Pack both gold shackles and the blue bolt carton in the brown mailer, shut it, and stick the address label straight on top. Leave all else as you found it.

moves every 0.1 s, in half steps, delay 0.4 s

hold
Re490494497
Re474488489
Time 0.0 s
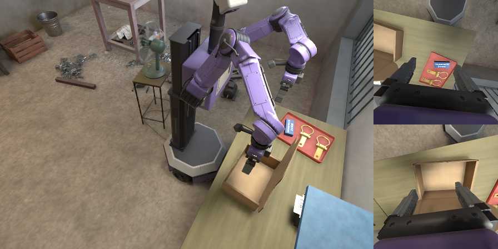C552 R567685349500600500548500588094e548608428 L612668426500600500548500588094e619624509

Re463482485
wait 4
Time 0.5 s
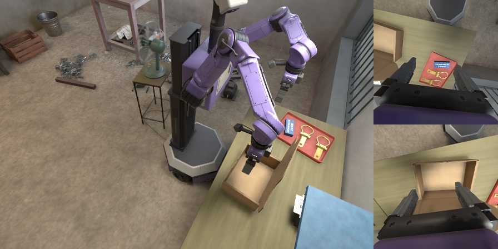C552 R567685349500600500547500588094e546607427 L612668426500600500548500588094e619624509

B500500499
B500500496
B500500489
B500500482
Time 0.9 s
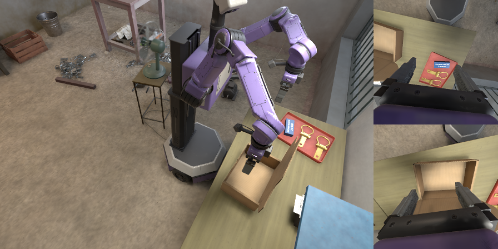C552 R567685349500600500547500588094e543606426 L612668426500600500548500588094e619624509

B500500475
R497500498 B500500469
L498500499 B500500462
B500500456
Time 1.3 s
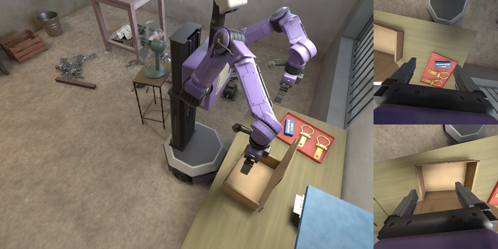C552 R565685349500600500549500587094e542606426 L611668425500600500549500587094e620624508

B500500451
B500500446
R499500502 B500500440
B500500435
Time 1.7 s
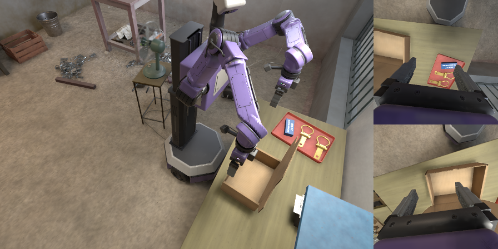C552 R552685346500600500557500582094e537606425 L605668417500600500557500582094e621624501

R497500501 L498498499 B500500430
B500500426
B500500422
B500500419
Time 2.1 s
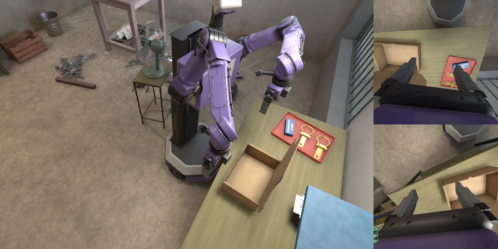C552 R529685344500600500569500572094e527606424 L592668406500600500569500572094e621624487

L499500502 B500500416
B500500413
B500500411
B500500409
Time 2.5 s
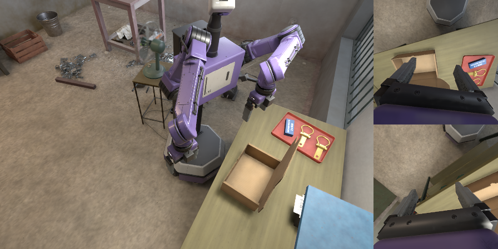C552 R498685347500600500583500556094e513606426 L573668394500600500583500556094e618624467

R499498502 B500500408
B500500408
B500500408
B500500408
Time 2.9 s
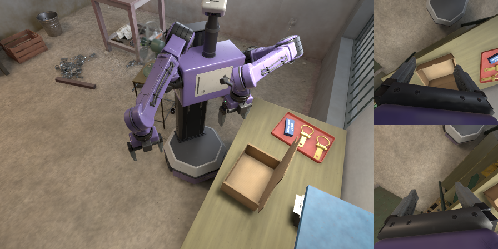C552 R464685358500600500594500535094e498606431 L548668386500600500594500535094e610624447

B500500408
B500500410
B500500412
B500500414
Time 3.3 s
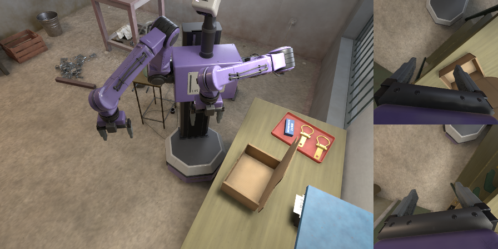C552 R432685379500600500600500510094e484606441 L521668384500600500600500510094e596624427

B500500417
B500500420
B500500424
B500500428
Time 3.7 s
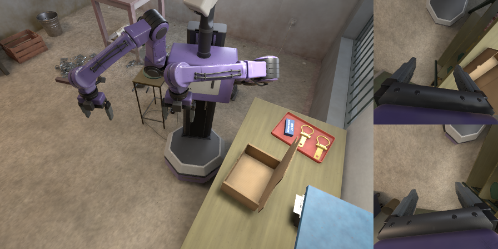C552 R408685407500600500599500485094e473606453 L495668389500600500599500484094e578624412

B500500433
R501500498 B500500438
B500500443
B500500448
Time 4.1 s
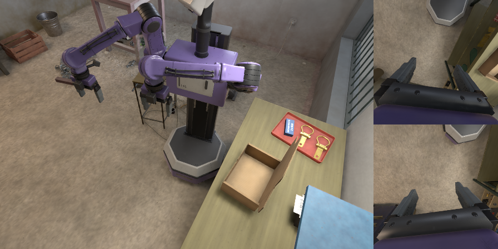C552 R392685435500600500593500463094e466606467 L473668399500600500593500463094e559624403

B500500454
B500500460
R501500498 L501500498 B500500466
B500500472
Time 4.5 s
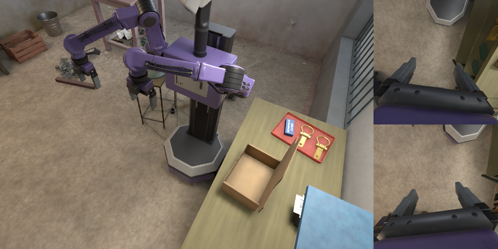C552 R385685459500600500585500448094e463606478 L459668410500600500585500448094e543624398

B500500479
B500500486
R502498497 L503500499 B500500493
B503500498
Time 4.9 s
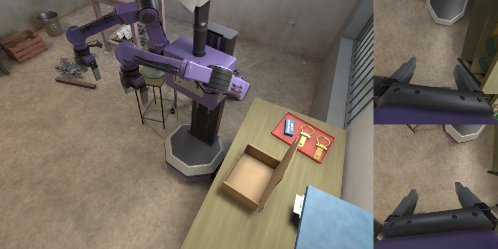C552 R382685475500600500579500439094e462606486 L450668418500600500579500439094e532624397

B513500500
L499500497 B526500501
B539500501
R492506493 B550500501
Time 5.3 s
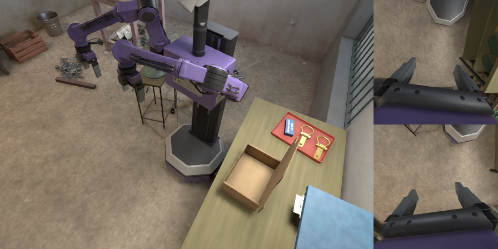C552 R382685480500600500577500436094e462606489 L448668421500600500577500436094e528624397

B559500500
B565500500
B569500500
B569500500
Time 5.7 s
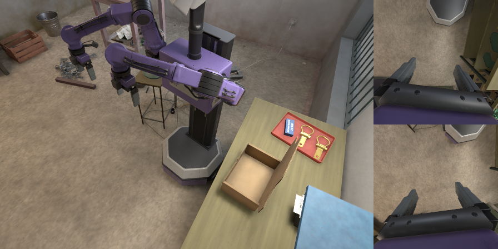C552 R375684471500600500577500436094e456606482 L441668412500600500577500436094e522624390

B567500500
B561500500
B554500500
B543500500
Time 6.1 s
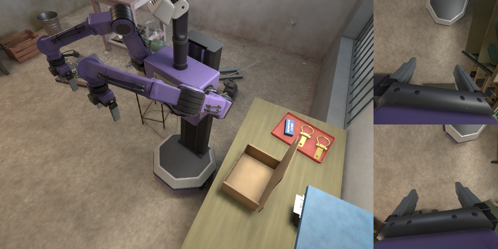C552 R358685451500600500577500436094e440606462 L424668392500600500577500436094e506624371

B532500500
B518500500
B507500502
B500500507
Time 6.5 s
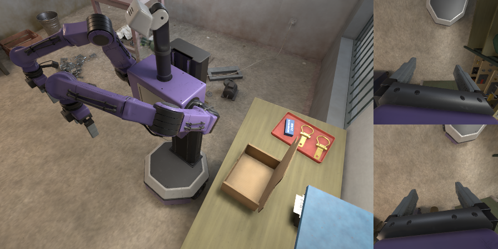C552 R342685432500600500577500436094e424606443 L408668373500600500577500436094e490624351

B499500515
B499500525
L500502496 B500500534
R500500496 B500500543
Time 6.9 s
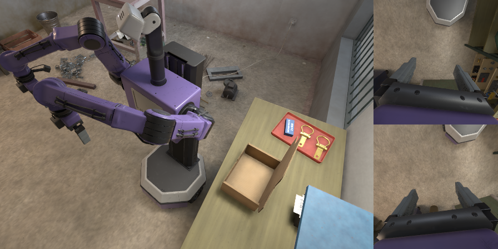C552 R338685426501600500577500436094e418606436 L404668367500600500577500436094e484624345

L504500498 B500500551
R503498499 B500500558
B500500564
R502500497 B500500570
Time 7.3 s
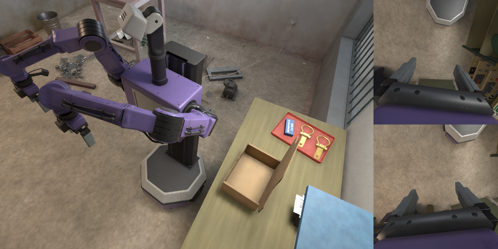C552 R339685416500600500581500442094e418606432 L410668362500600500581500442094e490624345

B500500576
R501500498 B500500581
L503498499 B500500584
B500500587
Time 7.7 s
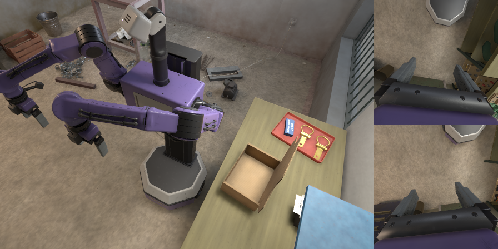C552 R345685392500600500590500456094e420606422 L424668351500600500590500456094e505624347

B500500589
B500500590
B500500589
B500500588
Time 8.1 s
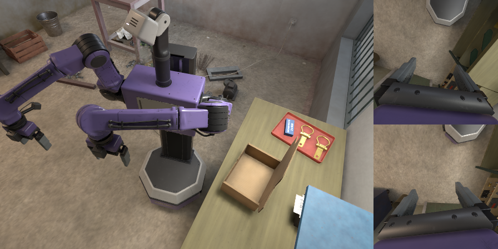C552 R359685362500600500598500478094e425606408 L445668339500600500597500478094e525624354

B500500586
B500500583
B500500579
L499500502 B500500575
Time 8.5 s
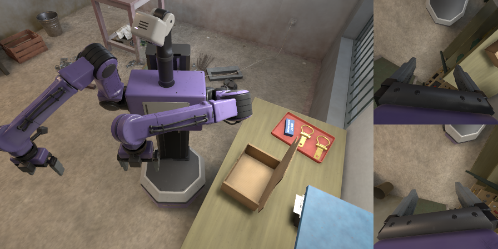C552 R382685333500600500600500503094e434606395 L471668333500600500600500503094e544624366

B500500569
B500500562
B500500555
B500500548
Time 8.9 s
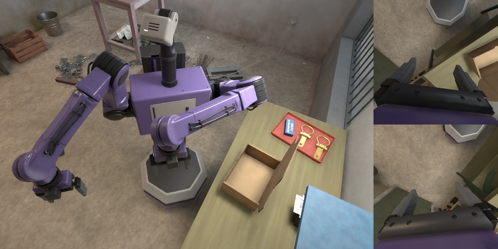C552 R409685313500600500597500526094e446606384 L496668333500600500597500525094e559624382

R497500501 B500500540
L498500499 B500500531
B500500522
R497500501 B500500513
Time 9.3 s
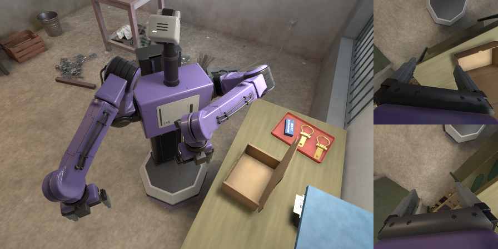C552 R432685302500600500591500542094e456606378 L513668336500600500591500542094e568624397

L497500501
R497500501
hold
hold
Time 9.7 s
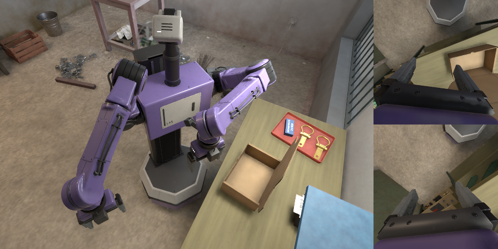C552 R443685298500600500587500549094e462606376 L522668339500600500587500549094e572624405

hold
L537512524500488500479
L574526547500478500500
L609538570500466500500
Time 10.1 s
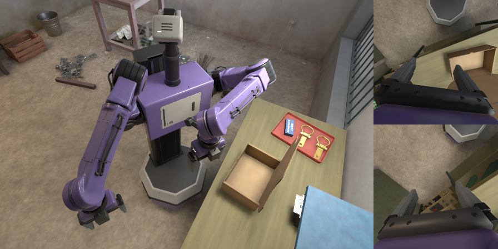C552 R443685298500600500587500549094e462606376 L522668339500600500587500549094e572624406

L621542577500460500500
L624542581500456500500
L621544582502454501500
L621544582502454501500
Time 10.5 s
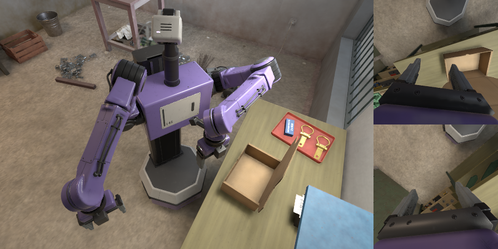C552 R442685297500600500587499549094e462606376 L529671344500600500583500556073e578624409

L620546584503452499500
L620546584501452498500
L620548584501450498500
L621548582501450498500
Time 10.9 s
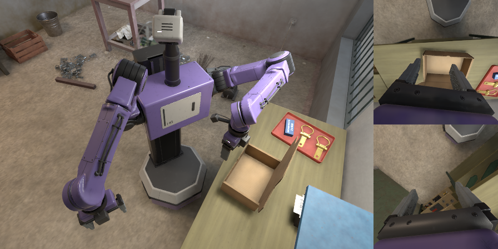C552 R443685298500600500587500549094e462606376 L551679358499600499565501576073e597628425

L622548580503450499500
L623548578503448499500
L624548577503448499500
L625548575501448498500
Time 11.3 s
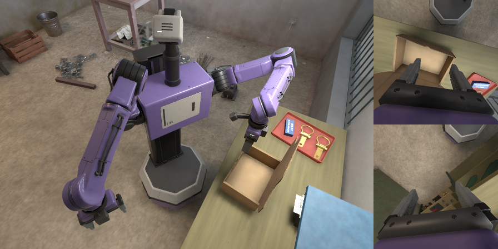C552 R443685298500600500587500549094e462606376 L572687373500600499539501592073e609637445

L627548572501448498500
L629546568501446498500
L631546565501446498500
L634544560501444498500
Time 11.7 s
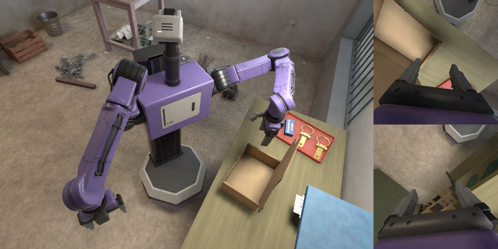C552 R443685298500600500587500549094e462606376 L594696387499600500509501600073e614650466

L638544554503444499500
L641542549503440499500
L643540546504440498500
L640538542502440497500
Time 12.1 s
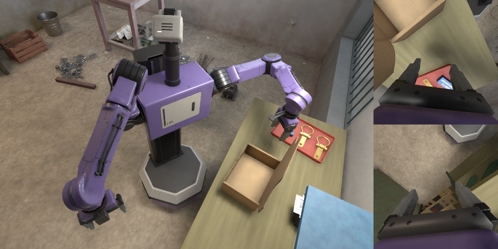C552 R443685298500600500587500549094e462606376 L617704399499600499476501597073e614666480

L634536536502442497500
L620530530501446498500
L601524523501454498500
L564514513499470497500
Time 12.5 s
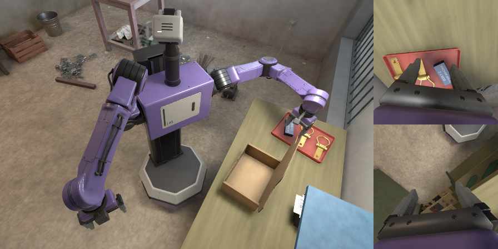C552 R443685298500600500587500549094e462606376 L641712407499600500444500583073e612674484

hold
L509498501
hold
L502498501
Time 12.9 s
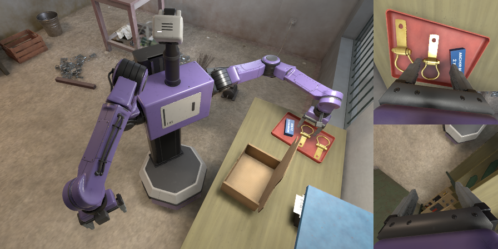C552 R443685298500600500587500549094e462606376 L661717413499600500421499561073e613670481

L502504501
L502524501
L502548501
L501558503
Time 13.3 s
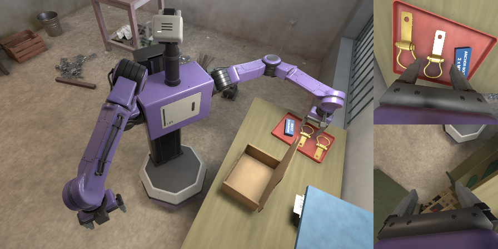C552 R443685298500600500587500549094e462606376 L663717413500600500419500558073e614669480

L501556503
L500544500
L500534500
L500520500
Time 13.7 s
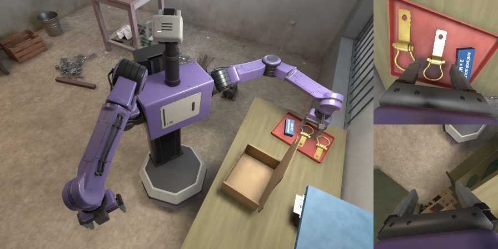C552 R443685298500600500587500549094e462606376 L664722413500600500419500558073e614670481

L500510500
hold
hold
hold
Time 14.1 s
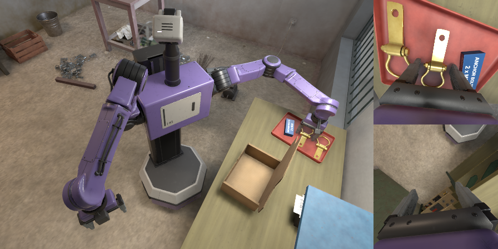C552 R443685298500600500587500549094e462606376 L664730413500600500419500558073e614671481

L500498500500500500473
hold
hold
hold
hold
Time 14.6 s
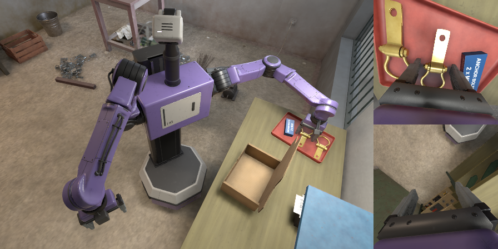C552 R443685298500600500587500549094e462606376 L664731413500600500419500558073e614671481

L500500500500500500492
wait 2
L500456500
L500414500
L498378499
L492376498
L471390490
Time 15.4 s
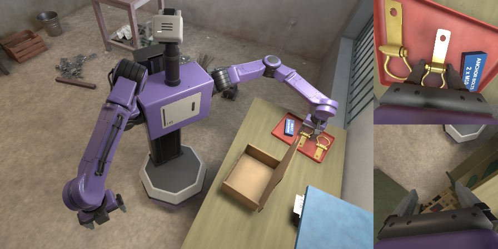C552 R443685298500600500587500549094e462606376 L664731413500600500419500558053e614671481

L445408479499500497500
L413426466498500496500
L391434460497500493500
L376440454496500495500
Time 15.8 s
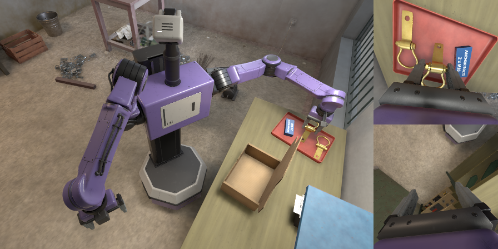C552 R443685298500600500587500549094e462606376 L664714413500600499419500558053e614669480

L371446451496500495500
L370452448496500495500
L371458443
L372462437496500495500
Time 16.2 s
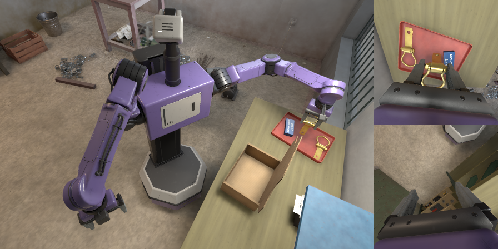C552 R443685298500600500587500549094e462606376 L651700408503600498419503558053e613668481

L373466431496500495500
L379474423494500494500e504436439
L384482414
L391494402495500497500
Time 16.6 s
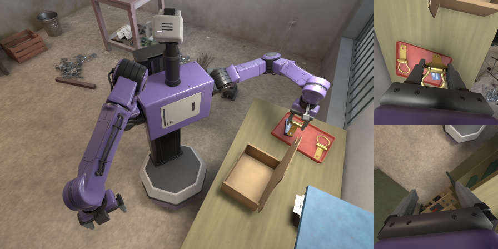C552 R443685298500600500587500549094e462606376 L629691399506600496419507558053e614664480

L398504394495500497500
L406516388493500496500
L416524384493500496500
L425536380493502496500
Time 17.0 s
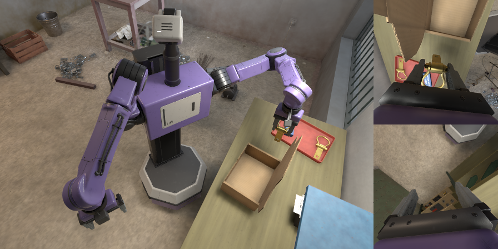C552 R443685298500600500587500549094e463606376 L607687386510599494419511557053e614652470

L432544380496502495500
L440554382496500495500
L447558389496500495500
L458564410493500496500
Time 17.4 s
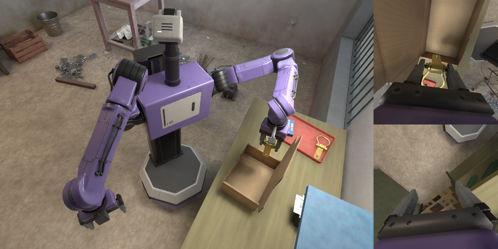C552 R443685298500600500587500549094e463606376 L590689367512599492419515557053e612642450

L470562433
L485544463
L494520483
L498504496498500499500
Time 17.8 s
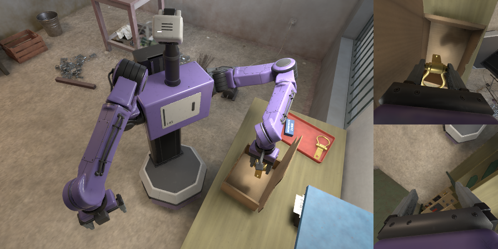C552 R443685298500600500587500549094e463606376 L580698346515598491420518557053e606640427

hold
hold
L507524504
L514548511
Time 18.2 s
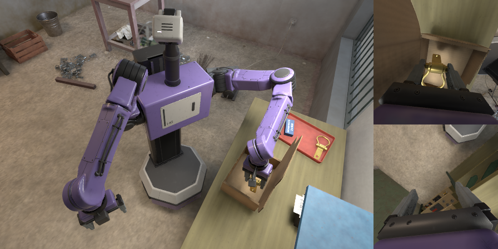C552 R443685298500600500587500549094e462606376 L576707337516598488420520557053e603643419

L527558525
L535544539
L540534550
L542542555
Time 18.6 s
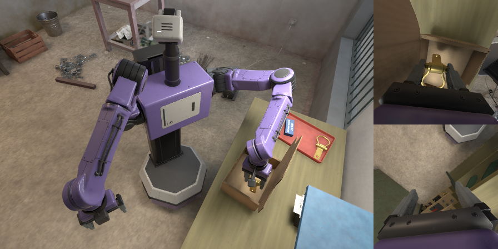C552 R443685298500600500587500549094e462606376 L576707337517598488420521557053e603644419

L541550545
L536542538
L524538526
L514536515
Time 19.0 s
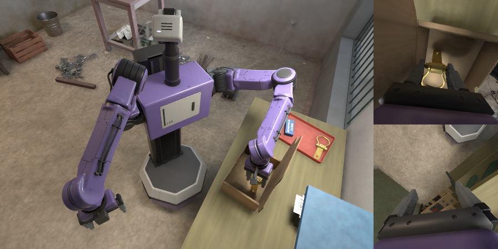C552 R443685298500600500587500549094e462606376 L581715343517598487420522556053e608647424

L507534504e505520499
L504530500e505520499
L501518498
L500506500
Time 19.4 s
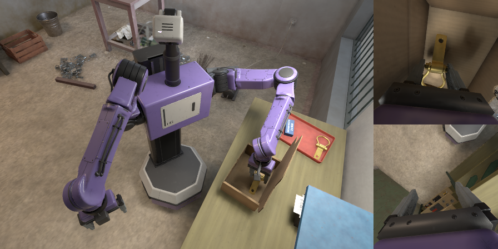C552 R443685298500600500587500549094e462606376 L588724350517598488420521556053e612651431

hold
hold
hold
L500500500500500500510
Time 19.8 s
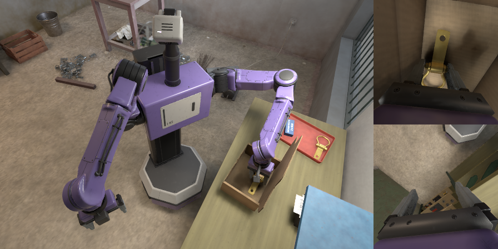C552 R443685298500600500587500549094e462606376 L589730351517598488420521557053e613655431

hold
hold
hold
hold
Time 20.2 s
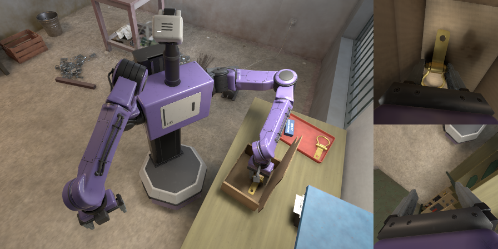C552 R443685298500600500587500549094e462606376 L589730351517598488420521557053e613655431

hold
L499492502
L495460504
L492422509
L493402524
L500404542502500501500
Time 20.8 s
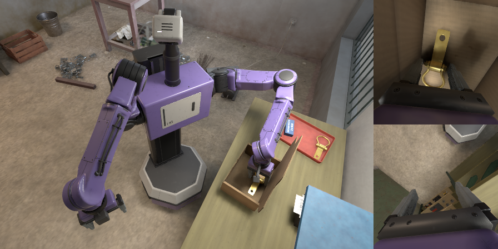C552 R443685298500600500587500549094e462606376 L589730351517598488420521557063e613655431

L516418575502500504500
L533430601504500505500
L551444621506500506500
L564454627506500506500
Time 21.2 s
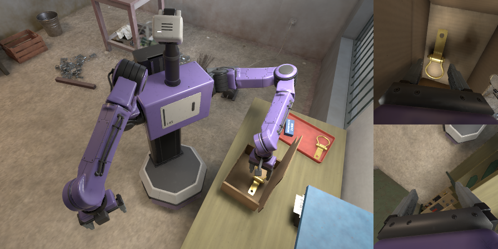C552 R443685298500600500587500549094e462606376 L588719352517598488420521556063e613650434

L579464622506500506500
L590472615506500506500
L606484599507500504500
L619492581508500507500
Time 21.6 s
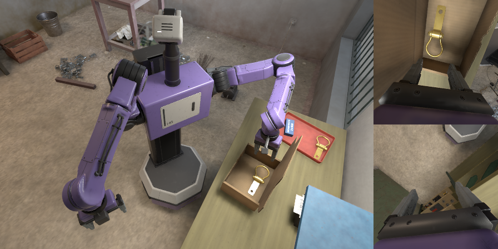C552 R443685298500600500587500549094e462606376 L594704371514598489420518557063e615649452

L634504557509500505500
L643510534508498507500
L646520513507498504500
L646526497507500504500
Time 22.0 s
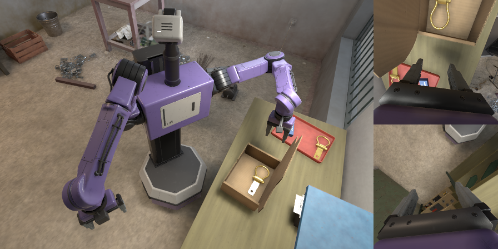C552 R443685298500600500587500549094e462606376 L610699390510599491419514558063e615660475

L646534485507500504500
L644540477505500503500
L639546474505500503500e514468415
L628552474503500502500e514480403
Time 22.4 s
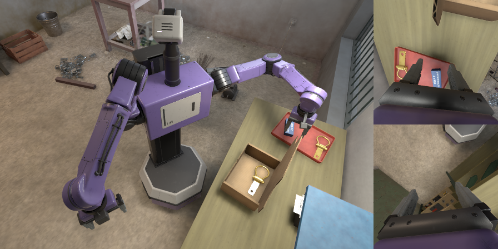C552 R443685298500600500587500549094e462606376 L635701396505600495419508558063e614666479

L607560478503500502500
L579562485503500502500
L547544491
L523522497
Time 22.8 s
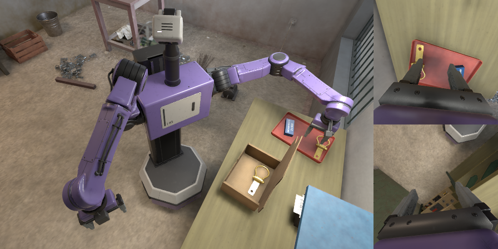C552 R443685298500600500587500549094e462606376 L660708392502600498419502558063e616658468

hold
hold
hold
hold
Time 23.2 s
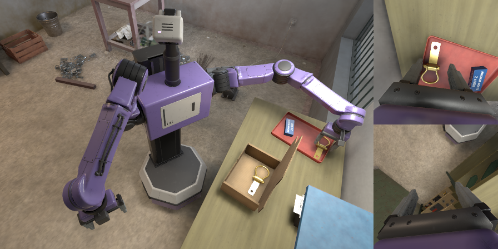C552 R443685298500600500587500549094e462606376 L673717389499600500419499558063e618658453

hold
L500500500500500500476
hold
hold
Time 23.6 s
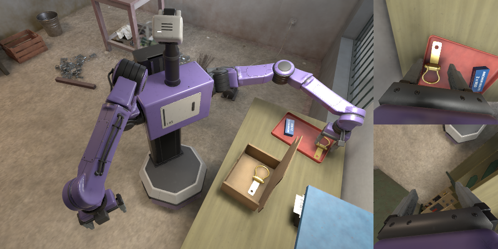C552 R443685298500600500587500549094e462606376 L673718389500600500419500558063e618658452

hold
L499514502
L498536503500498500500
L498556503
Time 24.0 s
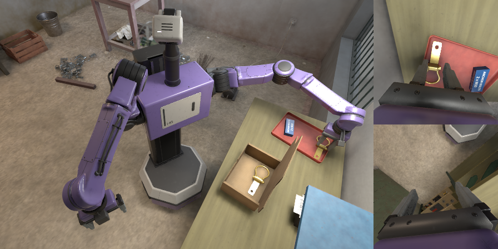C552 R443685298500600500587500549094e462606376 L673718389500600500419500558039e618658452

L499558502
L500550500
L500540500
L500528500
hold
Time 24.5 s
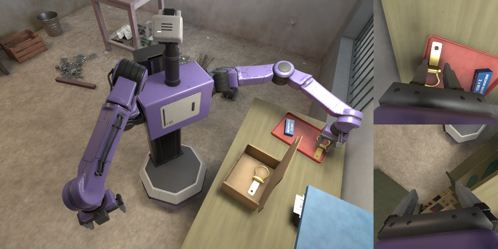C552 R443685298500600500587500549094e462606376 L673723390500600500418500558039e618660453

hold
hold
L500500500500500500479
hold
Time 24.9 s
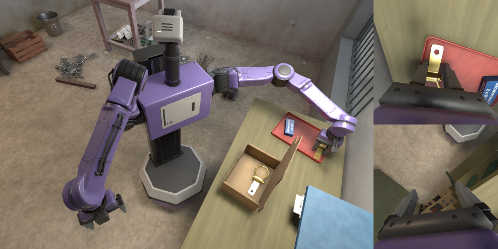C552 R443685298500600500587500549094e462606376 L673731390500600500418500558039e618663452

hold
hold
hold
hold
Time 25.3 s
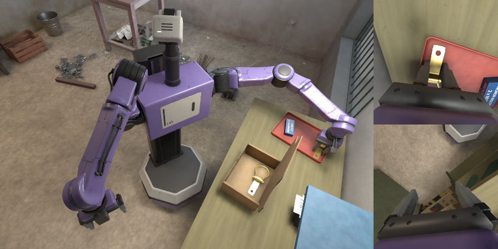C552 R443685298500600500587500549094e462606376 L673731390500600500418500558026e618663452

L500456500
L500412500500500500490
L500372500
L492362502
L472368509
L448380518
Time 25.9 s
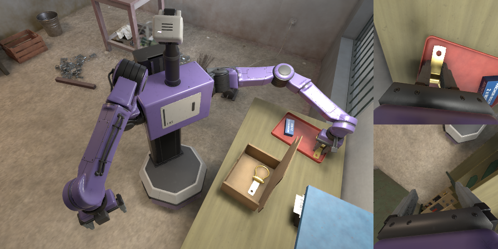C552 R443685298500600500587500549094e462606376 L673728390500600500418500558026e618662452

L421392527
L400400531
L386408527
L377416519
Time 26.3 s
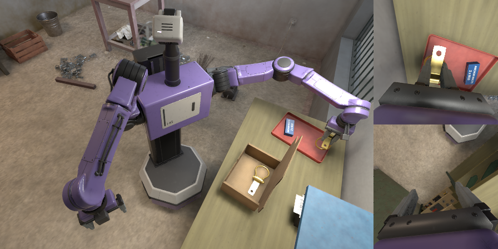C552 R443685298500600500587500549094e462606376 L671705391500600500418500558026e617654454

L371424509
L368428498
L367438485e494486506
L365446473
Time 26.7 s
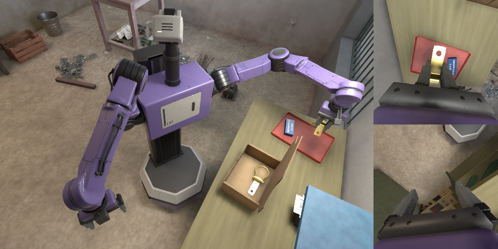C552 R443685298500600500587500549094e462606376 L653688396501600499418501558026e615651467

L364460458
L364472447
L366488436
L371506427
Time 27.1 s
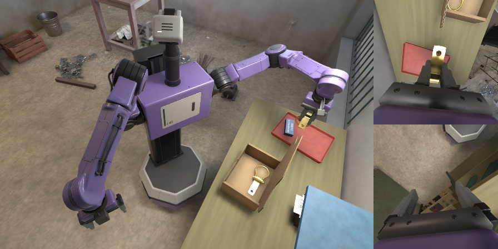C552 R443685298500600500587500549094e462606376 L630676395500600500418500558026e613650472

L379528423
L386546422
L395570426
L408588431
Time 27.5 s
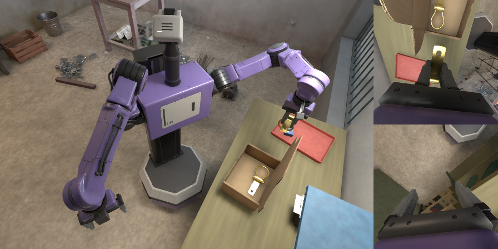C552 R443685298500600500587500549094e463606376 L607672385501600500418500558026e612644466

L428606445
L446612458
L465608477
L479592488
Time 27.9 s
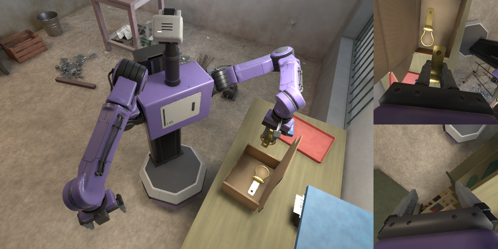C552 R443685298500600500587500549094e463606376 L587682371501600501418500558026e611640452

L490558497
hold
hold
L500498500
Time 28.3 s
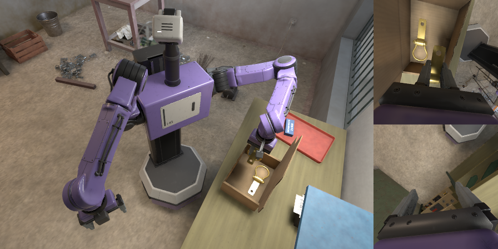C552 R443685298500600500587500549094e462606376 L578701364500600500418500558026e612644441

hold
L498502499
L494526494
L489548487
L478556471
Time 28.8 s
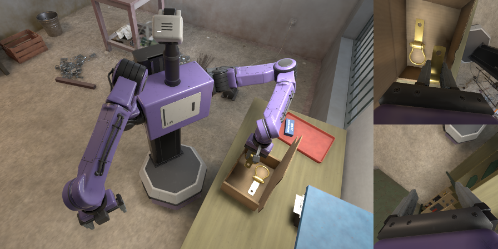C552 R443685298500600500587500549094e462606376 L578706364500600500418500558026e613647440

L467546454e489518440
L459536443
L459546443
L466558452
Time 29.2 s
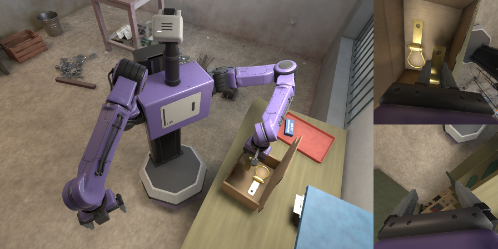C552 R443685298500600500587500549094e462606376 L577712363500600500418500558026e613648438

L474550459
L480546474
L488542486
L496538495
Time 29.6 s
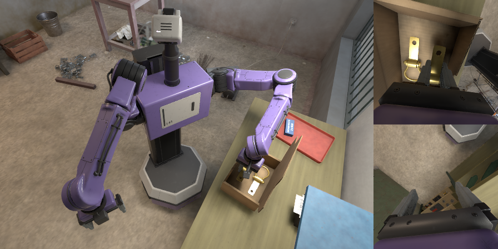C552 R443685298500600500587500549094e462606376 L570719353500600501418500558026e611651427

L498532499
L500520500
hold
hold
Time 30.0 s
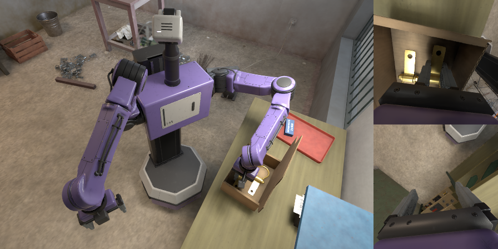C552 R443685298500600500587500549094e462606376 L566728348500600500418500558026e608655419

hold
hold
L501500503500500500516
hold
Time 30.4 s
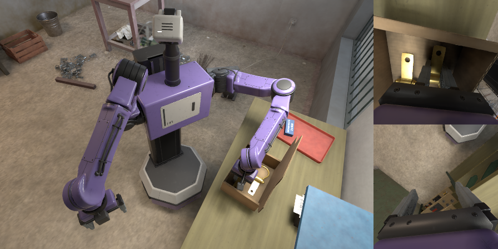C552 R443685298500600500587500549094e462606376 L566731348500600500418500558026e608657418

hold
hold
hold
hold
L500492500
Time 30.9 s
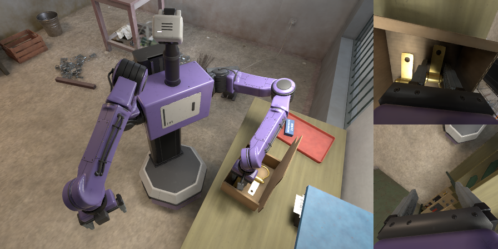C552 R443685298500600500587500549094e462606376 L566731348500600500418500558042e608657419

L500460500
L502424501
L511406509497498501500
L528412524497496501500
L558430547496494502500
L584442569496492502500
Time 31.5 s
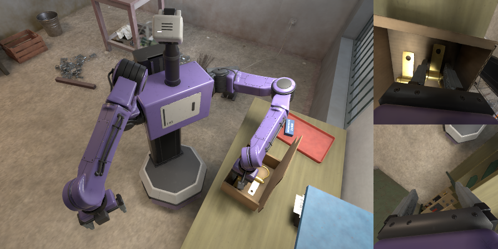C552 R443685298500600500587500549094e462606376 L566728348500600500418500558042e608656419

L601456588495490504500
L605464598493490503500
L603476604493490503500
L603484604493490503500
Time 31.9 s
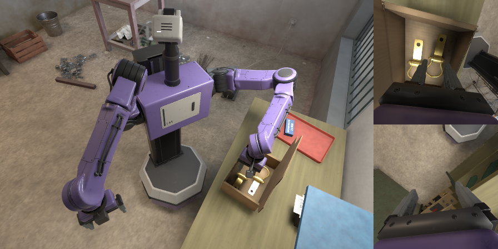C552 R443685298500600500587500549094e462606376 L573713353499600498417501556042e610649427

L602492606496490502500
L603498608496490502500
L600504609496490502500
L599508611496490502500
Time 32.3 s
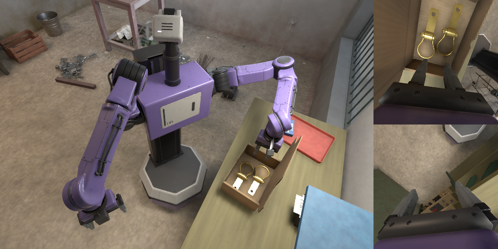C552 R443685298500600500587500549094e462606376 L591706371497600493414501550042e616652452

L600512609496490502500
L602516610496492502500
L603520608496492502500e454568568
L604524607496492502500
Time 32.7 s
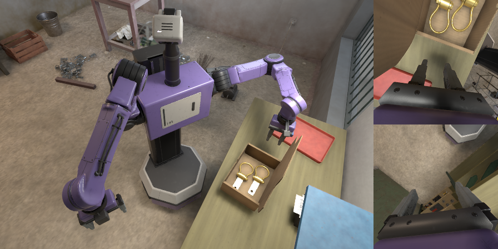C552 R443685298500600500587500549094e462606376 L607706387496599489411501546042e615665476

L603526601496490502500
L599530596497490501500
L586536582497490501500
L570540565497492501500
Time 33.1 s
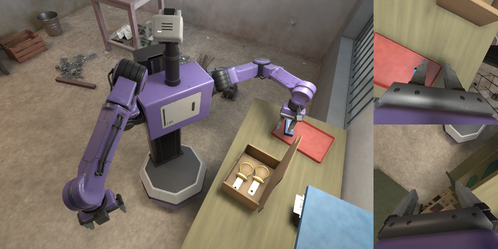C552 R443685298500600500587500549094e462606376 L627708409494599484408501540042e607681492

L545530538
L520516517500498500500
hold
hold
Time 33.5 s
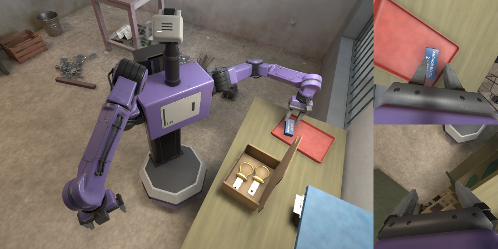C552 R443685298500600500587500549094e462606376 L643714425493598481406500535042e601687499

hold
L501524498500500500520
L499548497500502500500
L498560496
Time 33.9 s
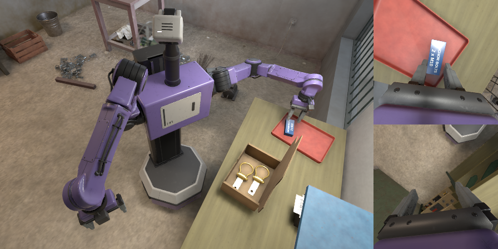C552 R443685298500600500587500549094e462606376 L647717428493598480406500533042e599688501

L498554496
L498544496
L499536497
L499522497
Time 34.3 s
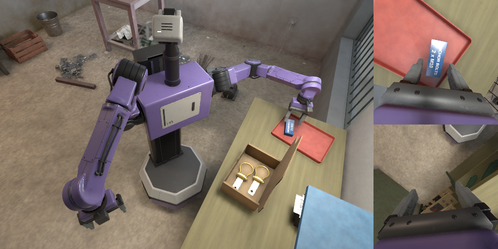C552 R443685298500600500587500549094e462606376 L647722428493598480406500534062e599689501

hold
hold
hold
L500500500500500500478
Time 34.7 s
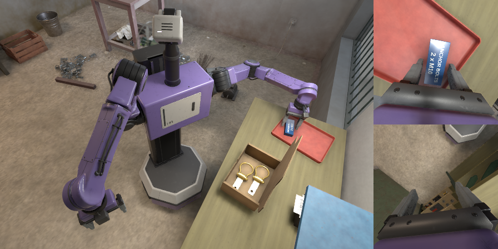C552 R443685298500600500587500549094e462606376 L647730428493598480406500534062e598691501

hold
hold
hold
hold
L500498500500500500496
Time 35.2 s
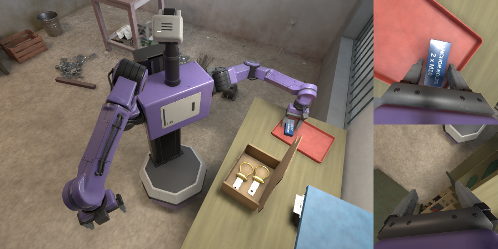C552 R443685298500600500587500549094e462606376 L647730427493598480406500534062e597691501

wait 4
L499498502
hold
hold
hold
L498462499500498500500
L496426495500494500500
L480408472500482500500
L460416446500468500500
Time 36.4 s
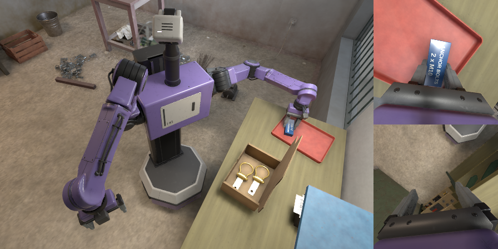C552 R443685298500600500587500549094e462606376 L647730428493598480406500534042e597691502

L433430420500458500500
L416440410500454500500
L399448407500454500500
L391452409500454500500
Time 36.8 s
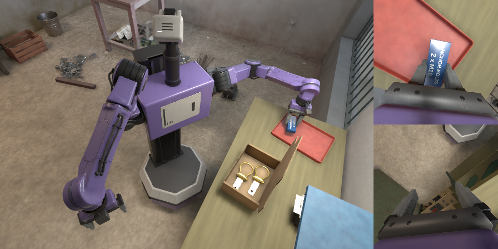C552 R443685298500600500587500549094e462606376 L646721426494598480405500530042e599689501

L384458414499454502500
L381462419499452502500
L377468422499452502500
L377470422497450501500
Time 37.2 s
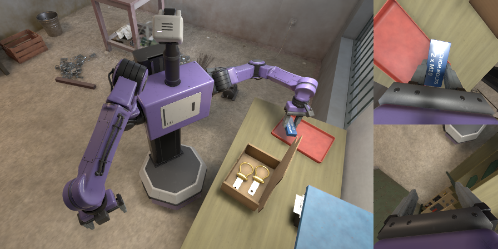C552 R443685298500600500587500549094e462606376 L633709411500598480400500504042e604686495

L378476420497450501500
L381480415497446501500
L386486406499444502500
L393494399499440502500
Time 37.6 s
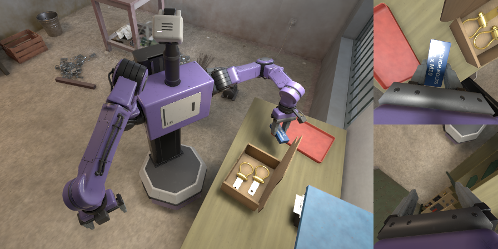C552 R443685298500600500587500549094e463606376 L615703398505598481402501478042e611676486

L408504389498438503500
L425514383496436502500e470444340
L451528391496436502500e469474358
L472536411497440501500e472496383
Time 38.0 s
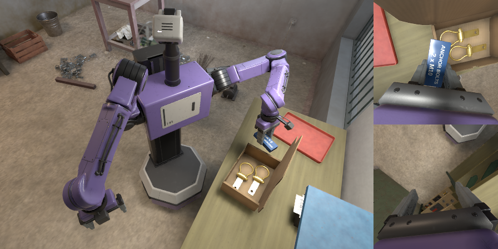C552 R443685298500600500587500549094e463606376 L591699382513598483417501444042e615653468

L489530444497460501500e483502431
L497514475497480501500
hold
hold
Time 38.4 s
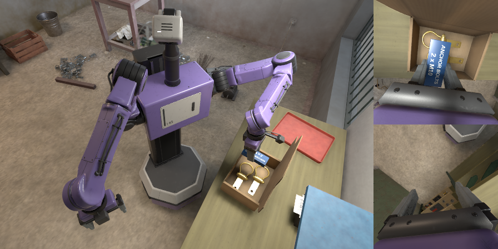C552 R443685298500600500587500549094e463606376 L577701362518598489445501417042e610640440

hold
hold
hold
hold
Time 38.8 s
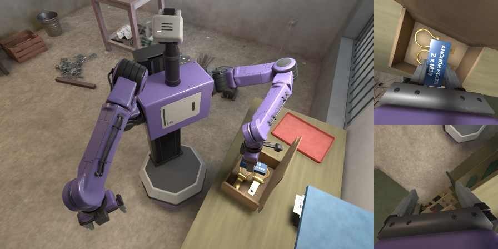C552 R443685298500600500587500549094e462606376 L575705355519598492461500408042e608640431

L503500499
hold
hold
hold
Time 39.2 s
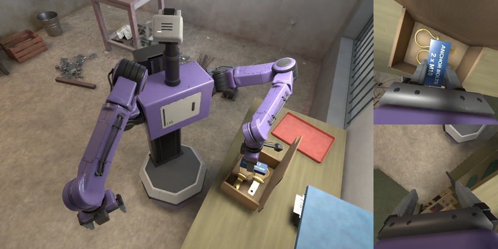C552 R443685298500600500587500549094e462606376 L576705355519598491461500408042e608640431

hold
L504526498
L508554495
L511572493
L511568493
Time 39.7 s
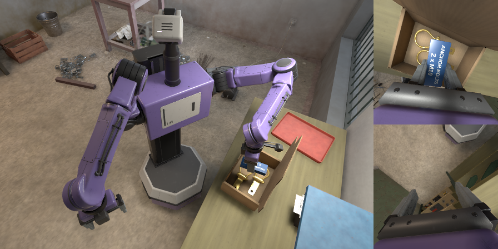C552 R443685298500600500587500549094e462606376 L576705355519598491461500408042e608640431

L508558495
L504548498
L503538499
L503528499
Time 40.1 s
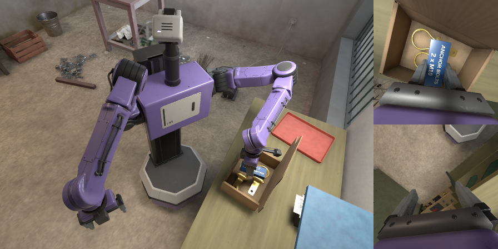C552 R443685298500600500587500549094e462606376 L577714354519598492461500408042e609643430

L501516498
hold
L500500500
hold
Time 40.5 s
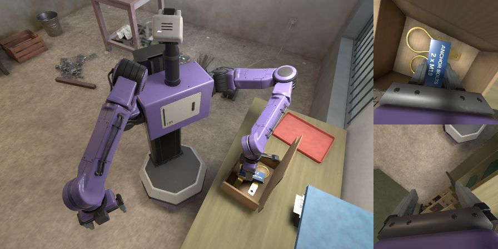C552 R443685298500600500587500549094e462606376 L578723353519598492460500408042e610647428

hold
hold
L500500500500500500510
hold
hold
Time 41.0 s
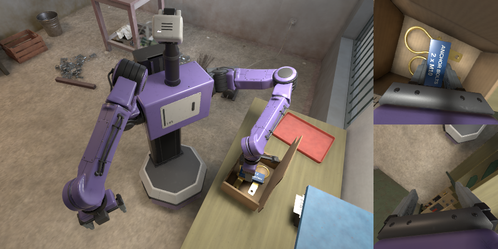C552 R443685298500600500587500549094e462606376 L578724353519598491461500408042e610648427

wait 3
L499494502
L495464501
L490432505
L485412514
L479412527
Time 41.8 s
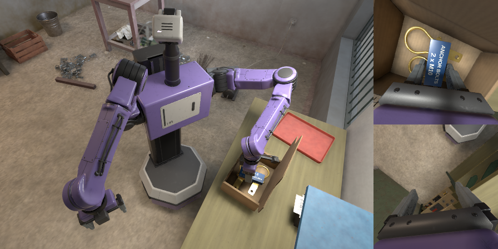C552 R443685298500600500587500549094e462606376 L578724353519598491461500408052e610648427

L472420544
L471432552
L477458542
L489480522
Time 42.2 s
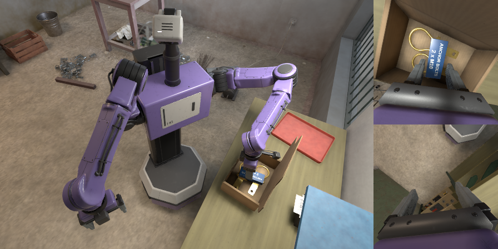C552 R443685298500600500587500549094e462606376 L577715354519598491460499408052e609644429

hold
hold
hold
B500500501
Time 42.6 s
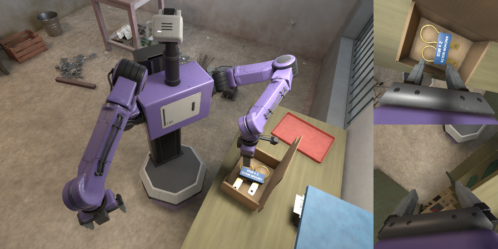C552 R443685298500600500587500549094e462606376 L572702362519598491460499408052e609639436

B496500509
B488500525
L501500503 B479499544
R501496505 B472499559
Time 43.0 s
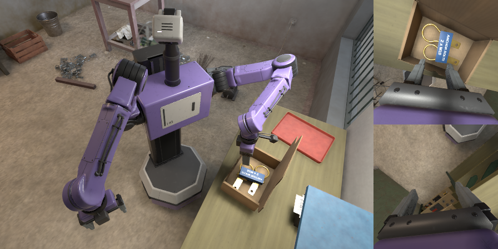C552 R443685298500600500587500549094e462606376 L572702362519598491460500408052e609639436

L501498510 B467498568
R503498502 B465498571
B466498571
B469498563
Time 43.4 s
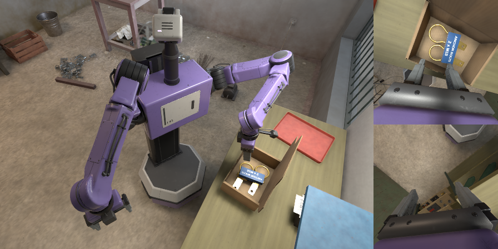C552 R449685298500600501584500554094e464606378 L574702371519598493466500406052e606639447

B475499552
R498502499 L499500497 B483499536
R498502496 B492500517
hold
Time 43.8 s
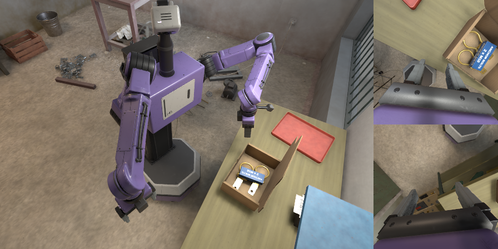C552 R470685306500600500572500570094e469606386 L578702402520598496485499401052e595639482

R499502495 L501502494
hold
hold
L499498502
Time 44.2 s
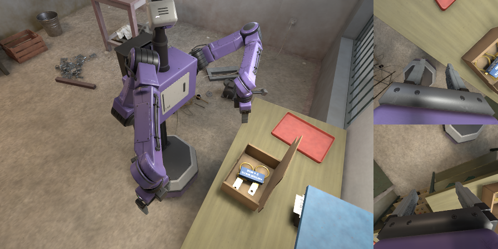C552 R480685312500600500563500577094e471606391 L577702419521598498496499400052e585639501

hold
hold
hold
hold
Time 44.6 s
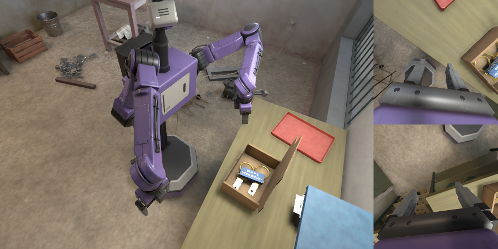C552 R480685311500600500564500577094e470606391 L577702418521598499496500400052e585639500

R526500499500492493476 L522486483484508484488
R554500495499486483500 L546472462468514467500
R578500491499478474500 L563458445456520457500
R584498492498474468500 L568454438454524456500
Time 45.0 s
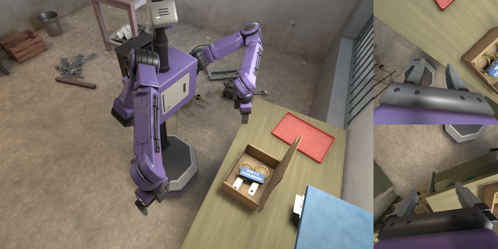C552 R480685311500600500564500577094e470606391 L577702418521598499496500400052e585639500

R584498492499470467500 L568450433454528456500
R581498493498470464500 L567446431455530454500
R579498493498470464500e469498463 L568442429457532455500
R573496495498470464500e470500461 L569440427459534455500
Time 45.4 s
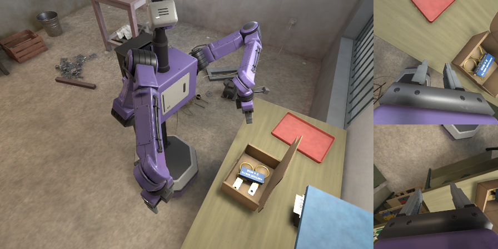C552 R487685311508600500558495581070e468605390 L583698413535592483488486402040e585639503

R570496495498470464500e472504457 L569440427462538454500
R570496495498470464500e468506453 L568440429466540452500
R570496495498472464500 L566444432470542452500
R568496496499472467500 L564446436476542451500
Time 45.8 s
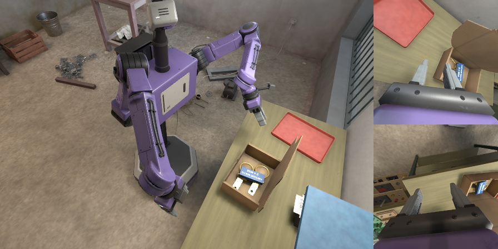C552 R502685309528596503540485591070e462604383 L596689401551571452465467412040e586643509

R568496496500472465500 L561450441479544450500
R567496498498470464500 L557454443481544449500
R565494497498470464500 L552460447483546450500
R565494497497470466500 L548466452486548450500
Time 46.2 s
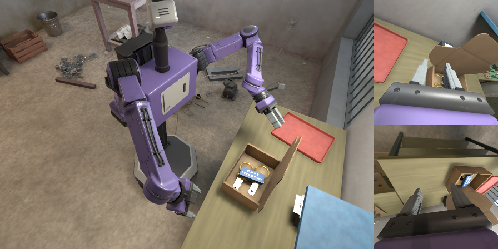C552 R515684309547588509518480596070e457605375 L608678388553544428436465432040e587648511

R565494497499472467500 L539468458487552452500
R567494498500472465500 L532470463487554455500
R567492498498472464500e505548440 L521470468488556462500
R567492498498470464500e514552441 L510470471486558468500
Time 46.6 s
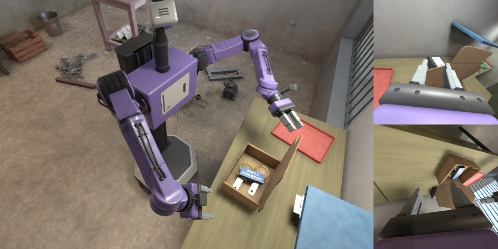C552 R527683308563576519496479598070e453609364 L618670378541520411412481455040e589654510

R570494500498470464500 L498472480485562479500
R573494499500470465500 L487476487486566489500
R573496499499472467500 L473486495491566499500
R572494497500474469500 L463494499499566509500
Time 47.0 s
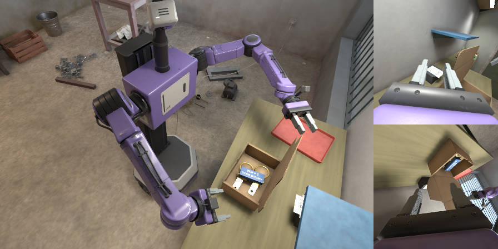C552 R539682308573562531474483595070e452617353 L624664370513505401401505487040e591658505

R567494498500478472500 L457502502510562518500
R558494497500482477500 L456510504519556523500
R538498499 L467508504518538517500
R517498499500496493500 L482506503509520508500
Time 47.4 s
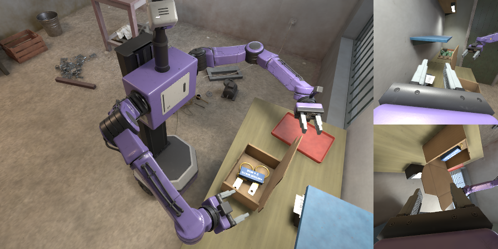C552 R552681308577546544454491588070e457628343 L623660368475497403404514524040e593660492

hold
L496498502
hold
hold
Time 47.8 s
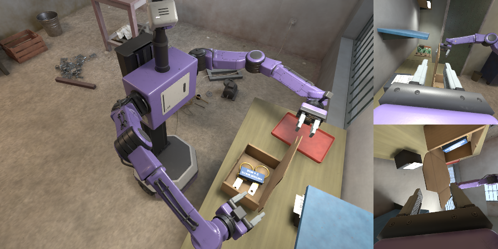C552 R562680307577535554443499582070e465640338 L616661368444500417417500556040e591662477

hold
L488500486
L478498471501500503500
L470500461
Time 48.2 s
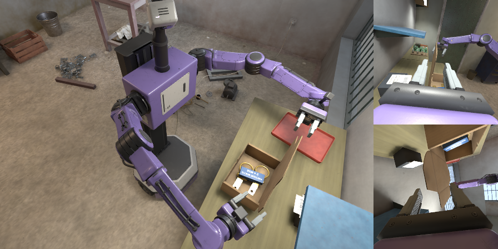C552 R563680307577534554443500582070e466641338 L615661368442500419419499558040e591663475

L472500462
L476500467
L480500474
L489500484
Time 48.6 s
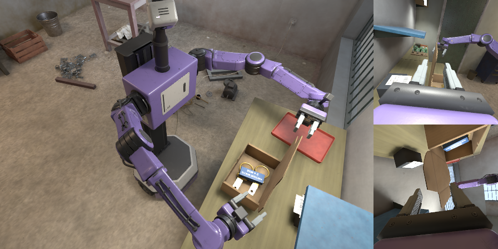C552 R563680307577534554443499582070e466641338 L613661366442500419419499558040e590662474

hold
hold
hold
L499500502500498500460
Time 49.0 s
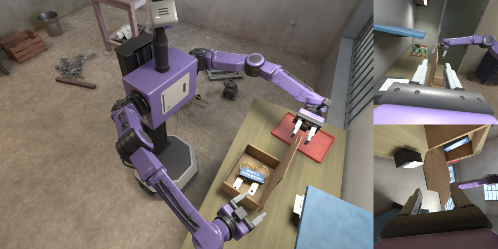C552 R563680307577534554443499582070e466641338 L609661360442500419419498558040e589662470

hold
hold
L500498500
hold
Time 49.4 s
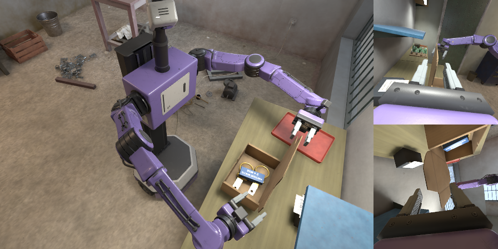C552 R563680307577534554443499582070e466641338 L608661359442500419419498558040e589662470

hold
hold
hold
hold
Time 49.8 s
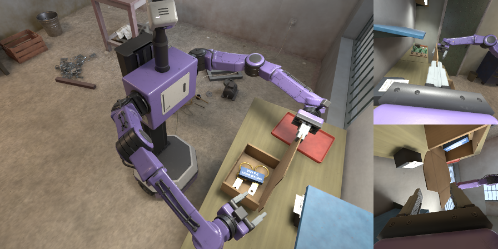C552 R563680307577534554443499582070e466641338 L608661359442500418418498558002e589662471

hold
L498496499
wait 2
L489498507485500479500
L479500515469500458500
L472504520457500439500
L471506522455500436500
L474510520455500436500e511516539
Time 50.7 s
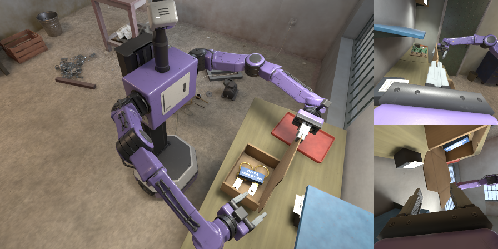C552 R563680307577534554443499582070e466641338 L608661359442500418418498558002e589662471

L475514518455500436500
L478518517455500436500
R499498502 L478520517453500435500
L479522515453500435500
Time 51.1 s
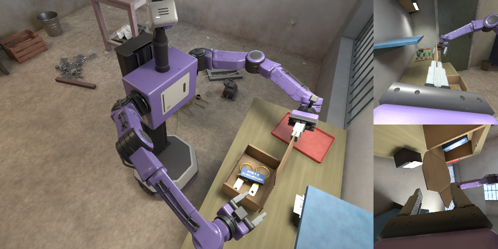C552 R563680307577534554443499582070e466641338 L604662361442500418423534554002e591662477

L482524515453502435500
L484528511453502435500
L488528509453502435500
L491530507454502437500
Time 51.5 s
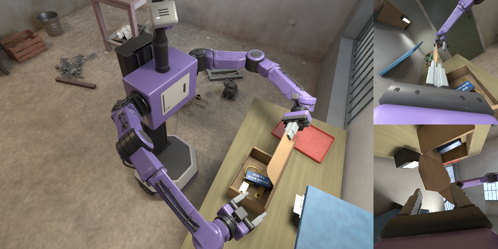C552 R563680307577534554443499582070e466641338 L600665364443500418444573539002e593665484

Re501500498 L494530506454502437500e500538504
L496530502452502436500
L500530500452500436500
L504528498452500436500
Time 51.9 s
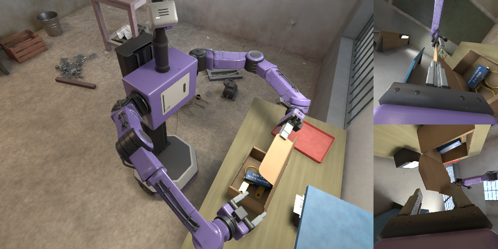C552 R563680307577534554443499582070e466641338 L597670366443501418479597515002e593669488

L505528496454500437500
L509526493455500436500
L511524493455500436500
L513522489453500435500
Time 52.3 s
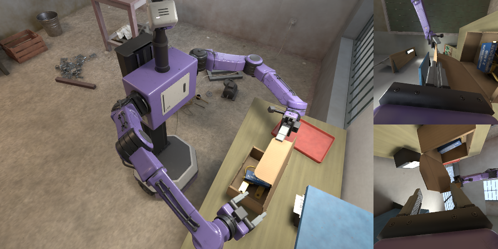C552 R563680307577534554443499582070e466641338 L597676367442500418518598488002e593675488

L513518489455500438500
L511512493469500458500
hold
L500500500494500494500
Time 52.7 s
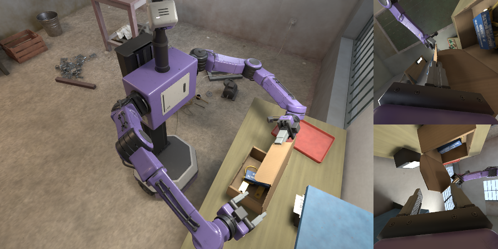C552 R563680307577534554443499582070e466641338 L598681366442501418552577464002e593680486

hold
hold
L499498502498500499513
hold
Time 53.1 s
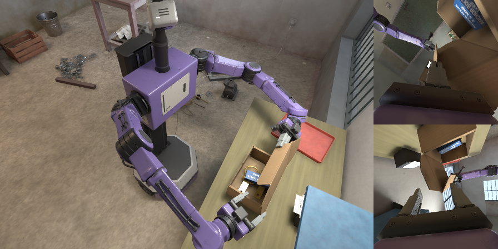C552 R563680307577534554443499582070e465641338 L600684364442501418570552451002e592683483

hold
hold
hold
hold
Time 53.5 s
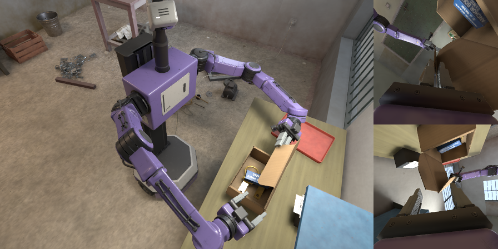C552 R563680307577534554443499582070e466641338 L600683364442500418571551450015e592683483

L504500505
L516500531
L532500559499498497500e504506547
L541500576501494487500
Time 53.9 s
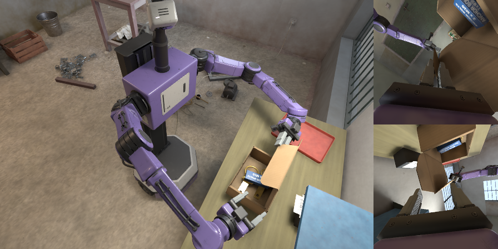C552 R563680307577534554443499582070e466641338 L600683364442500418571550450015e592683483

L539498570502490473500
L535494551503486460500
L529492534504482451500
L528490524505478445500
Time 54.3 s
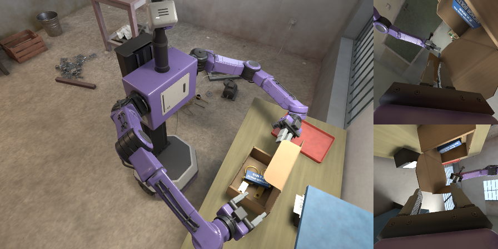C552 R562680307577534554443499582070e465641338 L603683370443501418571550451015e593683487

L529490522506478443500
L531488526506478443500
L531486526506480448500
R500500500 L522488518504486463500
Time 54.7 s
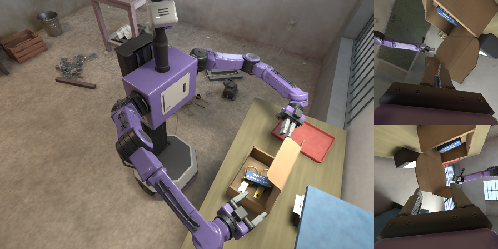C552 R563680307577534554443499582070e466641338 L609683379453515413586531459015e593679498

hold
hold
hold
hold
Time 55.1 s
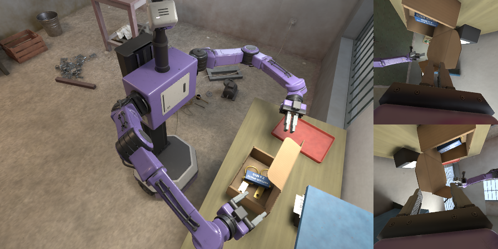C552 R563680307577534554443499582070e466641338 L615680384473531409596501472015e592673508

hold
hold
L499502502
hold
hold
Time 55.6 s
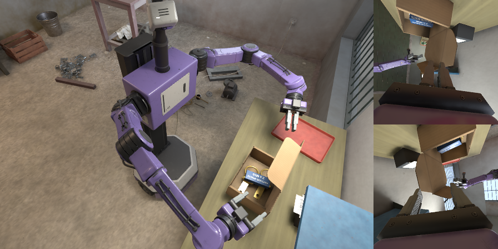C552 R563680307577534554443499582070e466641338 L616680384476533409596496473015e592671509

L500500500
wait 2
Re501500498 Le500512500
Re501500498 Le501524498
Le499534497
Le500538493
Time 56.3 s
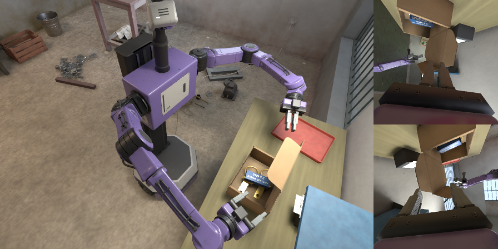C552 R563680307577534554443499582070e466641338 L616680384476533409596497473015e592671509

L498500499e500542488
Le497546489
Le496542491
L500500500500498500500
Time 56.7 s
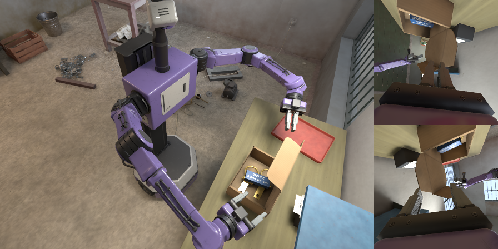C552 R563680307577534554443499582070e466641338 L616680384476533409596497473015e592675509

hold
hold
hold
hold
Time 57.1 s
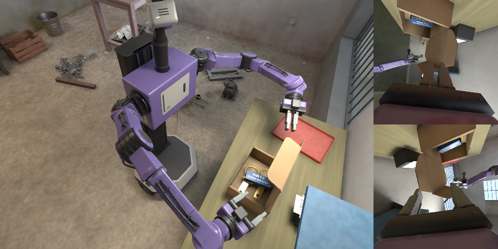C552 R563680307577534554443499582070e465641338 L615680384476533409596497473015e592682507

Re484510488
Re470522480
R500500500e463532473
Re464538474
Re467538478
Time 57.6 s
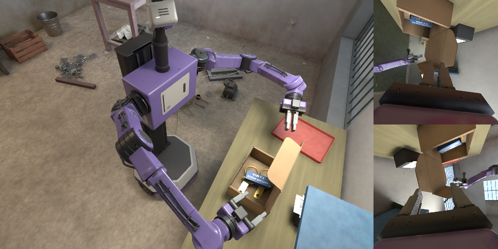C552 R563680307577534554443499582070e465641338 L616680384476533409596497474015e592683507

Re473540479
Re476542481
Re478546482
Re481546484
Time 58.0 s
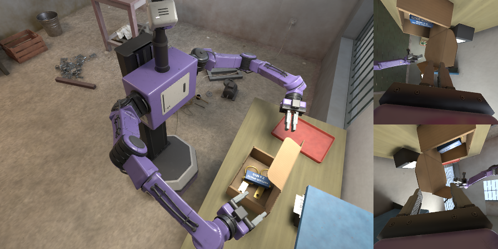C552 R563680307577534554443499582070e460645334 L615680384476533409596497474015e592683507

R499500502e485544486
Re488544488
Re493548489
Re496548491
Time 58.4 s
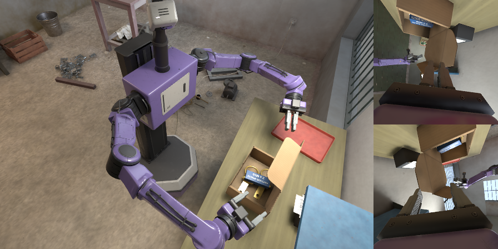C552 R563680307577534554443500582070e456653330 L616680384476533409596497474015e592683507

Re500548493
Re500544496
Re505546496
Re507546500 Le500500500
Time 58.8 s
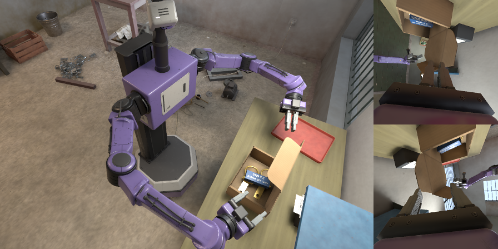C552 R563680307577535553443500582070e453661328 L616680384476533409596497474015e592683507

Re511546502
hold
hold
hold
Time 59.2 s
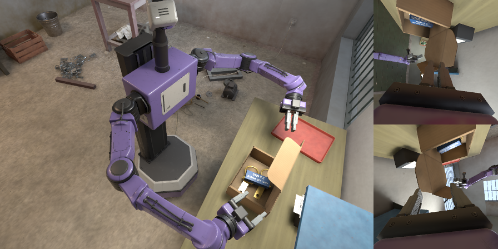C552 R563680307577535553443500582070e453669327 L616680384476533409596497474015e592683507

hold
R509500493 L512500491500502500540
R518500485499500497500 L525500482502502501540
R525502478498500496500 L536500475502502501540
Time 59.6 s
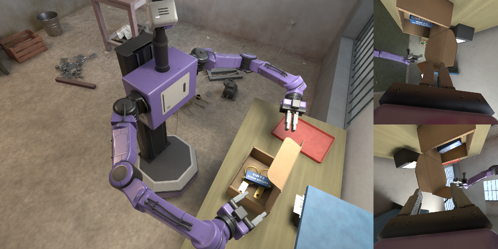C552 R563680307577535553443500582070e454675327 L616680384476533409596497474015e592683507

R528504480498500496500 L535502472502500501528
R531508495 L521506466
R537512513 L501510459
R538514523 L491514457500500500500e500512461
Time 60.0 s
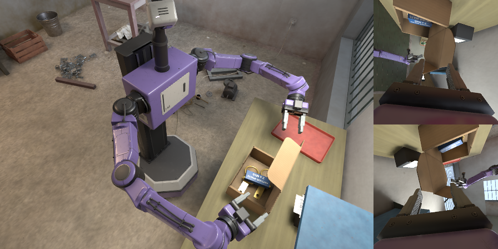C552 R564680305577534553443500582070e456675328 L618680383476533409596497473069e592683505

R535514523 L487512460e499512467
R530512520 L490514466
R525510517 L491510472
R514506511 L494508483
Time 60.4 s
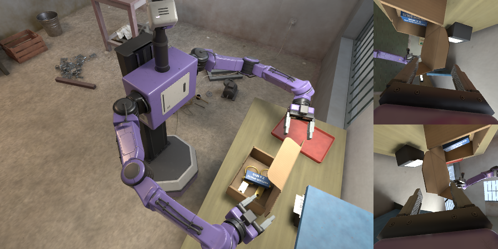C552 R570682305578534553443502582070e464674329 L621682376475534409596498473083e593683497

L498502492
hold
hold
hold
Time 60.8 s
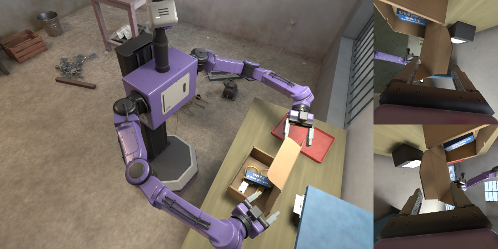C552 R576684309578534553443502582070e467675330 L619684370475534409596498473083e593684491

R500500500500500500460 L500500500500500500460
R500500500500500500460 L500500500500500500460
R500500500500500500460 L500500500500500500460
R501500503500500500469 L497500501500500500460
L497500501500500500475
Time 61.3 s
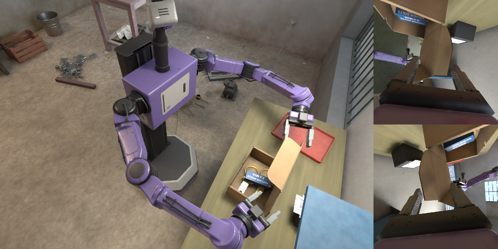C552 R576684309578534553443502582070e467675331 L619684369475534409596498473083e593684491

R501500503 L498500499
hold
hold
R498500508497516501506 L493500500502484497506
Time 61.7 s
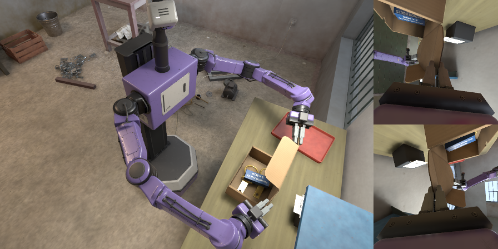C552 R576684309578534553443502582002e467675331 L620684370475534409596498473003e593684491

R492502514493530503500 L486502503505468496500
R486504520491542504500e387502474 L478504506507456492500
R484506523491544507500e403490484 L474506508509456493500
R487506522491544507500e417478490 L475506506509456493500
R489508522493544508500e433466495 L476508504508458495500
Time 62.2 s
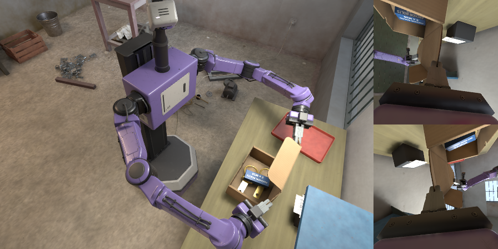C552 R576684309579533551445502583002e466676330 L619684370477534409597498474002e593684492

R489510522493542508500e449456500 L476508502509458496500e500468504
R492510521495542509500e461448502 L477510500508458498500
R492512521497542510500e476440504 L478510498508458498506
R494512522499542509500 L479510497507458500500
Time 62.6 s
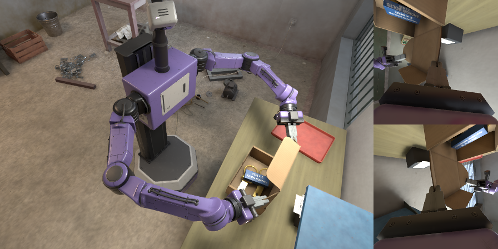C552 R574684312590536527470504595002e447675326 L616684371503536407600496502003e593678502

R496514523499542509506 L480512495506458501500
R497514521502542508500 L481512493505456503500
R498516522502542508500 L481512493506456506500
R499516521503542507500 L482512491506456506500
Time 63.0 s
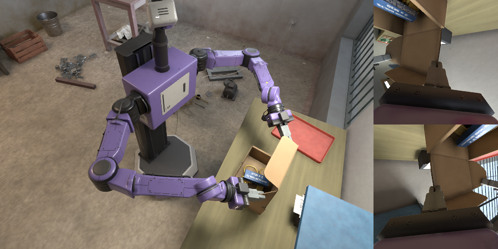C552 R572685316593538500497506600003e438666326 L612685371529538412596494529003e593675503

R502516520506542506500 L483512490505458508500
R503516518508542507500 L483514490502458508500
R505516519510542506500 L484514488501458510500e490504424
R503518518510538503500 L483514490499462509500e487510429
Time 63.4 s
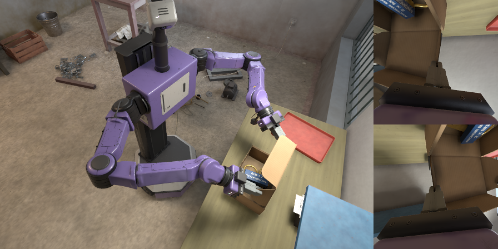C552 R571685319589540476525505597003e439662327 L608686371551539424584495554003e594675495

R496522519505526499500 L481520496499474506500
R487528518502512497500 L480526507496488500500
R477538519498502496500 L476536513494498494500
R474546520497500493500 L474542517493500491500
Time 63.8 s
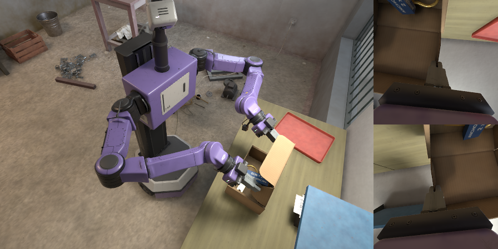C552 R571686323579541454550502587003e447661327 L605687370569541440566498575003e593675482

R474552520495500492500 L474550517493502491500
R478556517496500491500 L475554515495502492500
R482558515495498492500 L478556513495502492500
R486556512497498493500 L483554509494502494500
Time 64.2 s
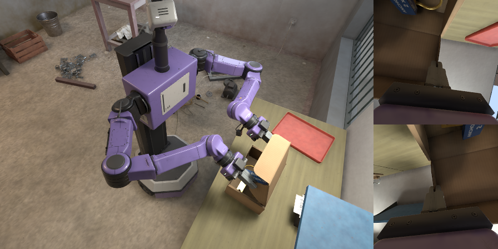C552 R569689326575537445560499580003e450662327 L601689371576537447557501582003e591677477

R491544507499498497500 L491542504
hold
hold
hold
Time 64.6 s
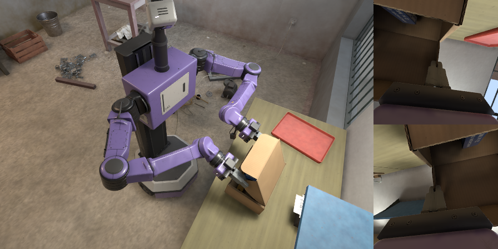C552 R564695330577527443560499580003e447667326 L596696374579527445557501582003e591682479

hold
L502508497502500504515
hold
hold
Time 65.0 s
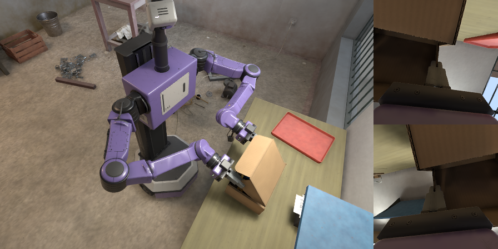C552 R563700331578524443559499580002e446670326 L595700375579524444557501582003e591684479

hold
hold
hold
L496500502
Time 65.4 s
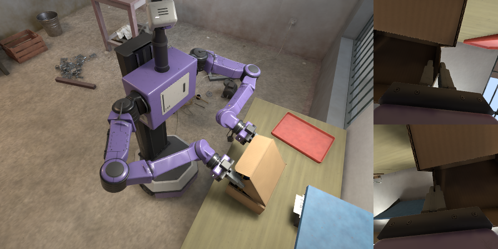C552 R563700331579524443559499581002e446670326 L595701375579525444557501582018e591684479

L471494522e499514506
L444488543e498520511
L441488560e502520524
L463492562502502501500e505508538
L506492557506506501500e510490564
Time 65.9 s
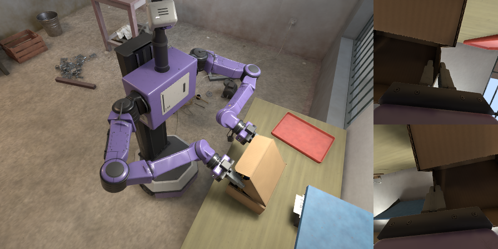C552 R563700331579524443559499581002e446670326 L594701375579526444557501582017e591684479

L541488548513514505500
L568474527523528512500
L575460503534542518500
L572448480539552521500
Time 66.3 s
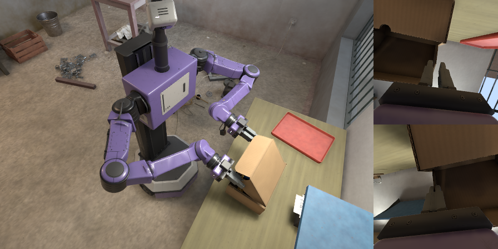C552 R563700331579524443559499581002e446670326 L586699382579526444558501582017e591687483

L566446467539556524500
L559450449541558525500e500454488
L553454431541558525500e504464446
L542464411539556524500e503468397
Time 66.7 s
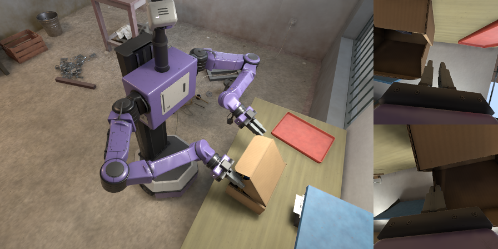C552 R563700331579524443559499581002e446670326 L595695390568538437569495572017e593678500

L533476398536552522500e496474367
L516494395532546517500
L498512403527538514500
L480534425518526509500
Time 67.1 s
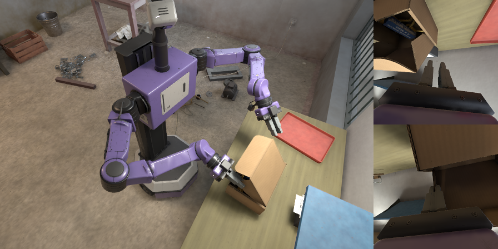C552 R563700331578524443559499581002e446670326 L606686382538563432590492543017e593668501

L468550448511514504500
L469558474506506501500e494524478
L473552491
L486534501
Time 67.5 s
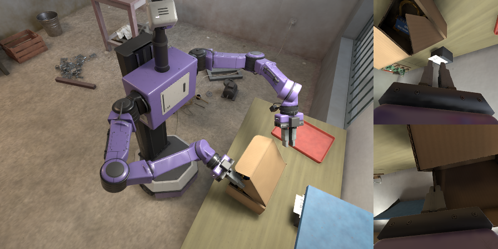C552 R563700331579524443559499581002e446670326 L609683365510579439599498513017e591664477

hold
hold
hold
R501502498500500500500
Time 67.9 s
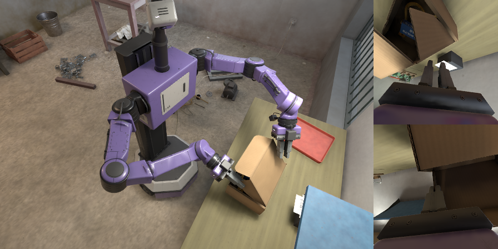C552 R563700331579524443559499581002e446670326 L604692358504582443600500507017e589666470

hold
hold
L500506500
R503500499502500501515
hold
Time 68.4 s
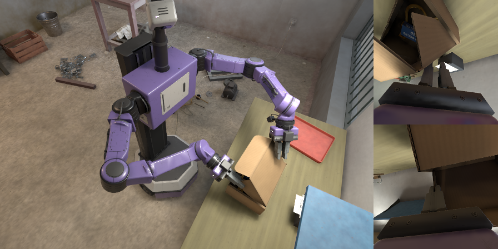C552 R563700331579524443559499581002e446670326 L603693358504582442600500507017e590667471

hold
hold
hold
hold
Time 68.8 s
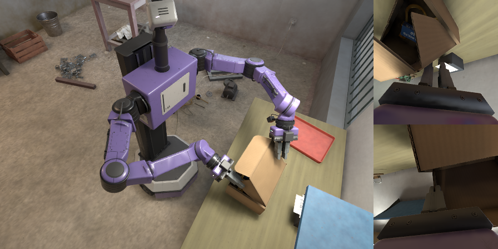C552 R563700331579524443559499581008e446670326 L603693358504582442600500507017e590667471

R498500499
R476498516503500507500
R448496536507500511500
R429498556518500525500
R428504562527500537500
R441502563534500548500
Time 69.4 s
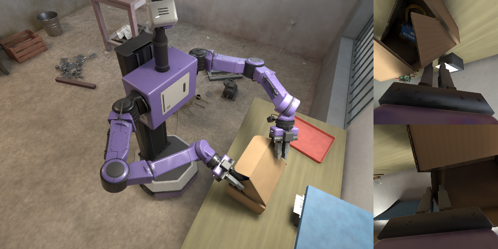C552 R563700331579524443559498581017e446670326 L603693358504582442600500507017e590667471

R456496562537500555500
R469480563541498557500
R480466565541498557500e550438514
R491444565539498556500
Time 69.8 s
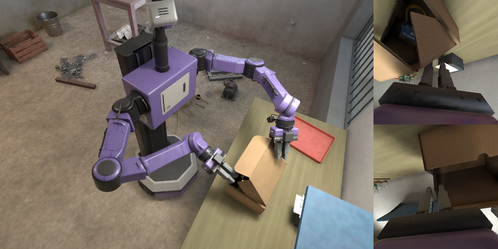C552 R553700339575539446559498581017e440667326 L603693358504582443600500507017e590667471

R504426563538498553500
R522418553534498548500
R538422541531498542500e587438541
R555442521523498532500e589460539
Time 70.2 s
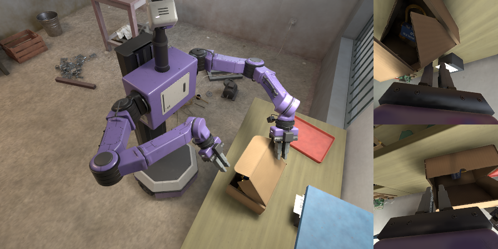C552 R546697349557572459559499581017e444657328 L603693358504582443600500507017e590667471

R562464505519500523500e583480536
R551484496511500513500
hold
hold
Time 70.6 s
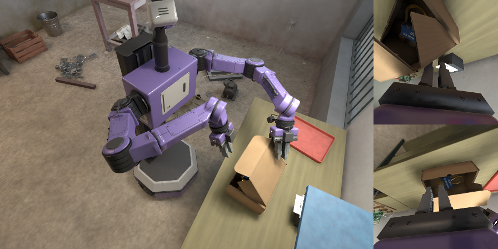C552 R549684359532592477558500581017e457644334 L603693358504582443600500507017e590667471

hold
R506516494 L500502500
R516530489500500500500
R521542485 L503502499
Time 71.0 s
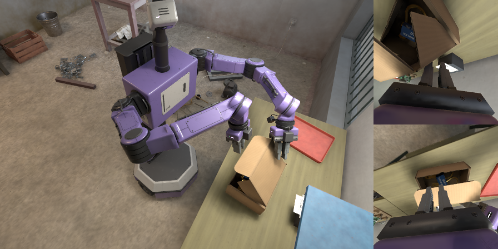C552 R558679359521597485558500581017e469641339 L603693358504582443600500507017e590667471

R521544485 L503502499500498500500
R513544489e510526492 L502502501
R505546496e503526490 L499504502
R500544500e502526489 L498504503
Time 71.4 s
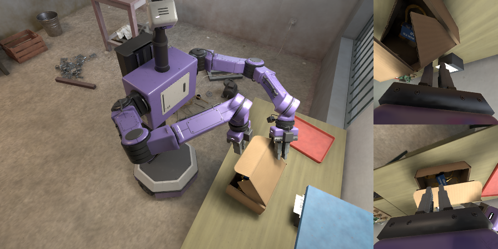C552 R559682359521597485558500581017e470642338 L603693358504582443600500507017e590667471

R500548500 L495504504
R503554499 L495504504
R503562499 L492508505
R505562496 L492510505
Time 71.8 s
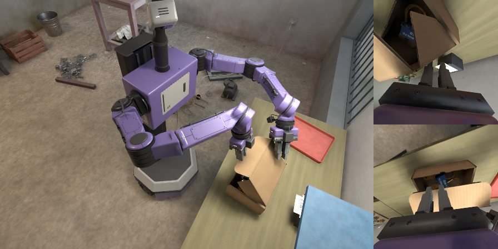C552 R562689356521597485558500581017e471646337 L603694358504582443600500508017e590667471

R509556493e506530494 L492510505
R510552492e508530495 L492510505
R511546493e509530496 L491514507
R508530495 L489518507
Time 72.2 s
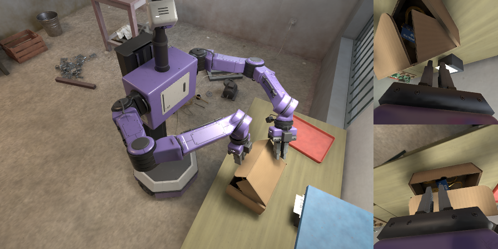C552 R562699356521597485558500581017e472650336 L602695359505582443600500508017e590667472

L488522509
R503502499 L485524510
L485530510502502501500
R500494500 L486534508
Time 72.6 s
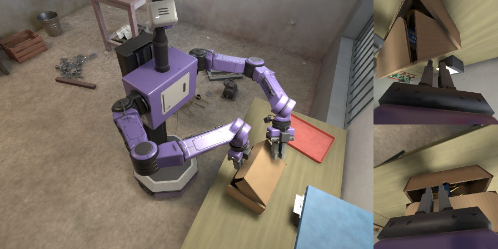C552 R563708355521597485558500582017e473655335 L601696360505582443600500508017e591668473

R496492502 L487538506
R489492507 L488536504
R483492513 L488530504e503518507
R478480517 L486530503
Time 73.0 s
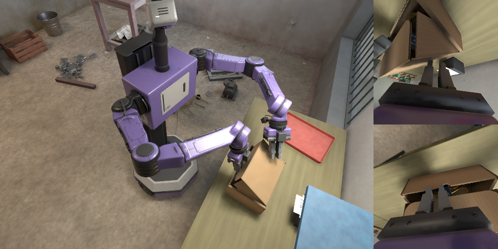C552 R563711355521597485558500582017e474657335 L599698361505581442600500508017e591669476

R475468518 L483528501
R474456517 L481530500
R474452517e486478501 L477532500
R476448516 L482526499
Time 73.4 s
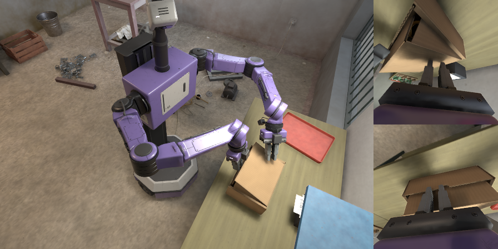C552 R562710356521597485558500581017e472656335 L597704362504582443600500508017e592671477

R479450515 L491518499
R488464509 L498510499
R493482503
hold
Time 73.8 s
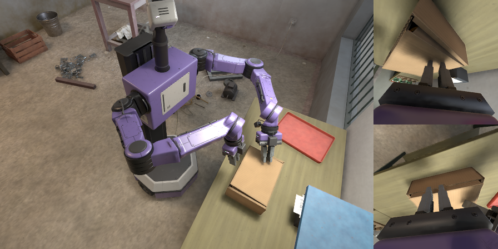C552 R557703360521597485558500582017e469651334 L594709363504582443600500508017e592673478

hold
R500500500
hold
R517500487493492500529 L498492499
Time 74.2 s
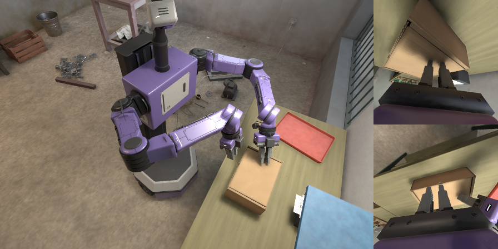C552 R554696362521597485558500581017e467648335 L593711363505582443600500507018e592674478

R545502464479476499500 L498476499
R571502444466462498500e544520512 L500458500
R582502437457452498500e547528512 L503450507500498500500
R581498439453450497500e542528511 L505454519500496500500
R577496441451448496500e534526509 L507460532500494500500
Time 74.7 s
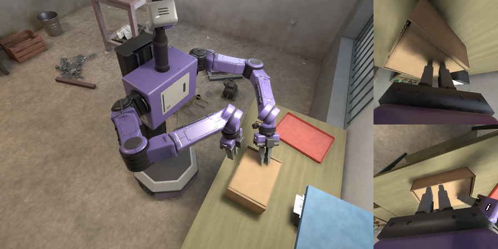C552 R555696361521596485557500582026e467648335 L593711363504582443600500507018e592674478

R572494445451448496500e526528507 L509468547500494500500
R573494448452448495500 L511472560500492500500
R570496449452448495500 L513476571500492500500e507496562
R568498452451448496500 L514476574500492500500
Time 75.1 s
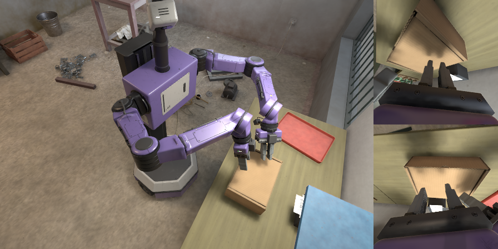C552 R568696351528591469534520592046e475651337 L593703364505582443600500508017e592670478

R564500455451448496500 L514476574502492501500
R565504457453448497500e505532496 L514476574502492501500
R564508459454446496500 L513476571502492501500
R561516460453446497500 L513478568500492500500
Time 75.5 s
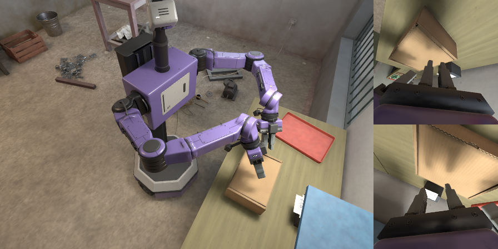C552 R581695341542579455506547588046e479656338 L595698374508582443599500513017e593668488

R560522462451446496500 L511480563500492500500
R560532462451448496500 L510482557
R559540463454450496500 L509484552502496501500e491502546
R557550464458454496500 L508486545e492504537
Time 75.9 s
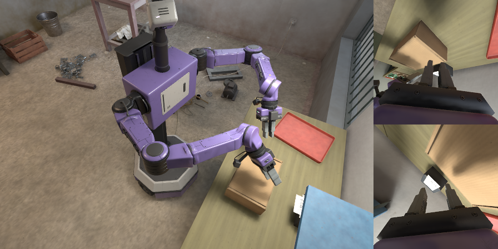C552 R593696333558565450481570569046e481661338 L597694387510582443598500518017e593666500

R543546472469464498500 L507490535
R524530484 L503494518500498500500
R508510495494492499500
L499500502
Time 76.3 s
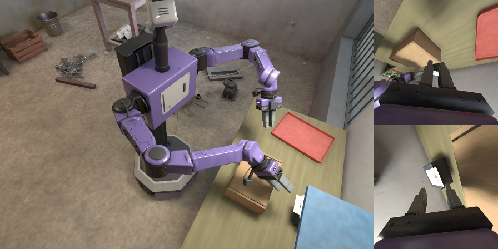C552 R604700327574549454465586537046e481666338 L599690398513582444598500522017e591665510

hold
hold
hold
hold
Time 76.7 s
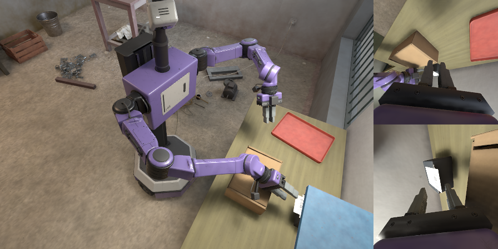C552 R609706323581543460462590519046e482669338 L600689402513582444597500523017e591666514

L500500500
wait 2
R515508490
R530514481
R539520477500498500500
R537518480
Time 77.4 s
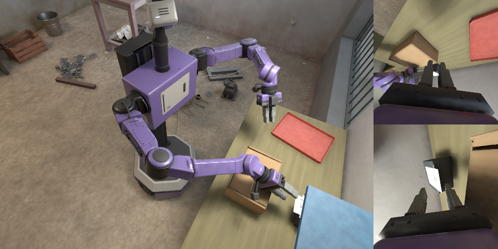C552 R609706323581543460462590519046e482669338 L600689402513582444597500523017e590666514

R530516485
R523512488
R514506492
hold
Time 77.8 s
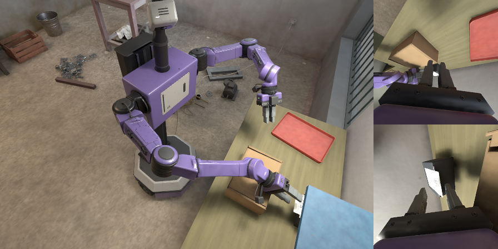C552 R614709320581543461462590519046e486670341 L600689402513582444597500523017e590666514

hold
hold
R500500500500500500460
R500500500500500500460
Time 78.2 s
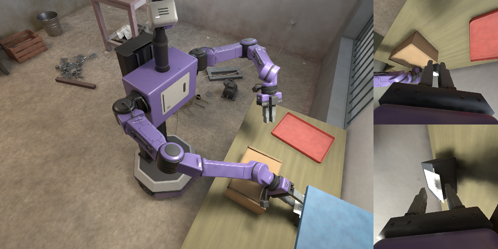C552 R618711318582543461462590519046e491672345 L600689402513582444597500523017e591666514

R500500500500500500460
hold
hold
hold
hold
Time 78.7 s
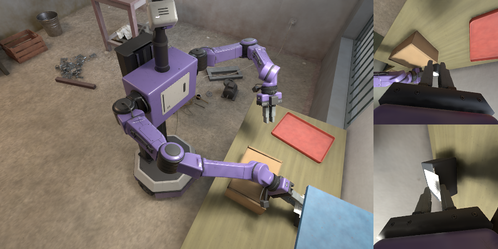C552 R618711318582543461462590519010e491672345 L600689402513582444597500523017e591666514

hold
R504472509e502492501
R508440519e501474503
R516406528e508460510 L500498500
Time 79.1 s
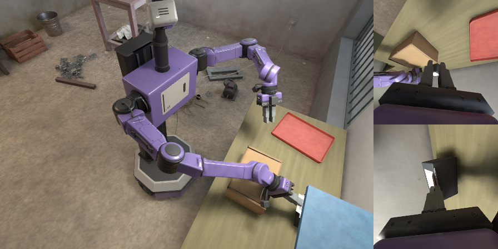C552 R619711318582542461462591518000e491672345 L600689402513582444597500523017e590666514

R513398536e507452511
R502410536500502500500e498458503
R480434537
R448464544500504500500
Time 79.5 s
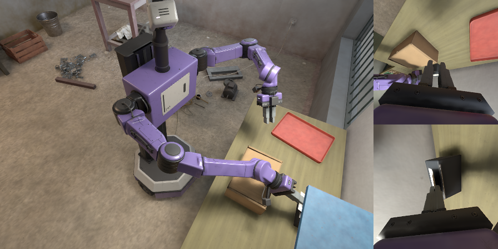C552 R619705319582543461462590519000e492671345 L600689402513582444597500523017e591666514

R421482553500506500500e436476455
R403494561500506500500e427482451
R397498562500506500500e432490457
R397502562500506500500e435492464
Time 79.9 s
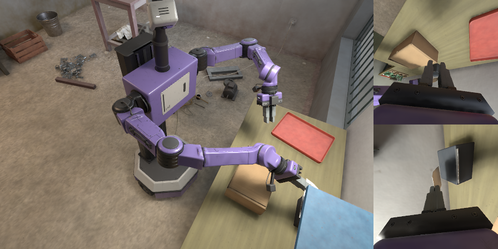C552 R619690326581543460462590519000e491663346 L600689402513582444597500523017e591666514

R399504563500506500500
R400506561500506500500
R404508559500506500500
R413510553e460496485
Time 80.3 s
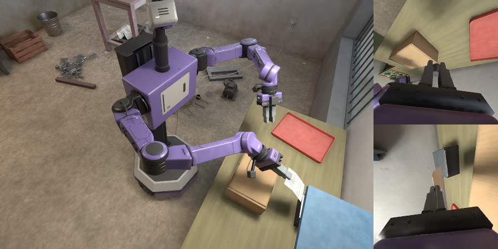C552 R602689337580542457463591520000e479659338 L600689402513582444597500523017e591666514

R427512545502504501500e468502488
R453510528
hold
hold
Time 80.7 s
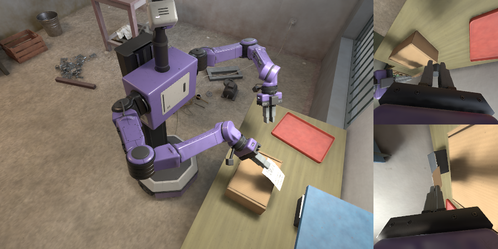C552 R584690348579542454464591521000e469657333 L600689402513582444597500523017e591666514

hold
hold
R496516502
R495532504
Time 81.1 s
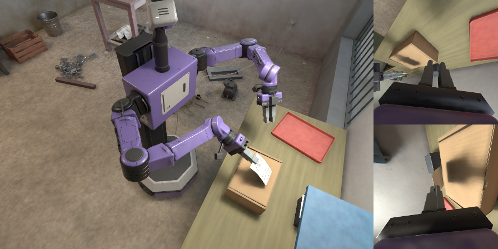C552 R576691352578542454464591522000e465658331 L600689402513582444597500523017e591666514

R491546507
R490548505
R487546506
R486544508e500524496
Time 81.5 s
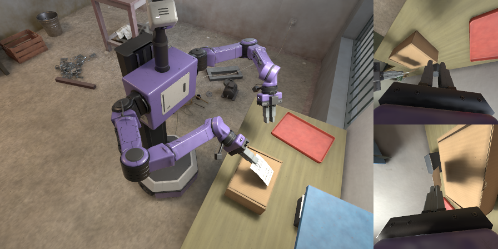C552 R576692352578542454464591522000e465658331 L600689402513582444597500523017e591666514

R488540509e500526496
R491534507
R492528505
R493522503
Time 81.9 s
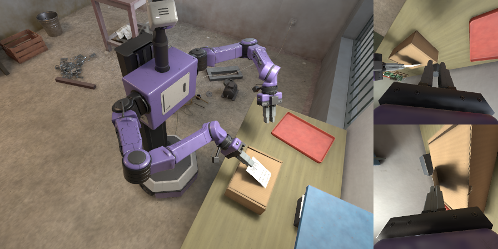C552 R575701353578542454464591522000e465661331 L600689402513582444597500523017e591666514

R496514502
hold
hold
hold
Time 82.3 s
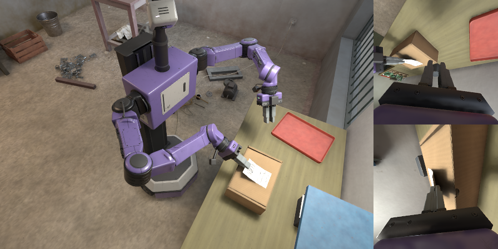C552 R573707355578542454464591522000e466665330 L600689402513582444597500523017e591665514

R500500500500500500512
hold
hold
hold
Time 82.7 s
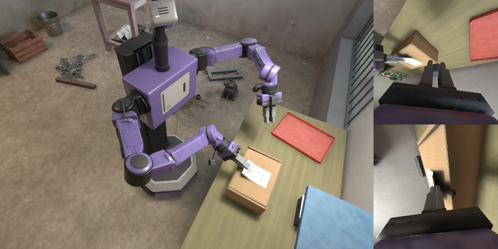C552 R573708355578542454464591522000e466665330 L600689402513582444597500523017e591665514

hold
hold
R493498503
R483496509
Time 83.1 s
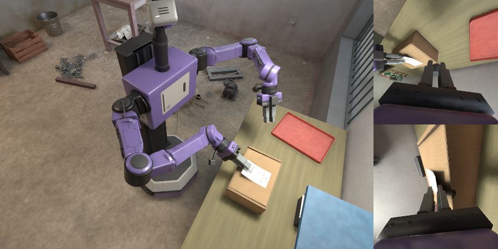C552 R573708355578542454464591522012e466665330 L600689402513582444597500523017e591665514

R472494516
R464492521
R477488514502500508500
R501482498512500523500
R532486482519500535500e517468510
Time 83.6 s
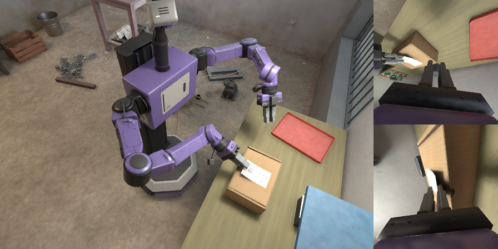C552 R571708356578542454464591523012e465665330 L600689402513582444597500523017e591665514

R551500470525500540500e532472517
R550520471520500533500e536492514
R532534482512500519500
R510538495
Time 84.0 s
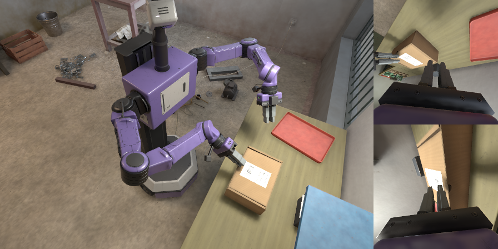C552 R568706357574550455457587526012e463663330 L600689402513582444597500523017e591665514

R500526500502500501500
R497502501
R498484499
R515476490
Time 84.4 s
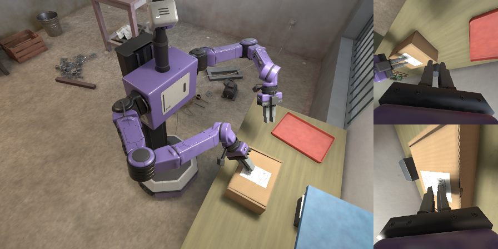C552 R576709353564567462443574534012e469660332 L600689402513582444597500523017e591666514

R544476473e518496509
R553498469e531512511
R539526477
R515534490
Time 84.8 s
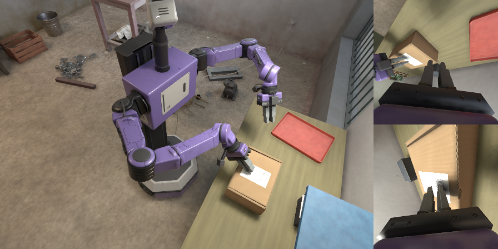C552 R576710353564567462443574535012e469660332 L600689402513582444597500523017e591666514

R501524498
R497504501
R498486499
R516478489
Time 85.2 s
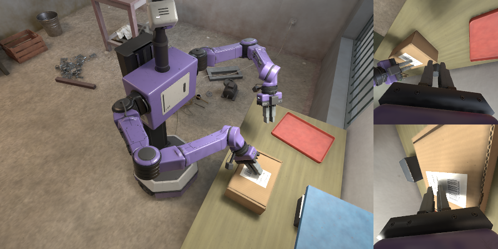C552 R584709348563567462442574535012e473661334 L600689402513582444597500523017e591666514

R546478469e525500513
R557498467e535512516
R540524475e524520510
R517536491e514522504
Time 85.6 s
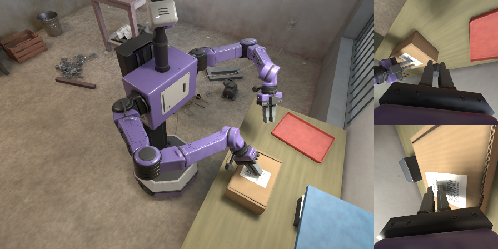C552 R584709348564567462443574535012e474661334 L600689402513582444597500523017e591666514

Re503514499
R497498501
R497466501
R497450501
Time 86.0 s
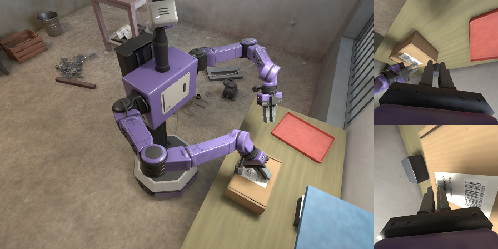C552 R592709343563567462442574535012e478662336 L600689402513582444597500523017e590666514

R497454501
hold
hold
hold
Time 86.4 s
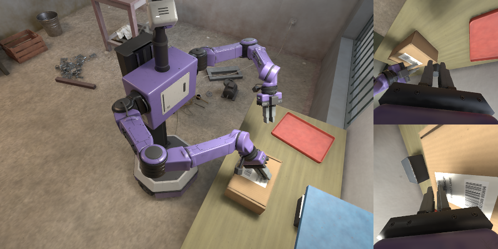C552 R592707343564567462443574535012e478662336 L600689402513582444597500523017e590666514

hold
hold
R480466507500500500540 L499500502500500500540
R460434513500500500540e465472488 L500500500500500500540
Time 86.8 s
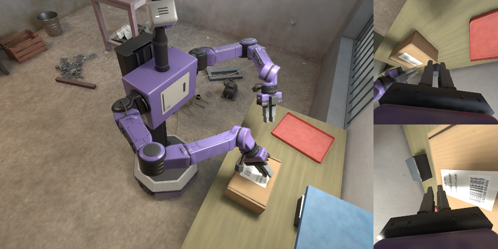C552 R591703343563567462443574535012e478659337 L600689402513582444597500523017e591666514

R429412521500500500539e443462482 L500500500500500500537
R408416529500500500500e428460480
R395428531e421462480
R394436532e420466485
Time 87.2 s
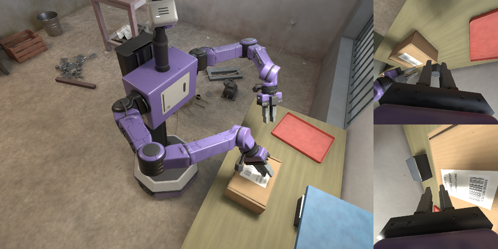C552 R590700344564567462443574535036e477659336 L600689402513582444597500523038e590666514

R405450530e428476487
R419460526
R449476516
hold
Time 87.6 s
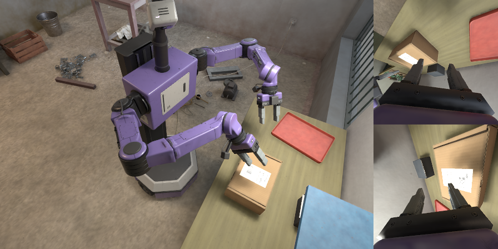C552 R574685349564567462443575535060e465652333 L600689402513582444597500523060e591666514

R495500501
hold
hold
hold
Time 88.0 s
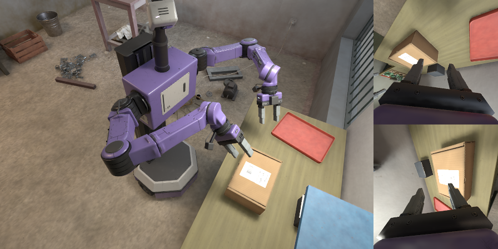C552 R561679353564567462443575535060e454648331 L600689402513582444597500523060e591666514

hold
hold
hold
hold
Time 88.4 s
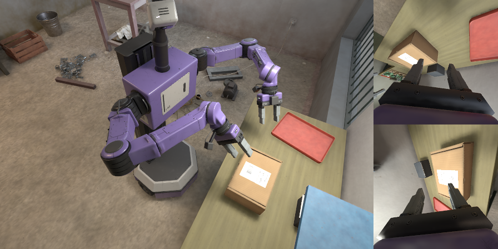C552 R561679353564567462443574535060e454647331 L600689402513582444597500523060e591666514

hold
hold
hold
hold
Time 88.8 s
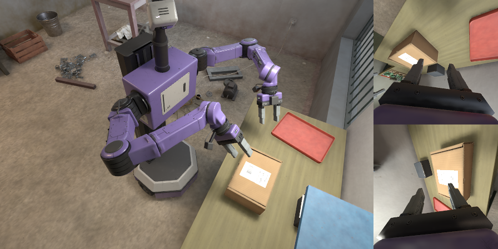C552 R561679353564567462443574535060e454647331 L600689402513582444597500523060e591666514

hold
hold
hold
hold
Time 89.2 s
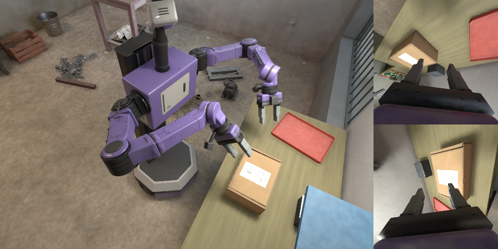C552 R561679353564567462443574535060e454647331 L600689402513582444597500523060e591666514

done
